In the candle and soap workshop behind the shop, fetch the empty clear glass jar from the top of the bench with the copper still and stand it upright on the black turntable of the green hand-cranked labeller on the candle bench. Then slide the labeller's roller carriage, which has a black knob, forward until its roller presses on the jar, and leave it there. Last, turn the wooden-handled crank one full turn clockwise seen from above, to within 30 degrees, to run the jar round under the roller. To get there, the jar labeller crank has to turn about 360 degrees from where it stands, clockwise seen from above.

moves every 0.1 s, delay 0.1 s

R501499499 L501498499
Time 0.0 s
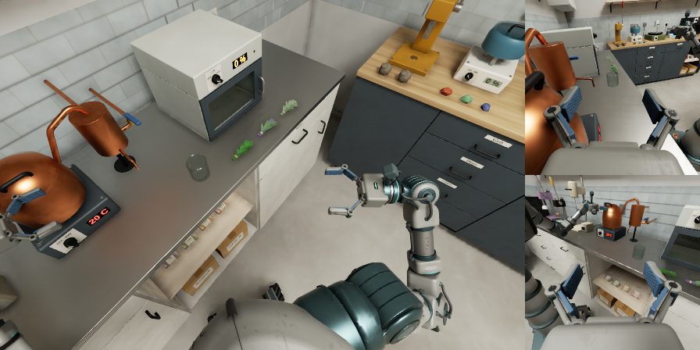C556 R540630326400507506505491599096e607680265 L375629315576507564564512424096e377667229

R496500502500501499500
R489502507499502498500
R477505515498504496500 L500499499
R466508523496506494500
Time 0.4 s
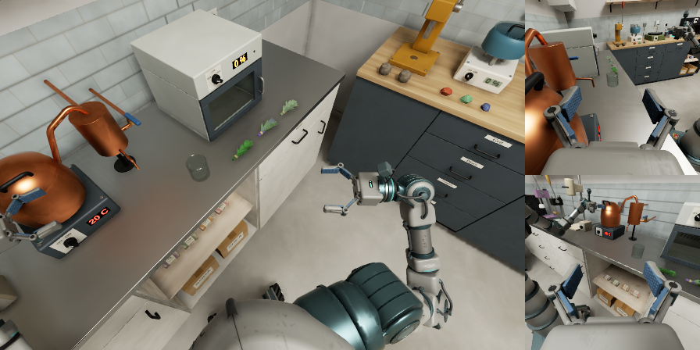C556 R535632330401511509508492599096e608678269 L375629315576507565564512424096e377667229

R460509527495507493500
R458510528496508492500
R457510528496508492500
R456511527495508492500
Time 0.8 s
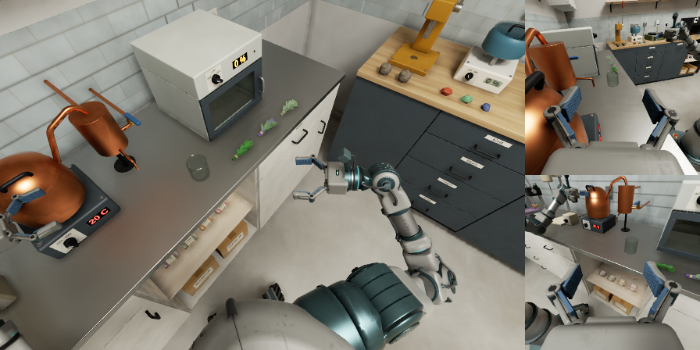C556 R519636341404521516516497599096e612672279 L375629315576507565564512424096e377667228

R457511526495508492500e500470551
R457512526496509492500e488478552
R456512524496509492500e473492551
R456512523496509492500e458506546
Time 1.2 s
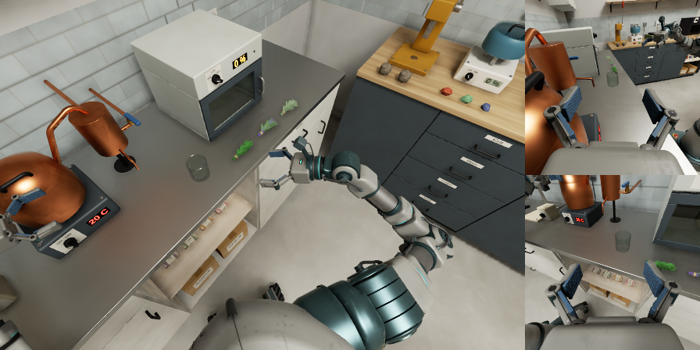C556 R497642354410535526528502596096e609660306 L375629315576507565564511424096e377667228

R459511520495509491500
R463510516494510490500
R466510513493511488500
R468509512493512488500
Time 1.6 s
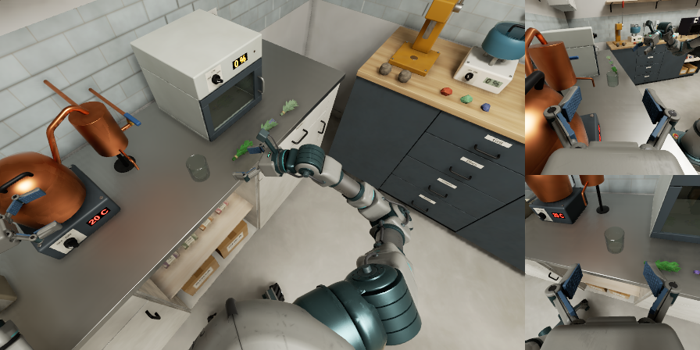C556 R481648361421551534541505591096e588663322 L375629315576507565564511424096e377667228

R468509511493512487500
R468510510493512487500
R467510509493512487500
R467510509492512487500
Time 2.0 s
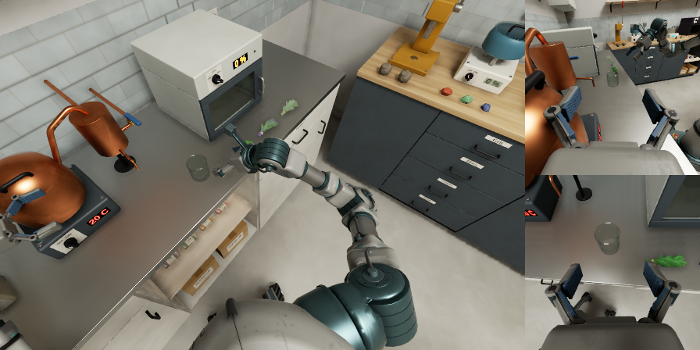C556 R468652366436566539556505583096e571662330 L375629315576507565564511424096e378667228

R467510508492512488500
R468510507493512488500
R474508504495510490500
R482505502496507492500e471482507
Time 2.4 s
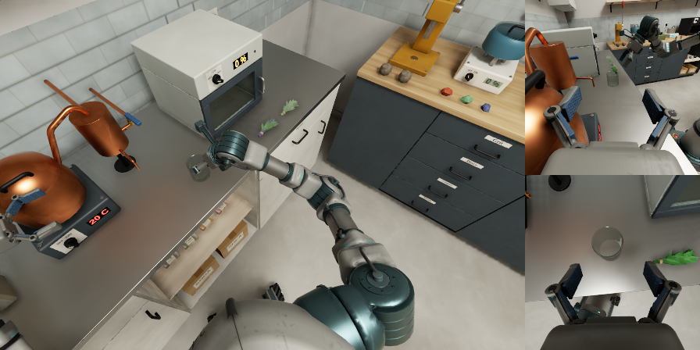C556 R454657369456580540570502572096e548657337 L375629315576507565564511424096e378667228

R491502501497504496500e486484507
R498499501
R502499500500500500500
hold
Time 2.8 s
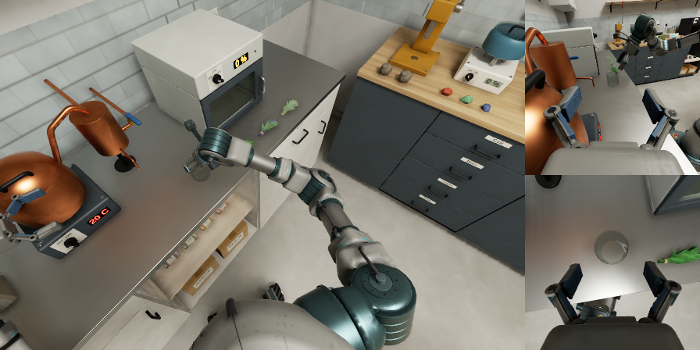C556 R451658370463584540573500568096e541651339 L376629315576507565564511424096e378667228

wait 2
R501498499
R502497499
hold
R502498499
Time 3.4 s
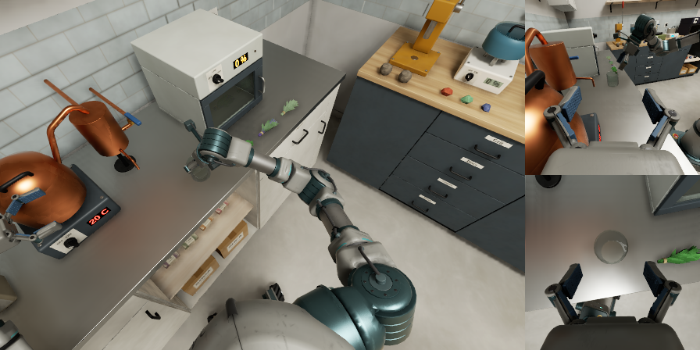C556 R451657370463584540573500568096e541651339 L375629315576507564564511424096e378667228

hold
hold
R498505502
R494513505
R489523509
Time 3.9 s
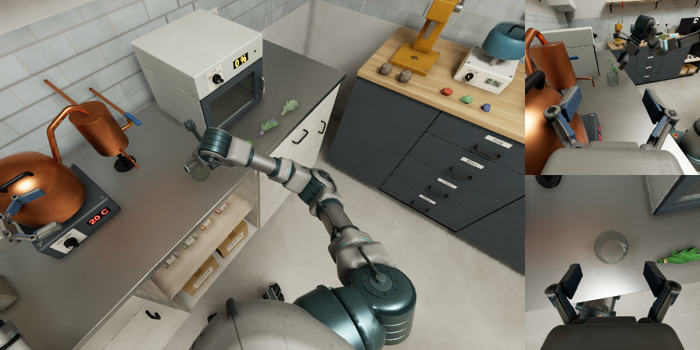C556 R450658370463584540573500568096e541651339 L375629315576507564564511424096e378667228

R487530512
R487533513
R489531512500500501490
R492523509
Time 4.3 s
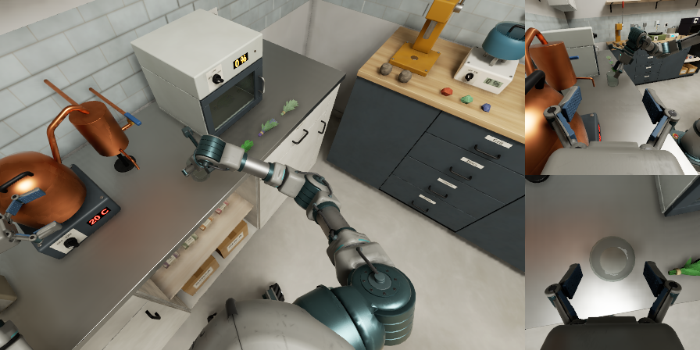C556 R444673376463584540573500568096e537656336 L375629315576507565564511424096e378667228

R496515505
R499507502
hold
hold
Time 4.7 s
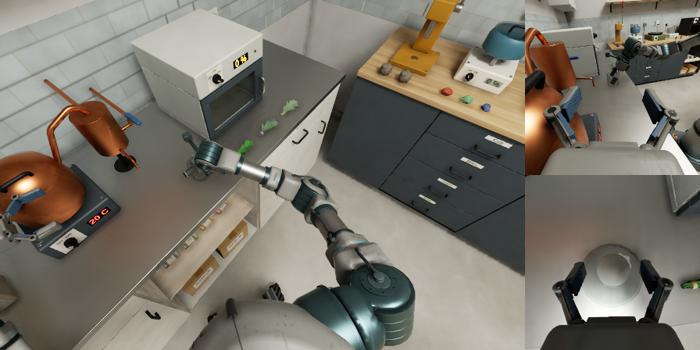C556 R442679378463584540573500568086e537657335 L376629315576507565564511424096e378667228

R502498500500501500479
hold
hold
hold
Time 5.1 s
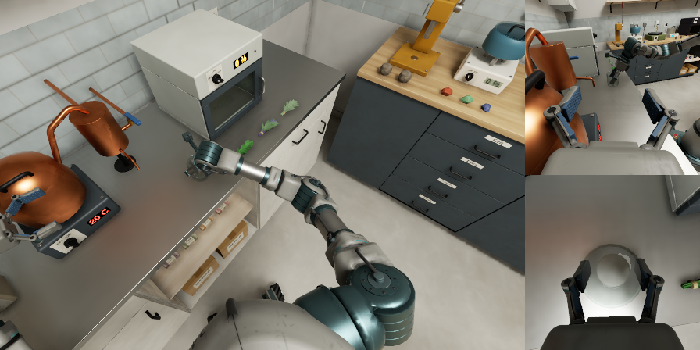C556 R442679378463584540574500568071e536657335 L376629315576507565564511424096e378667228

hold
hold
R501490500 L504498496
R502480499501501500500 L506498491
R506466495501503500500 L508498485
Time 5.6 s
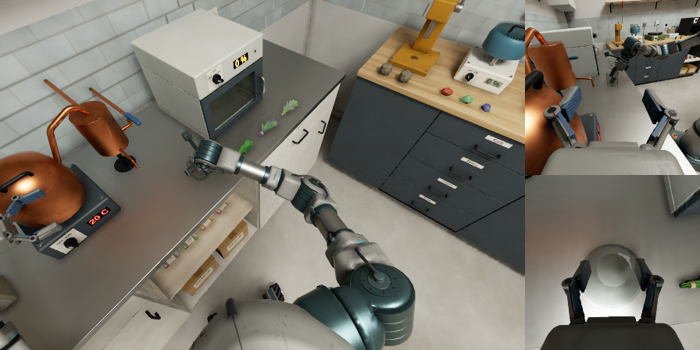C556 R442675378463584541574500567071e536655336 L376629313576507565564511424096e379668226

R512458490500504500500 L510498480
R521459484500504500500 L512498477
R530466478500504500500e517490507 L512498477
R536474474499503500500e526488509 L512498477
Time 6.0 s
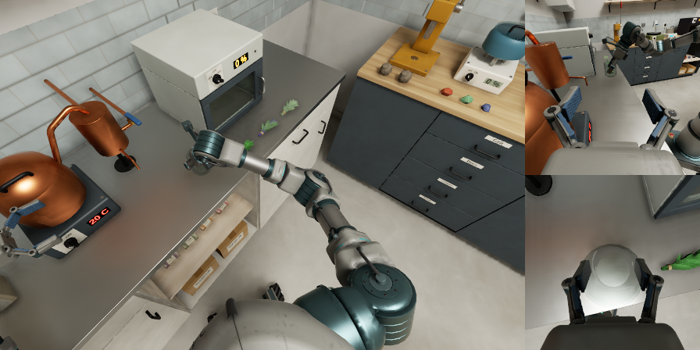C556 R450660372465583543578500563071e541651339 L380629305576507565564511424096e381671219

R539479472499503500500e532483510 L513498478
R540482471499503499500e534480510 L512498478
R540482471499503499500e532478508 L511497478
R539483471499503499500e532475507 L511498478
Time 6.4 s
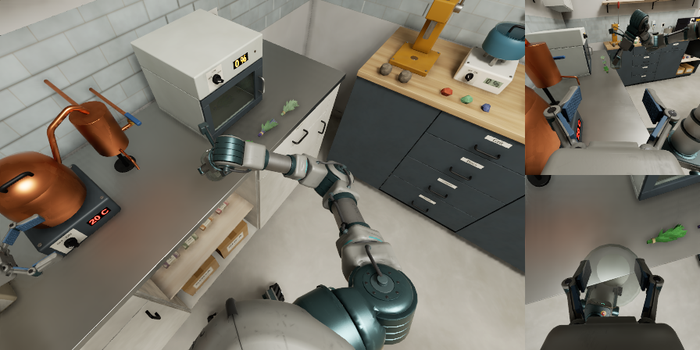C556 R464653362467583545580500560071e551645342 L384629296576507565564511424096e382674213

R537484473499503499500e531470506 L511499479
R530487478e525474504 L509499483
R520491485499502499500e515483502 L506498489
R510495492e508490502 L504498495
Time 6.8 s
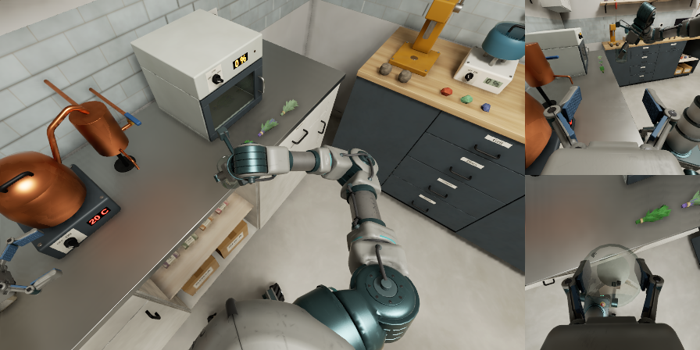C556 R477647351469583546583500556071e565633345 L387629288576507565564512424096e385677207

R504497497499500500500 L502499498
hold
hold
hold
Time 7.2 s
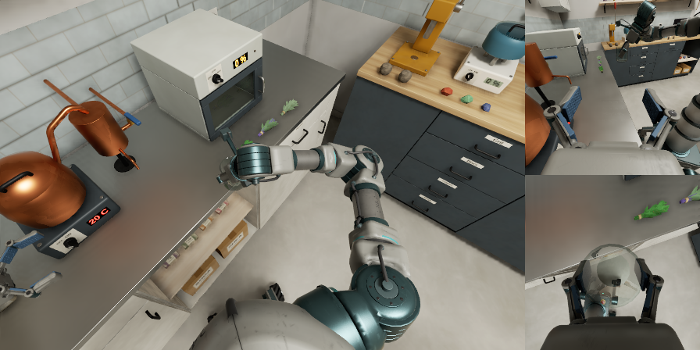C556 R478646351469584545583500556071e567632345 L387629288576507565564511424096e385677206

hold
R501499500
L502497499
hold
L502497499
hold
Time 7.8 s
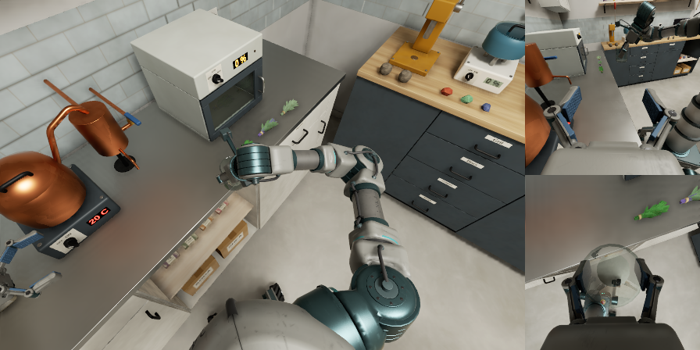C556 R478646351469584545583500556071e567632345 L388629288576507565564511424096e385677206

R502498499
hold
B499502502
B498506504
B498510507
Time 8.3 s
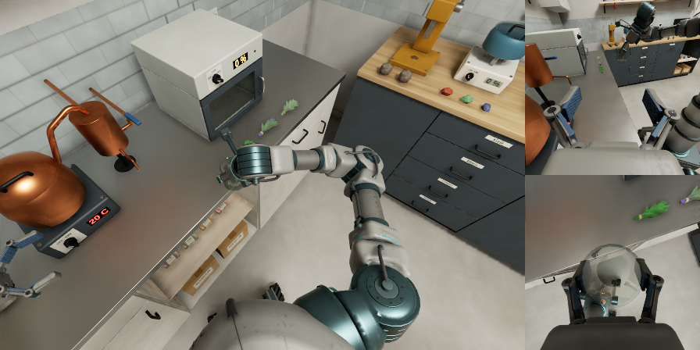C556 R478646351469584545583500556071e566632344 L388628287576507565564511424096e385677206

B497513510
B496516512
B494519515
L499499497 B494522517
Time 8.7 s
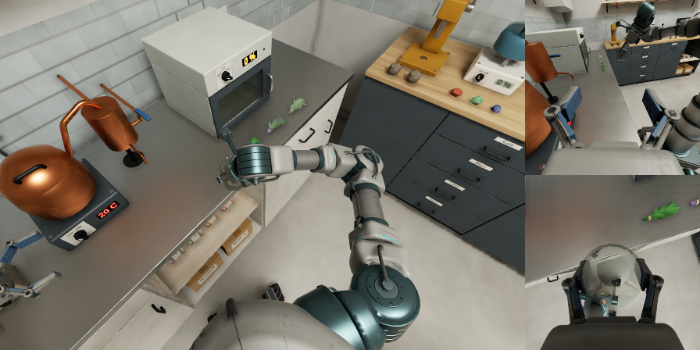C557 R478646350469584545583501556071e564632344 L387628287576507565564511424096e383677204

B493526520
B492529522
B490532525
B490534527
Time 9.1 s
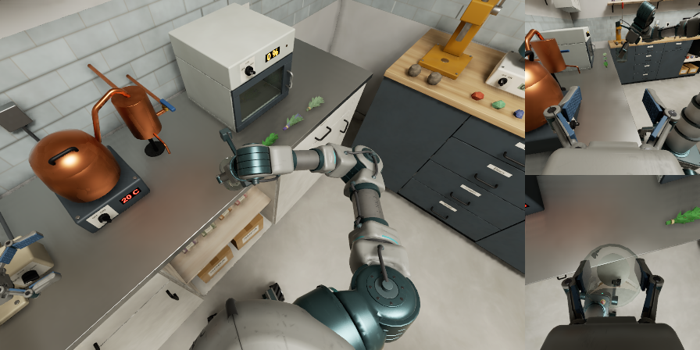C557 R478646350469584545583500556071e563632343 L387628287576507565564511424096e383677203

B489537530
B488540532
B487544534
B486546536
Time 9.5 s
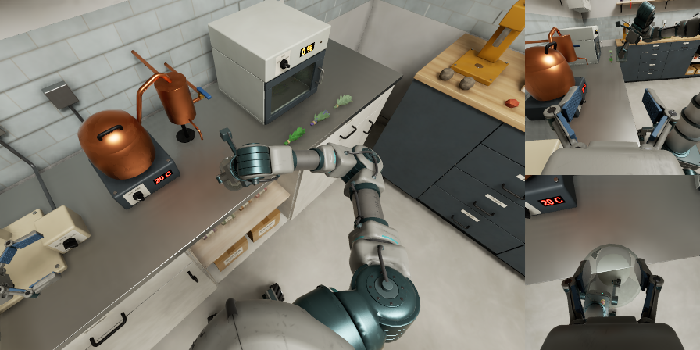C557 R478646350469584545583500556071e562632343 L387628287576507565564511424096e382677202

B485549538
B484551540
B484553541
B483555543
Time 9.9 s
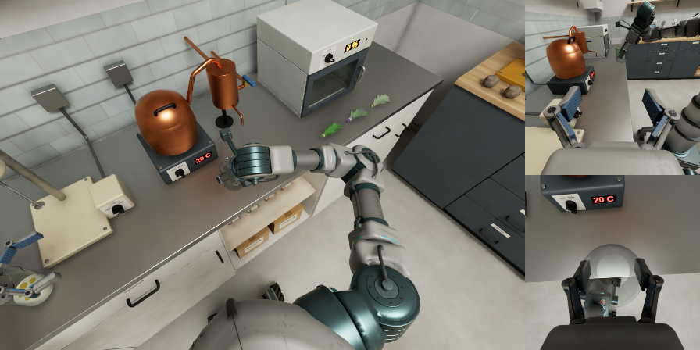C556 R478646350469584545583500556071e565632344 L387628287576507565564511424096e384677205

B482558546
B481560547
B481562548
B480564550
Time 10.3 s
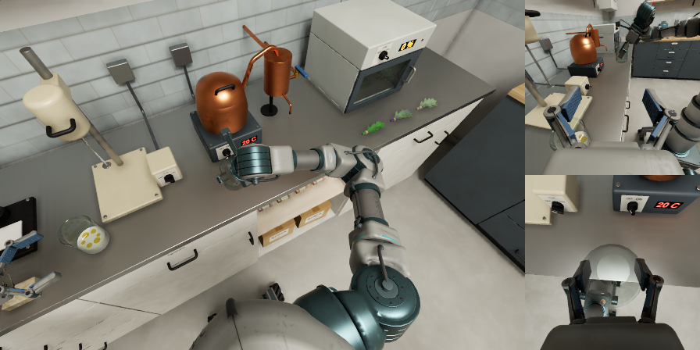C556 R478646350469584545583500556071e561632343 L387628287576507565564511424096e382677201

B480565551
B479566553
B478568554
B478569554
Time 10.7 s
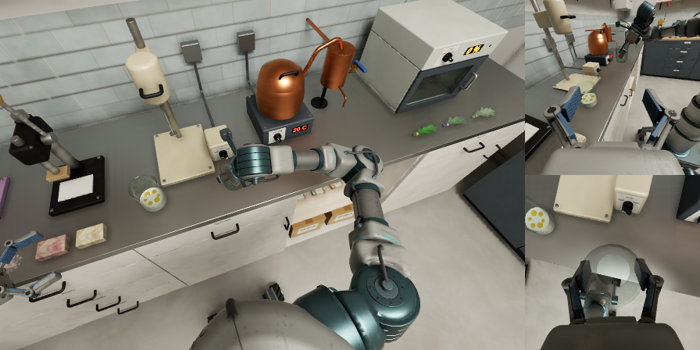C556 R478646350469584545583500556071e561632343 L388628287576507565564511424096e383677200

B478570555
B477571557
B476572557
B476574558
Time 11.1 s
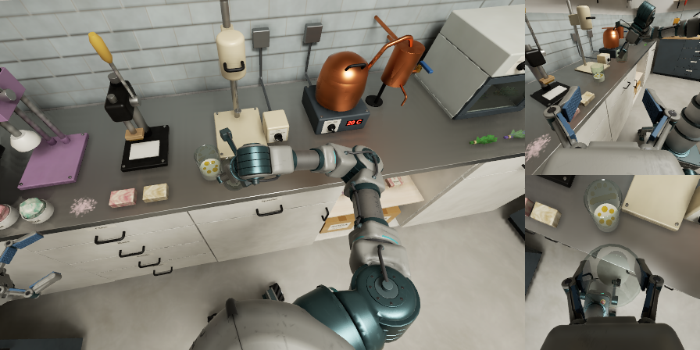C557 R478646350469584545583500556071e561632342 L388629287576507565564511424096e382677200

B477573557
B477573558
B476573558
B476574558
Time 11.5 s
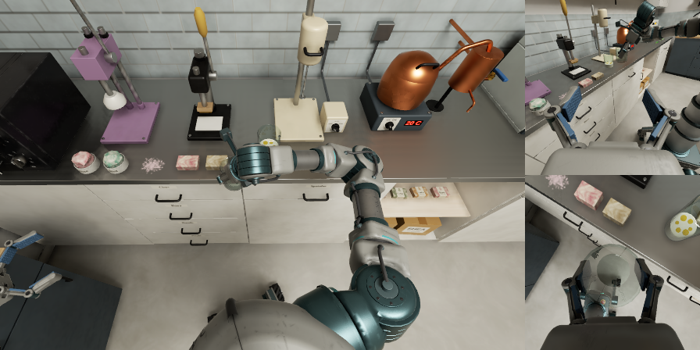C556 R478646350469584545583500556071e561632343 L388629287576507565564511424096e383677200

B476574558
B477573558
B476574558
B477572556
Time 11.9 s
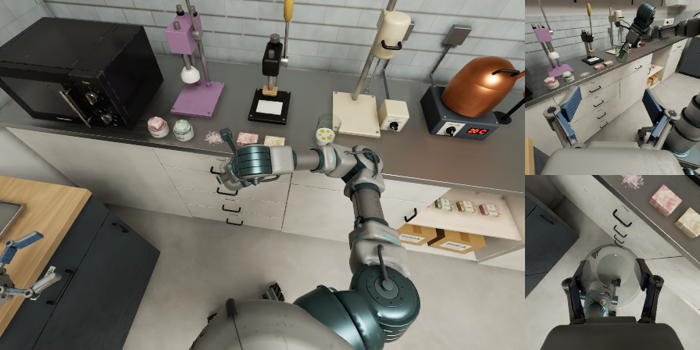C556 R478646351469584545583500556071e561632343 L388629287576507565564511424096e383677201

B477572556
B477570556
B477570556
B478569555
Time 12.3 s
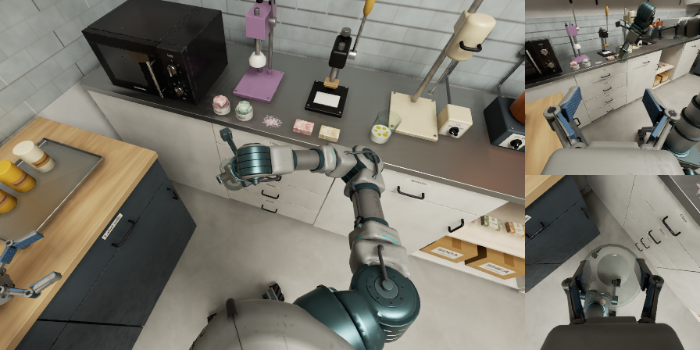C556 R478646351469584545583500556071e567632344 L388629287576507565564511424096e386677206

B479568553
B479567552
B479565551
B480563550
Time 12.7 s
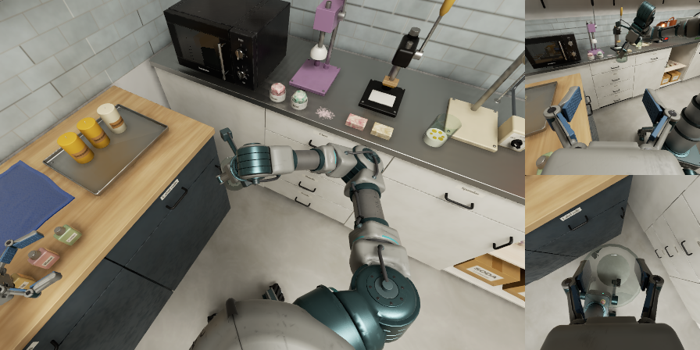C556 R478646351469584545583500556071e563632343 L388629287576507565564511424096e384677201

B480562549
B482559546
B482557545
B483555544
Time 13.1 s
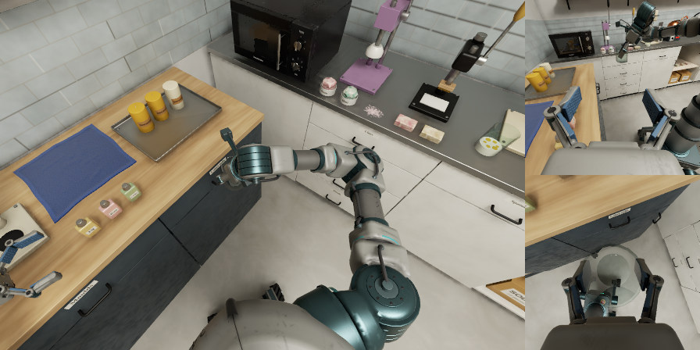C556 R479646351469584545583500556071e564632344 L388629288576507565564511424096e384677202

B484553542
B485550539
B485548537
B486546536
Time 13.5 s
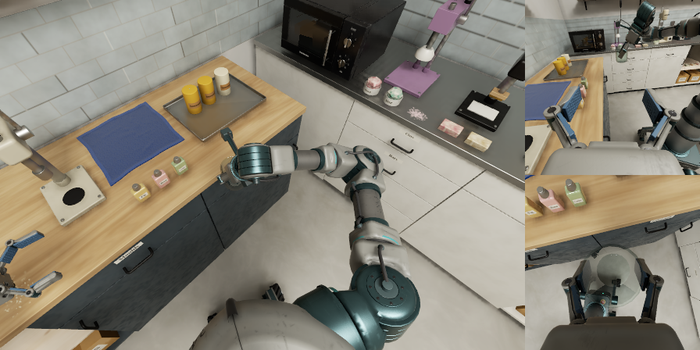C556 R479646351469584545583500556071e564632344 L388629288576507565564511424096e384677203

B487543534
B488540532
B489537529
B490534527
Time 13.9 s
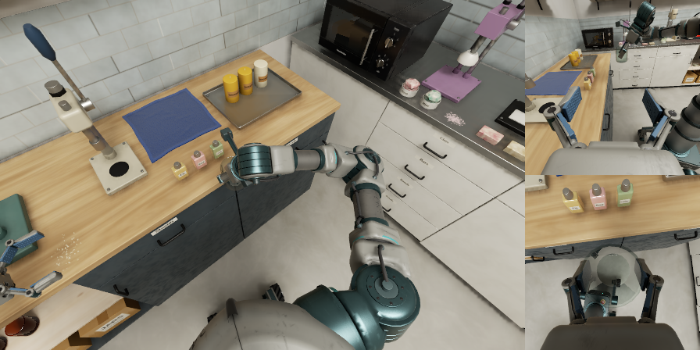C556 R479646351469584545583500556071e565632344 L388629288576507565564511424096e385677204

B491531524
B492528522
B493525519
B494521517
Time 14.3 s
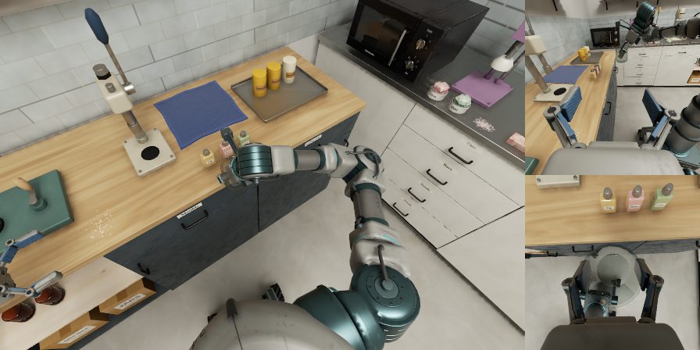C556 R479646351469584545583500556071e567632345 L389629288576507565564511424096e385677205

B495518514
B496515512
B497512509
B498509507
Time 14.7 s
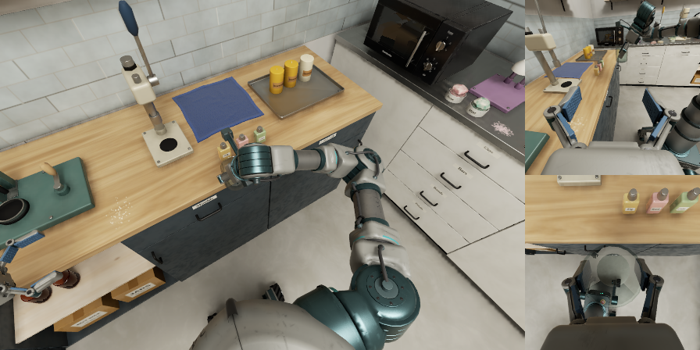C556 R479646351469584545583500556071e568632345 L389629288576507565564511424096e386677206

B499505504
B499503502
B500504501
B502510501
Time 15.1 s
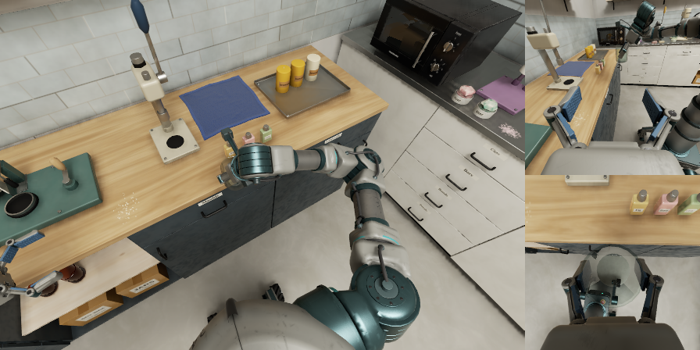C556 R479646351469584545583500556071e568632345 L389629288576507565564511424096e386677206

B504518502
B505526503
B506533504
B507539505
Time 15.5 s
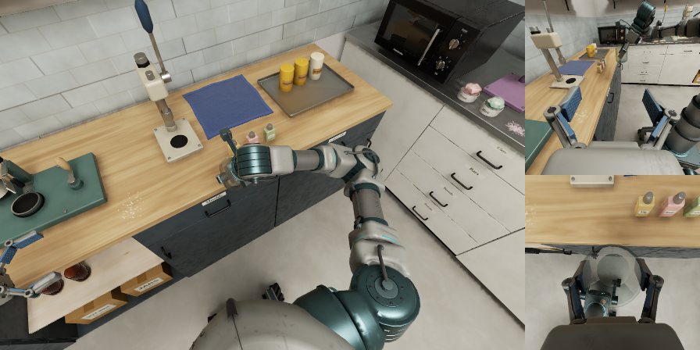C557 R477646350468584545583501556071e561632343 L386628287576508565564512424096e380677204

B508545506
B510551507
B511555508
B511559508
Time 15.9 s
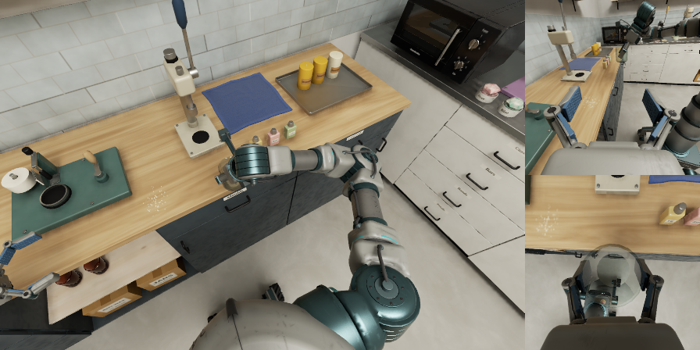C556 R477646350469584545583500556071e560632344 L386628287576507565564512424096e380677204

B511563508
B512567509
B513569510
B513571510
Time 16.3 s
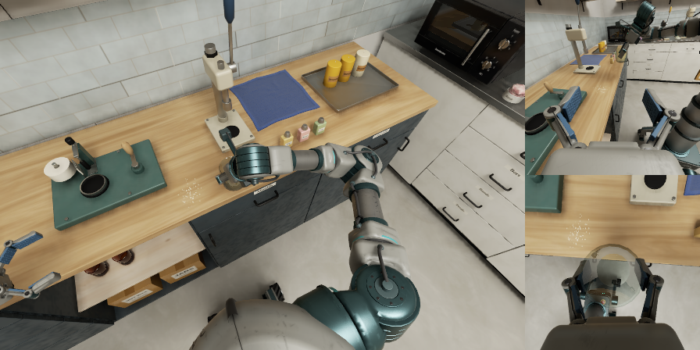C556 R477646350469584545583500556071e565632344 L387628287576507565564512424096e384677205

B513571509
B513571510
B513572510
B513570510
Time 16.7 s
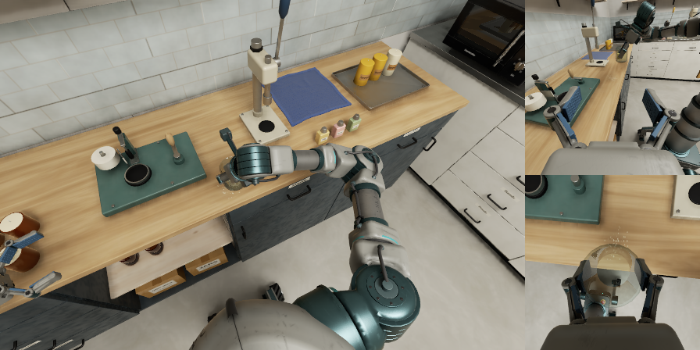C556 R478646351469584545583500556071e566632344 L388628287576507565564511424096e385677206

B513568509
B512565509
B511561508
B510557508
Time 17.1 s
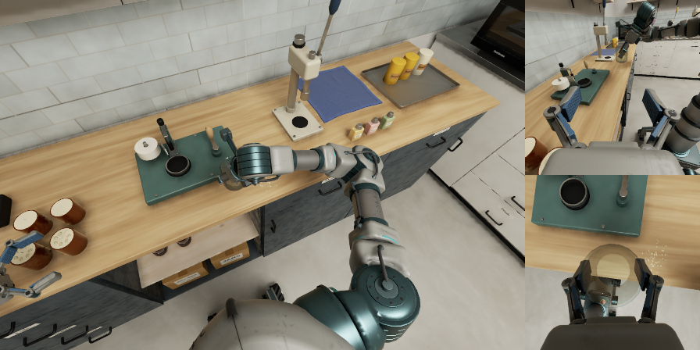C556 R478646351469584545583500556071e564632344 L388629287576507565564511424096e383677205

B510553507
B509548507
B508542506
B507536505
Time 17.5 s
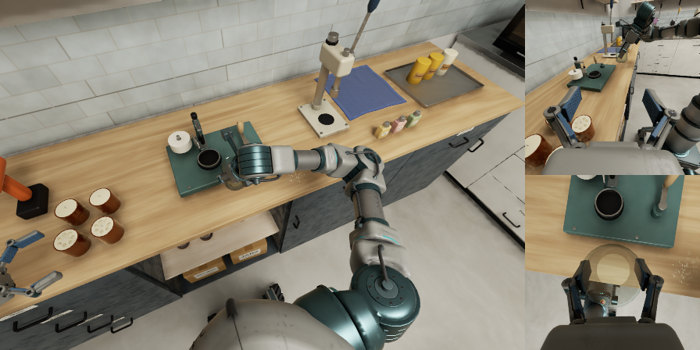C556 R479646351469584545583500556071e567632345 L389629288576507565564511424096e385677206

B505529504
B504521503
B503514502
B502507501
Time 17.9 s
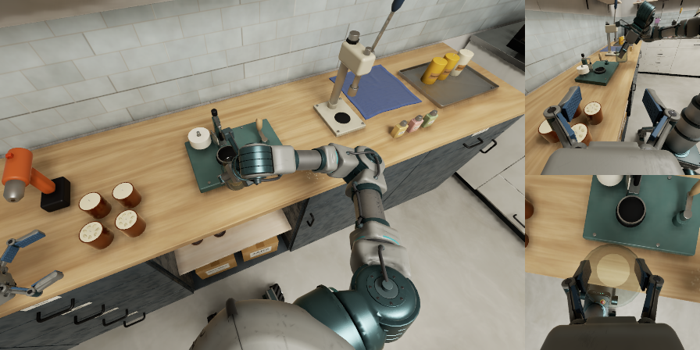C556 R480646352470584545583500556071e570632345 L390629288576507565564511424096e387677207

hold
hold
hold
hold
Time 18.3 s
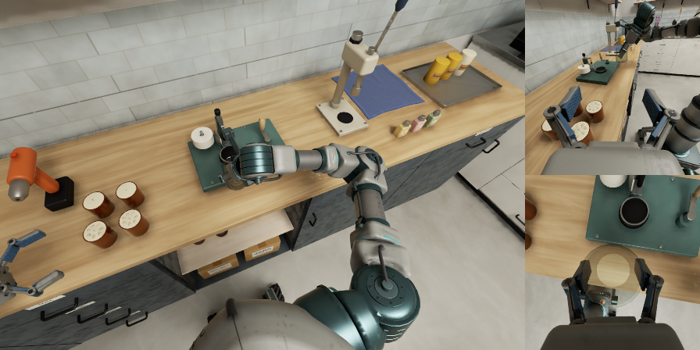C556 R480646351469584545583500556071e569632345 L389628288576507565564511424096e386677207

hold
hold
hold
hold
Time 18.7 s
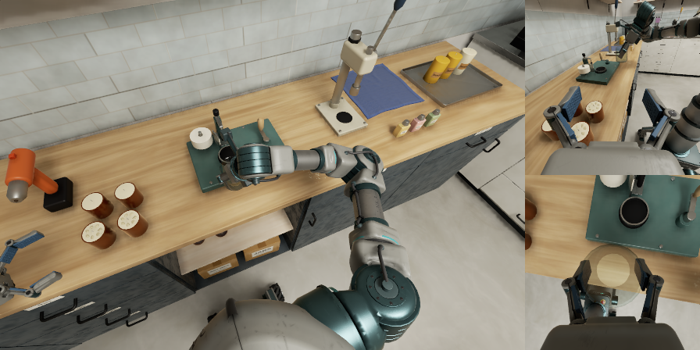C556 R478646351469584545583500556071e567632344 L388628287576507565564511424096e385677206

hold
R502498501
R500499508
R498500517500501500500
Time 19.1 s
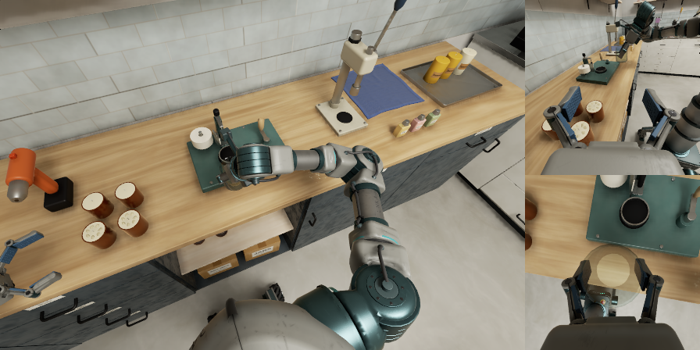C556 R478646351469584545583500556071e567632345 L388629288576507565564511424096e385677206

R496501531
R494501542500502501500
R493501548501502501500
R493501549501502501500
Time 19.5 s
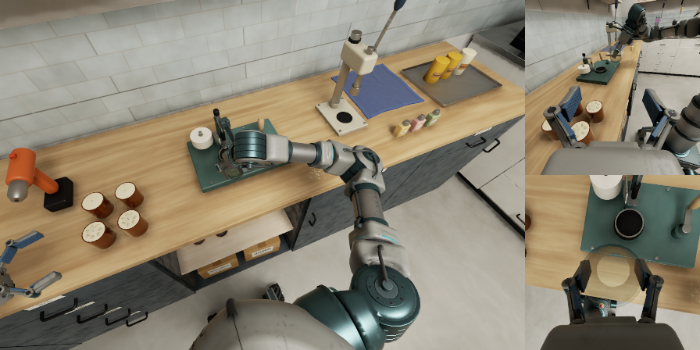C556 R475647366470584545584501554071e566632345 L388629288576507565564511424096e385677206

R492502549501502501500
R492505547501502501500
R494512539
R496520530501501501500
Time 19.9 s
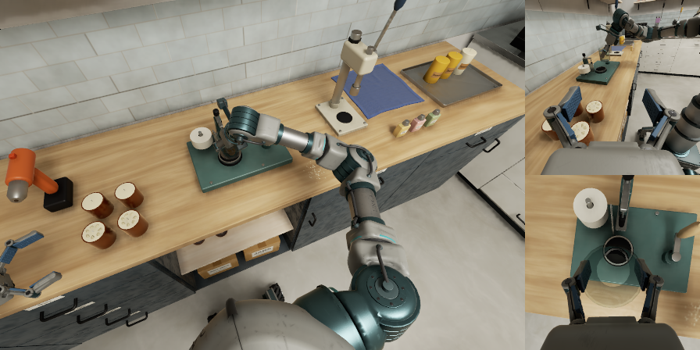C556 R472650387472584546585501552071e561632345 L388629287576507565564511424096e385677206

R499526519
R500527510501501500500
R500522503
R500514499
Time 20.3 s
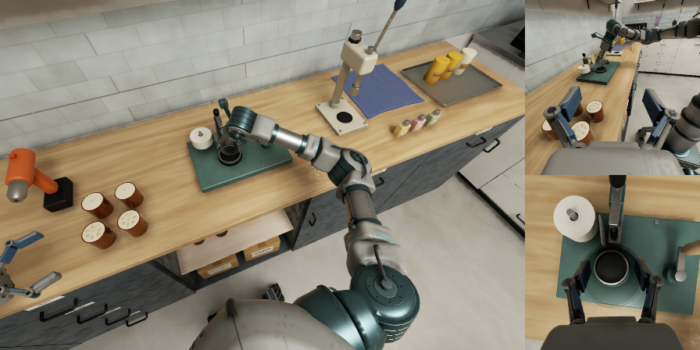C556 R471662394472584547586500551071e560636344 L388628287576507565564511424096e385677206

R501506498
hold
R502498499
hold
R501498499
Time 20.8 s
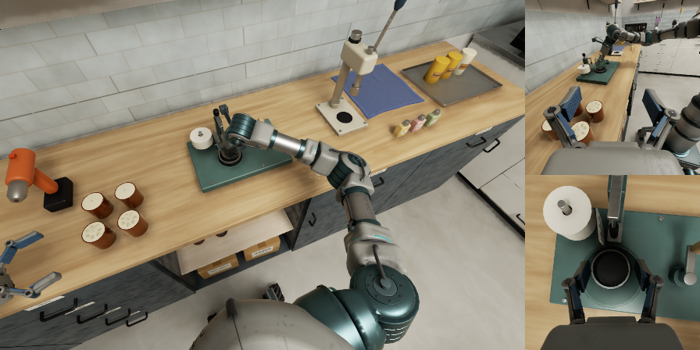C556 R470665394472584547586500551071e561638344 L388628287576507565564511424096e385677206

R499498498
R497499498
R497500498
R499502499
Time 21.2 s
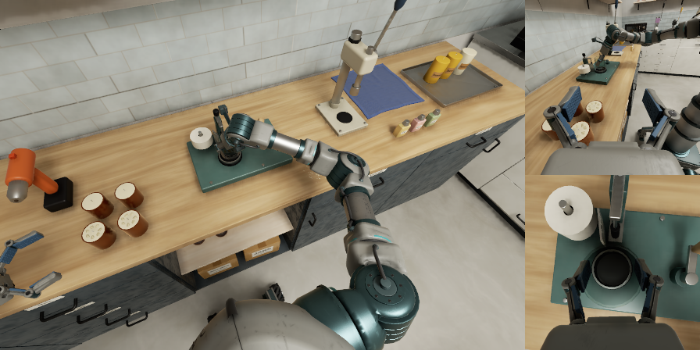C556 R469665394472584547586500551071e559638344 L388628287576507565564511424096e385677206

R501503499
R502504499
R502504499
R502504500
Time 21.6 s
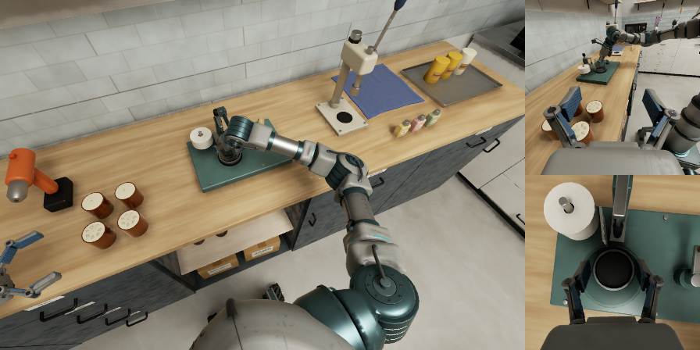C556 R469667394472584547586500551071e559639344 L388629287576507565564511424096e385677206

R502504500
R502504499
R501498499
hold
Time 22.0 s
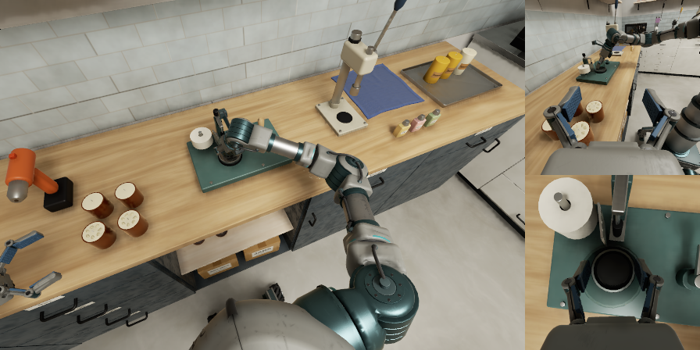C556 R469669394472584547586500551071e560639344 L388628287576507565564511424096e385677206

hold
hold
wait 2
R502498499500500500525
hold
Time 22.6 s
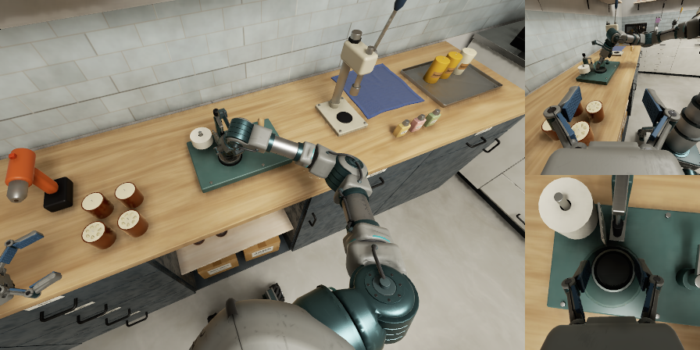C556 R469669394472584547586500551071e559639344 L388628287576507565564511424096e385677206

hold
hold
hold
hold
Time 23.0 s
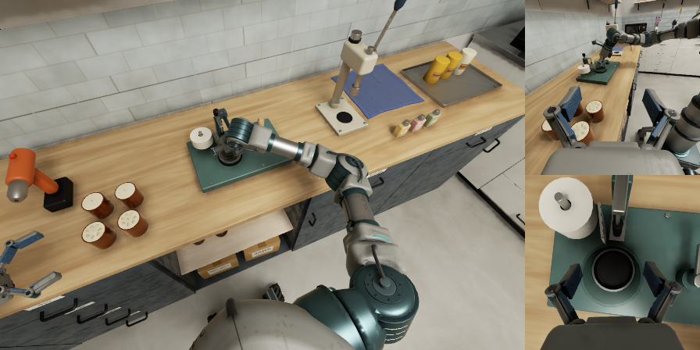C556 R469668394472584547586500551096e560639344 L388629287576507565564511424096e385677206

R501498499
hold
R501497499
R501492500
R501484501
R499472507
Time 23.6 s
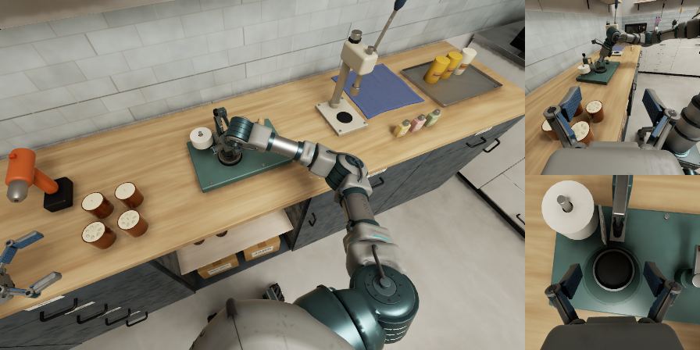C556 R469665394472584547586500551096e559638344 L388628287576507565564511424096e385677206

R496461513500500501476
R491465523501500501500
R486478533503501502460
R484489540504502502468
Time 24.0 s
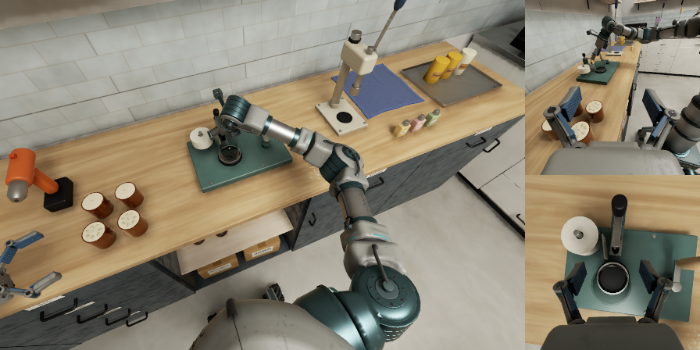C556 R466653402472583547586500551076e554632346 L388628287576507565564511424096e385677206

R484495542504502502478
R487498535504502502500
R491499524504501502500
R496498513
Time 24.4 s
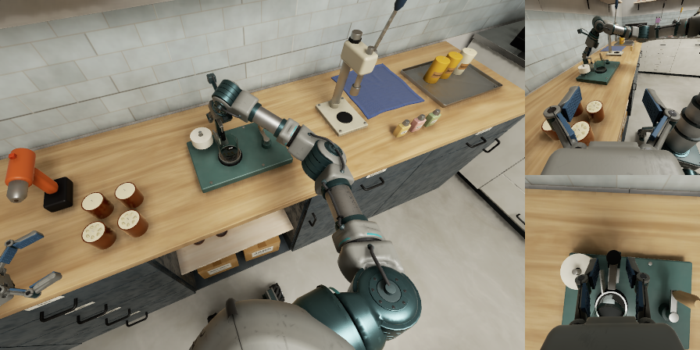C556 R459652418471580552587500549045e540627346 L388629287576507565564511424096e386677206

hold
hold
R502499499500501501470
hold
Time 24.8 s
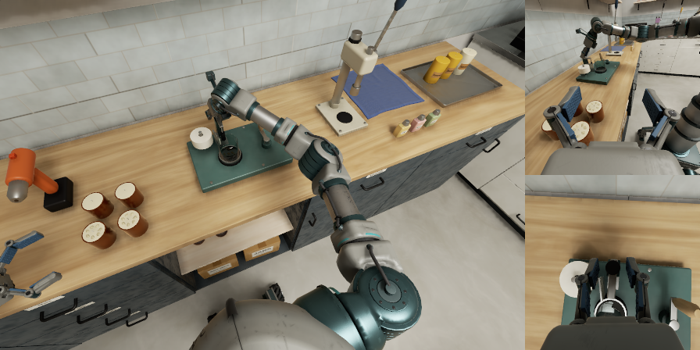C556 R458652420470580553587500548043e540627346 L388628287576507565564511424096e386677206

R502499500500500500500
hold
hold
hold
R501499499501500500493
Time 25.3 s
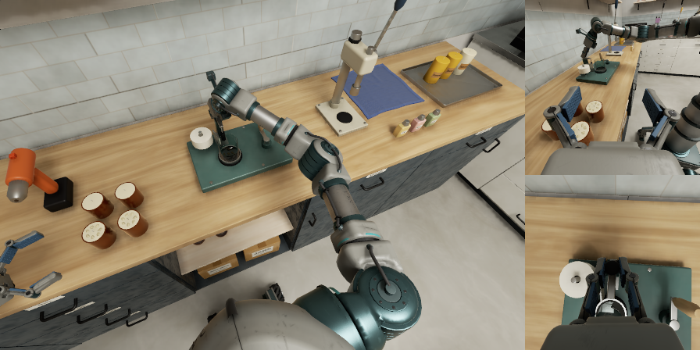C556 R458652420470580553588500548021e539627346 L388628287576507565564511424096e385677206

R501499499501500500504
hold
hold
hold
hold
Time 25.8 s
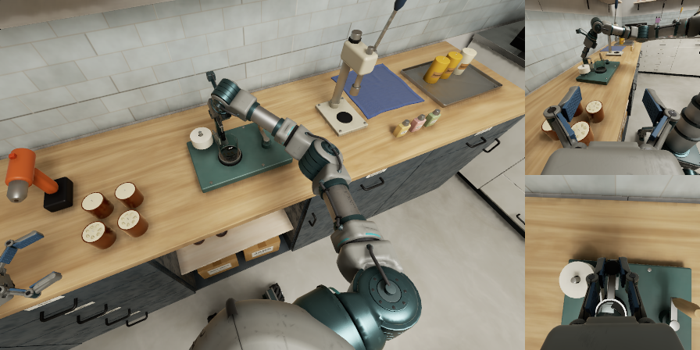C556 R458652420470579553588500548021e540627346 L388628287576507565564511424096e385677206

hold
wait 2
R502498496
R504498492
R505498489
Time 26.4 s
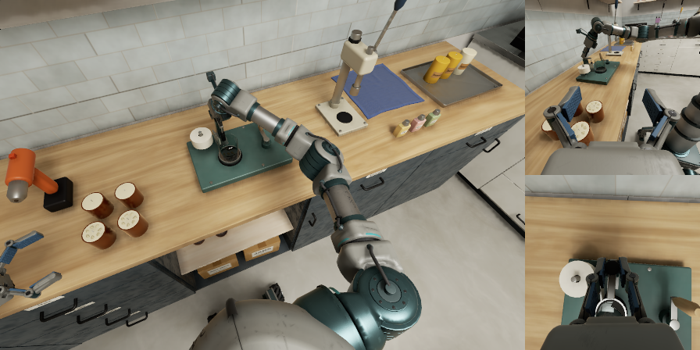C556 R459652418470579553588500548021e541627346 L388629287576507565564511424096e385677206

R506498488
R505498489
R504498491
R503498493
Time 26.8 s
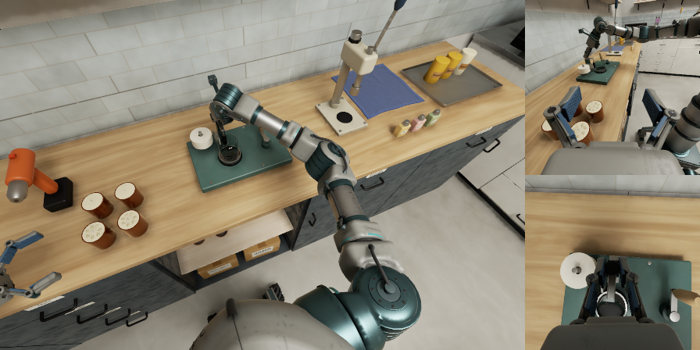C556 R460652414470579554588500548021e545629346 L388628287576507565564511424096e385677206

R502498495
hold
hold
hold
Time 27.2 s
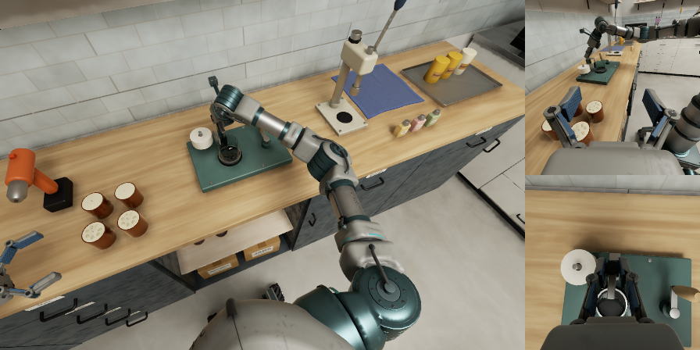C556 R461652413470579554588500548021e545629346 L388628287576507565564511424096e385677206

R501498499500500500540
R501498499500500500540
R501498499500500500540
R502498499500500500530
hold
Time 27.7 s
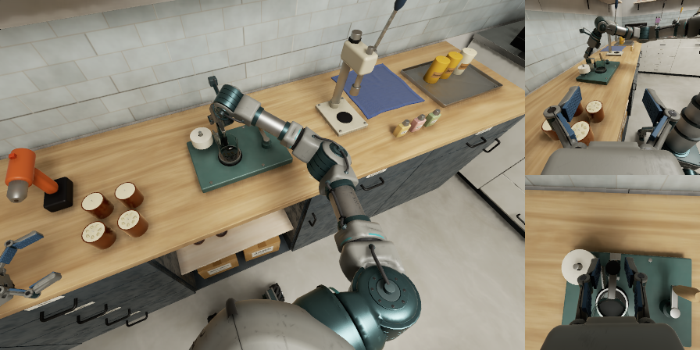C556 R461652413470579553588500548049e546629346 L388629287576507565564511424096e385677206

hold
hold
R502498499
R503494497
R505487493
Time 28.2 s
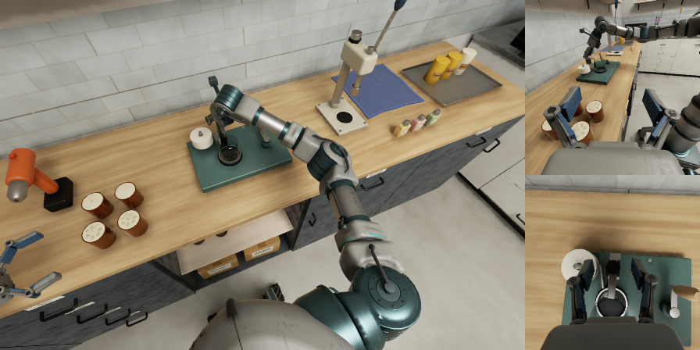C556 R461652413471579553588500548062e546629346 L388629287576507565564511424096e385677206

R510478487
R516469481
R527472484499501499500
R540487494497505499500
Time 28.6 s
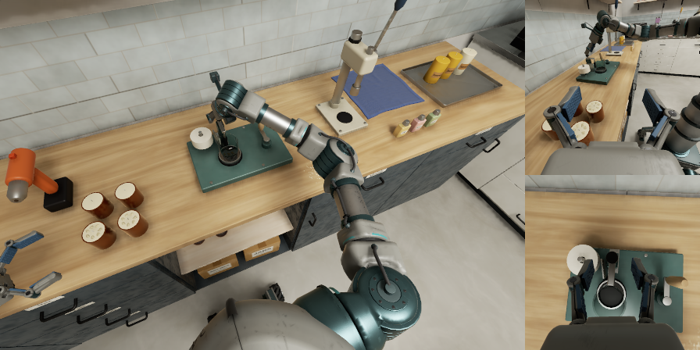C556 R466642407470579554588500548062e553625347 L388629287576507565564511424096e386677206

R548502504496507499500
R551510509496508498500
R551512510496508498500
R549513510496508498500
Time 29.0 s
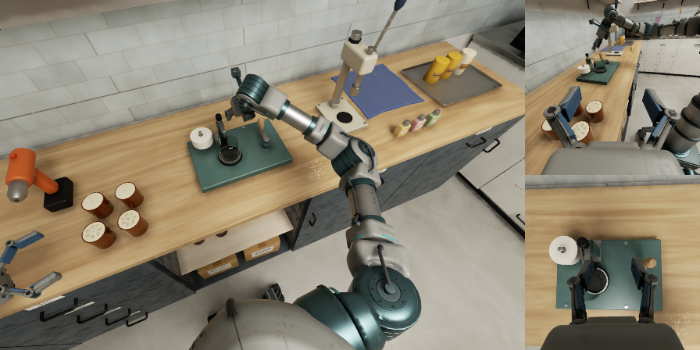C556 R485643409478582553592500539062e566627345 L388628287576507565564511424096e385677206

R541518513497507499494
R527526516498505499500
R512533518499502499490
R501534519
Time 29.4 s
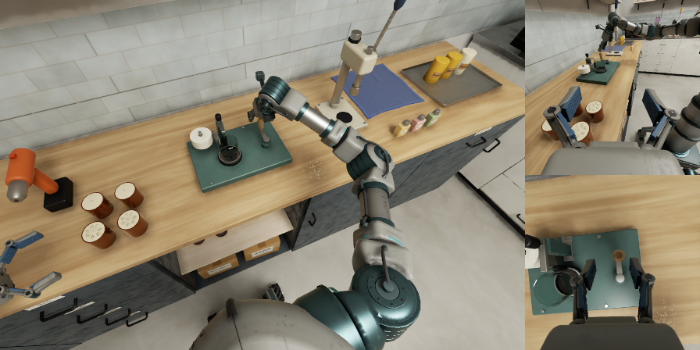C556 R499653415483584551595500531053e572631344 L388628287576507565564511424096e385677206

R496529515501500500497
R496521510
R498512505
hold
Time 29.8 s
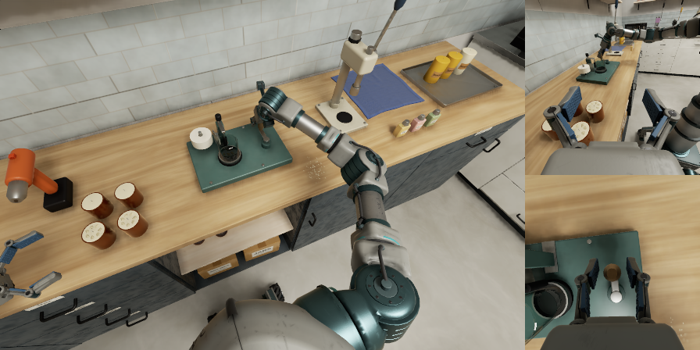C556 R498665421484584551595500531046e569634343 L388628287576507565564511424096e385677206

R501499499500500500500
R501498499500500500474
hold
hold
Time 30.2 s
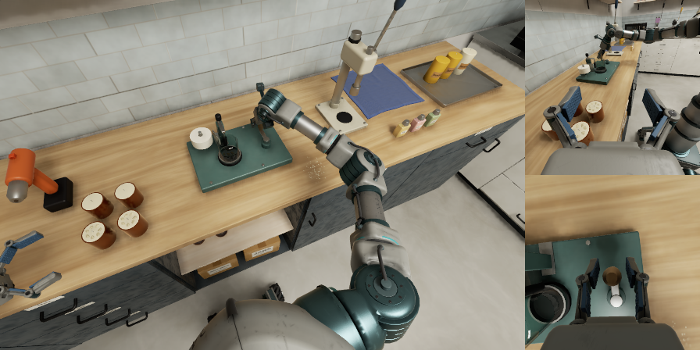C556 R498665422484584551595500531030e569634343 L388628287576507565564511424096e385677206

hold
hold
R501498499500500500495
hold
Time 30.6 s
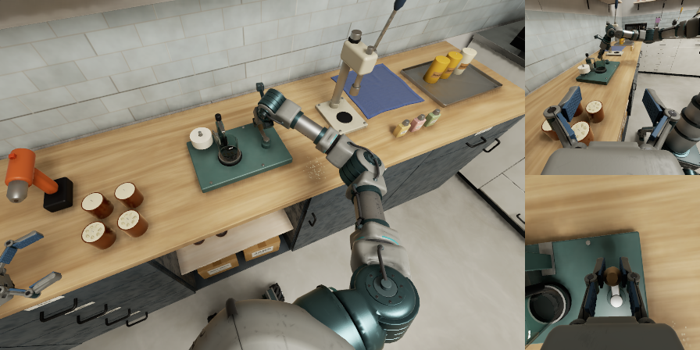C556 R498665422484584551595499531024e568634343 L388628287576507565564511424096e385677206

hold
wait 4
R506498501500500501492
R513499503
R523499503
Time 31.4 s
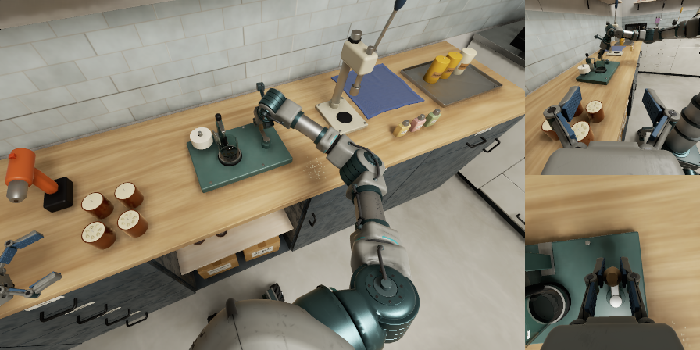C556 R500665422484584551595500530024e570634343 L388629287576507565564511424096e386677206

R531499499
R535499491
R536499482
R531499473
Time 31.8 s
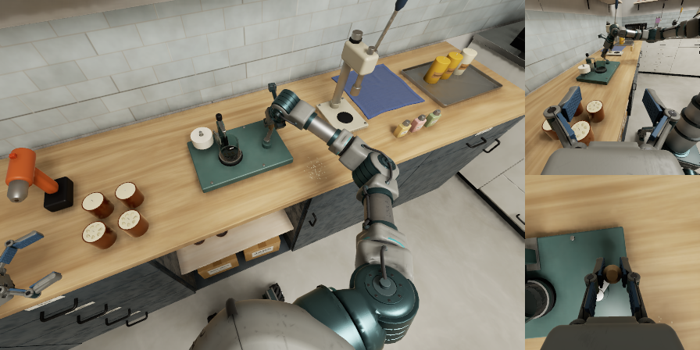C556 R512665419484584552595500530024e582634339 L388629287576507565564511424096e386677205

R523499464499499500500
R512499458
R502499456
R490499458
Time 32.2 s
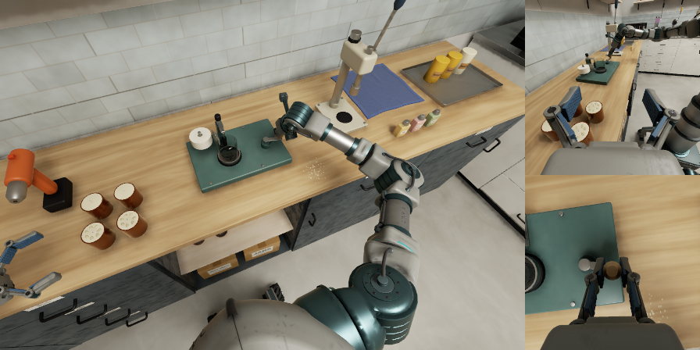C556 R517665404484584552596500529024e592635333 L387628287576507565564511424096e384677205

R481499462
R471499469
R465499477
R460499489
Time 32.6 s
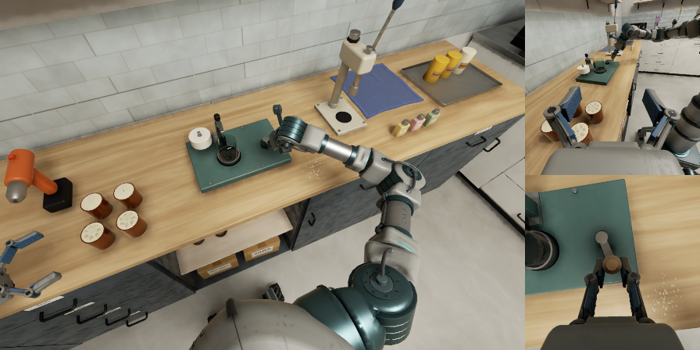C556 R508665393485584552596500529024e588636335 L387628287576507565564512424096e384677206

R460499499
R463499510
R468498520
R475498529
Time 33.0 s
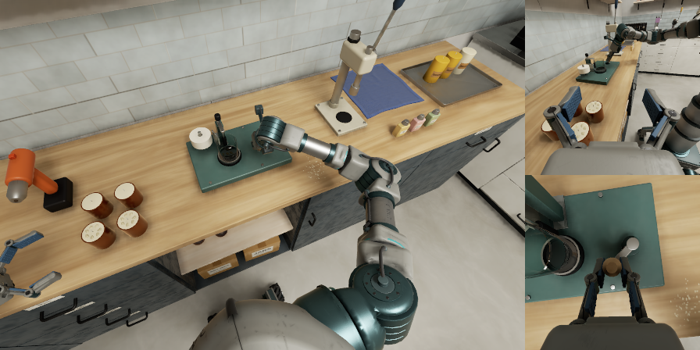C556 R495665397485585551596500529024e576638341 L387628288576507565564511424096e384677206

R482498536
R494498540
R504498541
R515498537
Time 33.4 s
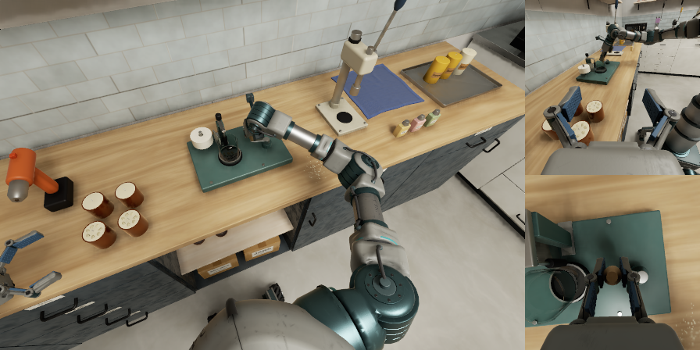C556 R491665412484585550595499530024e567636344 L388629288576507565564511424096e386677206

R522498530
R525498520
R523499512
R517499505
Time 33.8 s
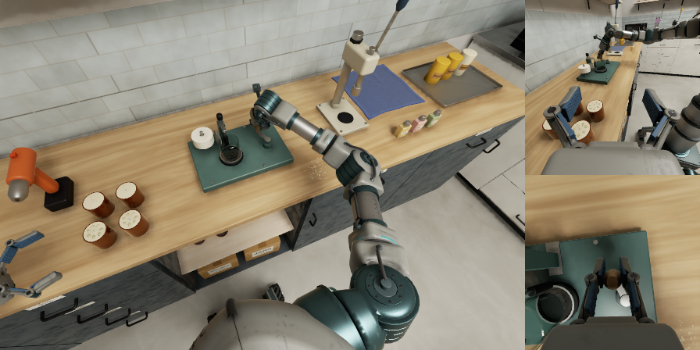C556 R497665421484585551595499530024e568635344 L389629287576507565564511424096e387677206

hold
hold
hold
R503498498500500501540
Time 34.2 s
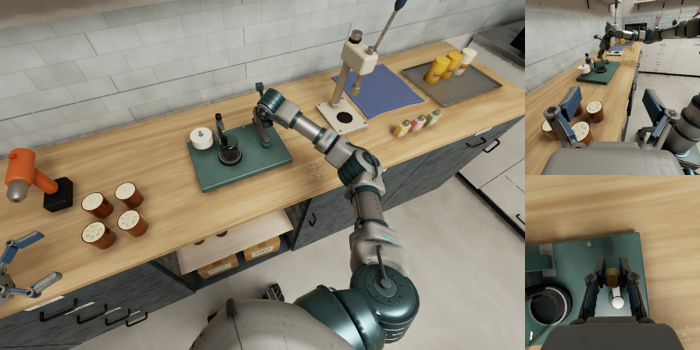C556 R498665422484584551595499530023e568635343 L388629287576507565564511424096e386677206

R503497498500500501540
R501497498500500501540
R500496498500500500540
R500491496500500500525
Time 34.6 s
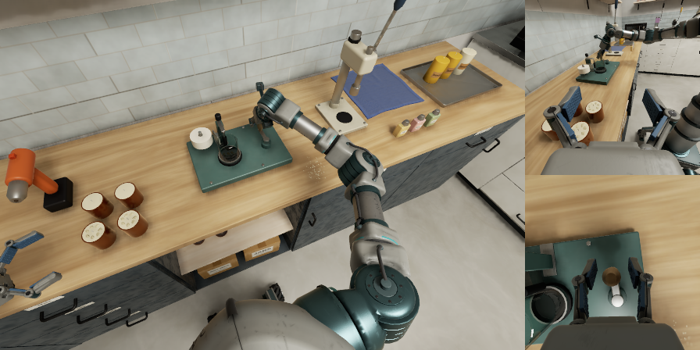C556 R497665422484584551596500530062e568635344 L388628287576507565564511424096e385677206

R502484492500500500521
R506474485
R508466478500499500512
R510467471
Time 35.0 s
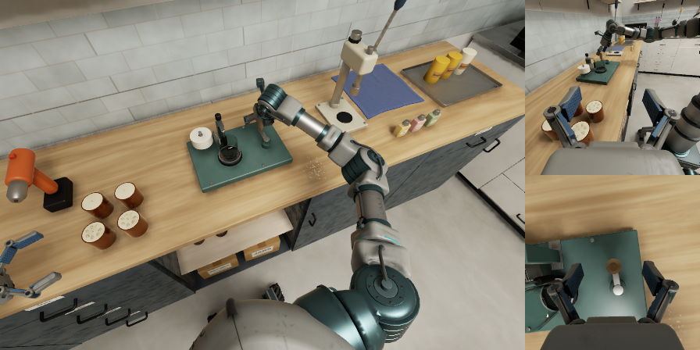C556 R499657417484584552596500530094e570633343 L388628287576507565564511424096e385677206

R511472466
R513477463e521491495
R513481463
R511486469
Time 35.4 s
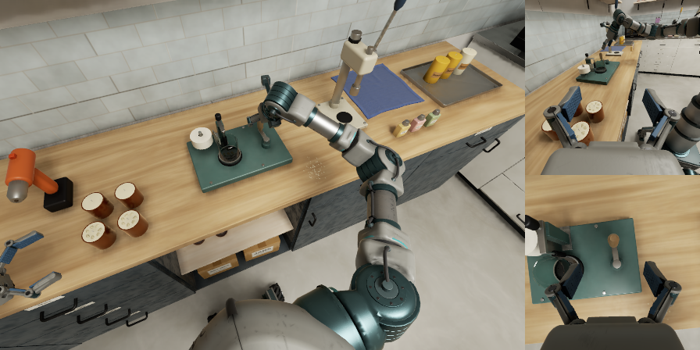C556 R504645401484584552595500530096e581628341 L388629287576507565564511424096e385677206

R507491479
R504496490
hold
R501499499
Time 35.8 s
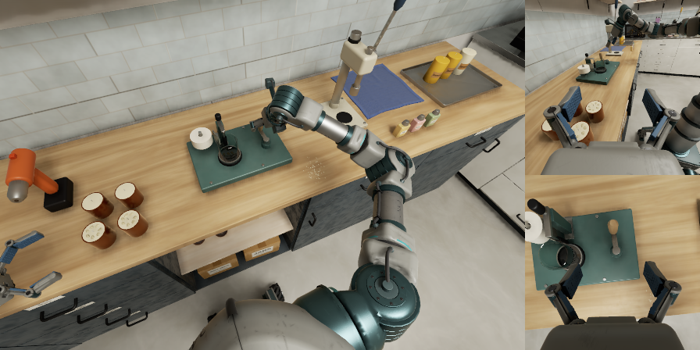C556 R505643396484584552595500530096e583627340 L388629288576507565564511424096e385677206

hold
hold
hold
hold
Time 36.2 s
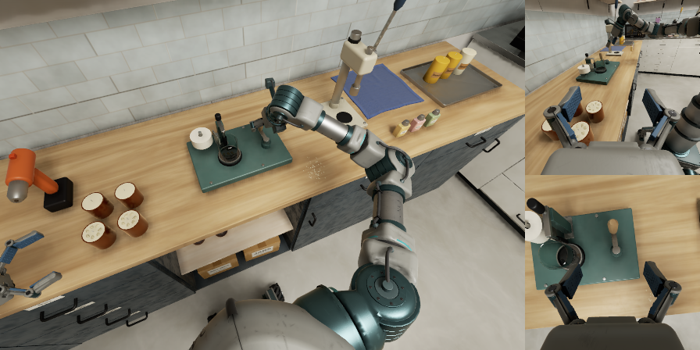C556 R505643396484584551595500530096e583627340 L388629287576507565564511424096e385677206

hold
hold
hold
hold
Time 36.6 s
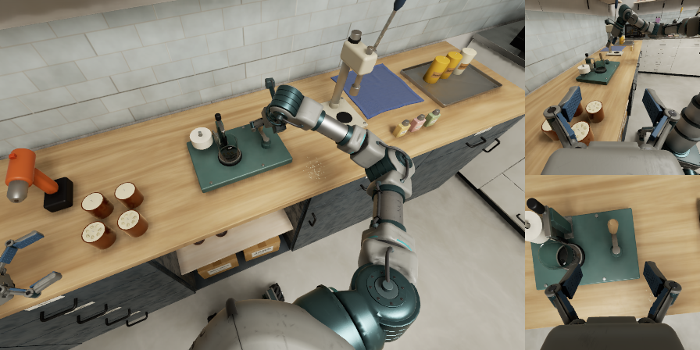C556 R505643396484584551595500530096e583627340 L388629287576507565564511424096e385677206

done
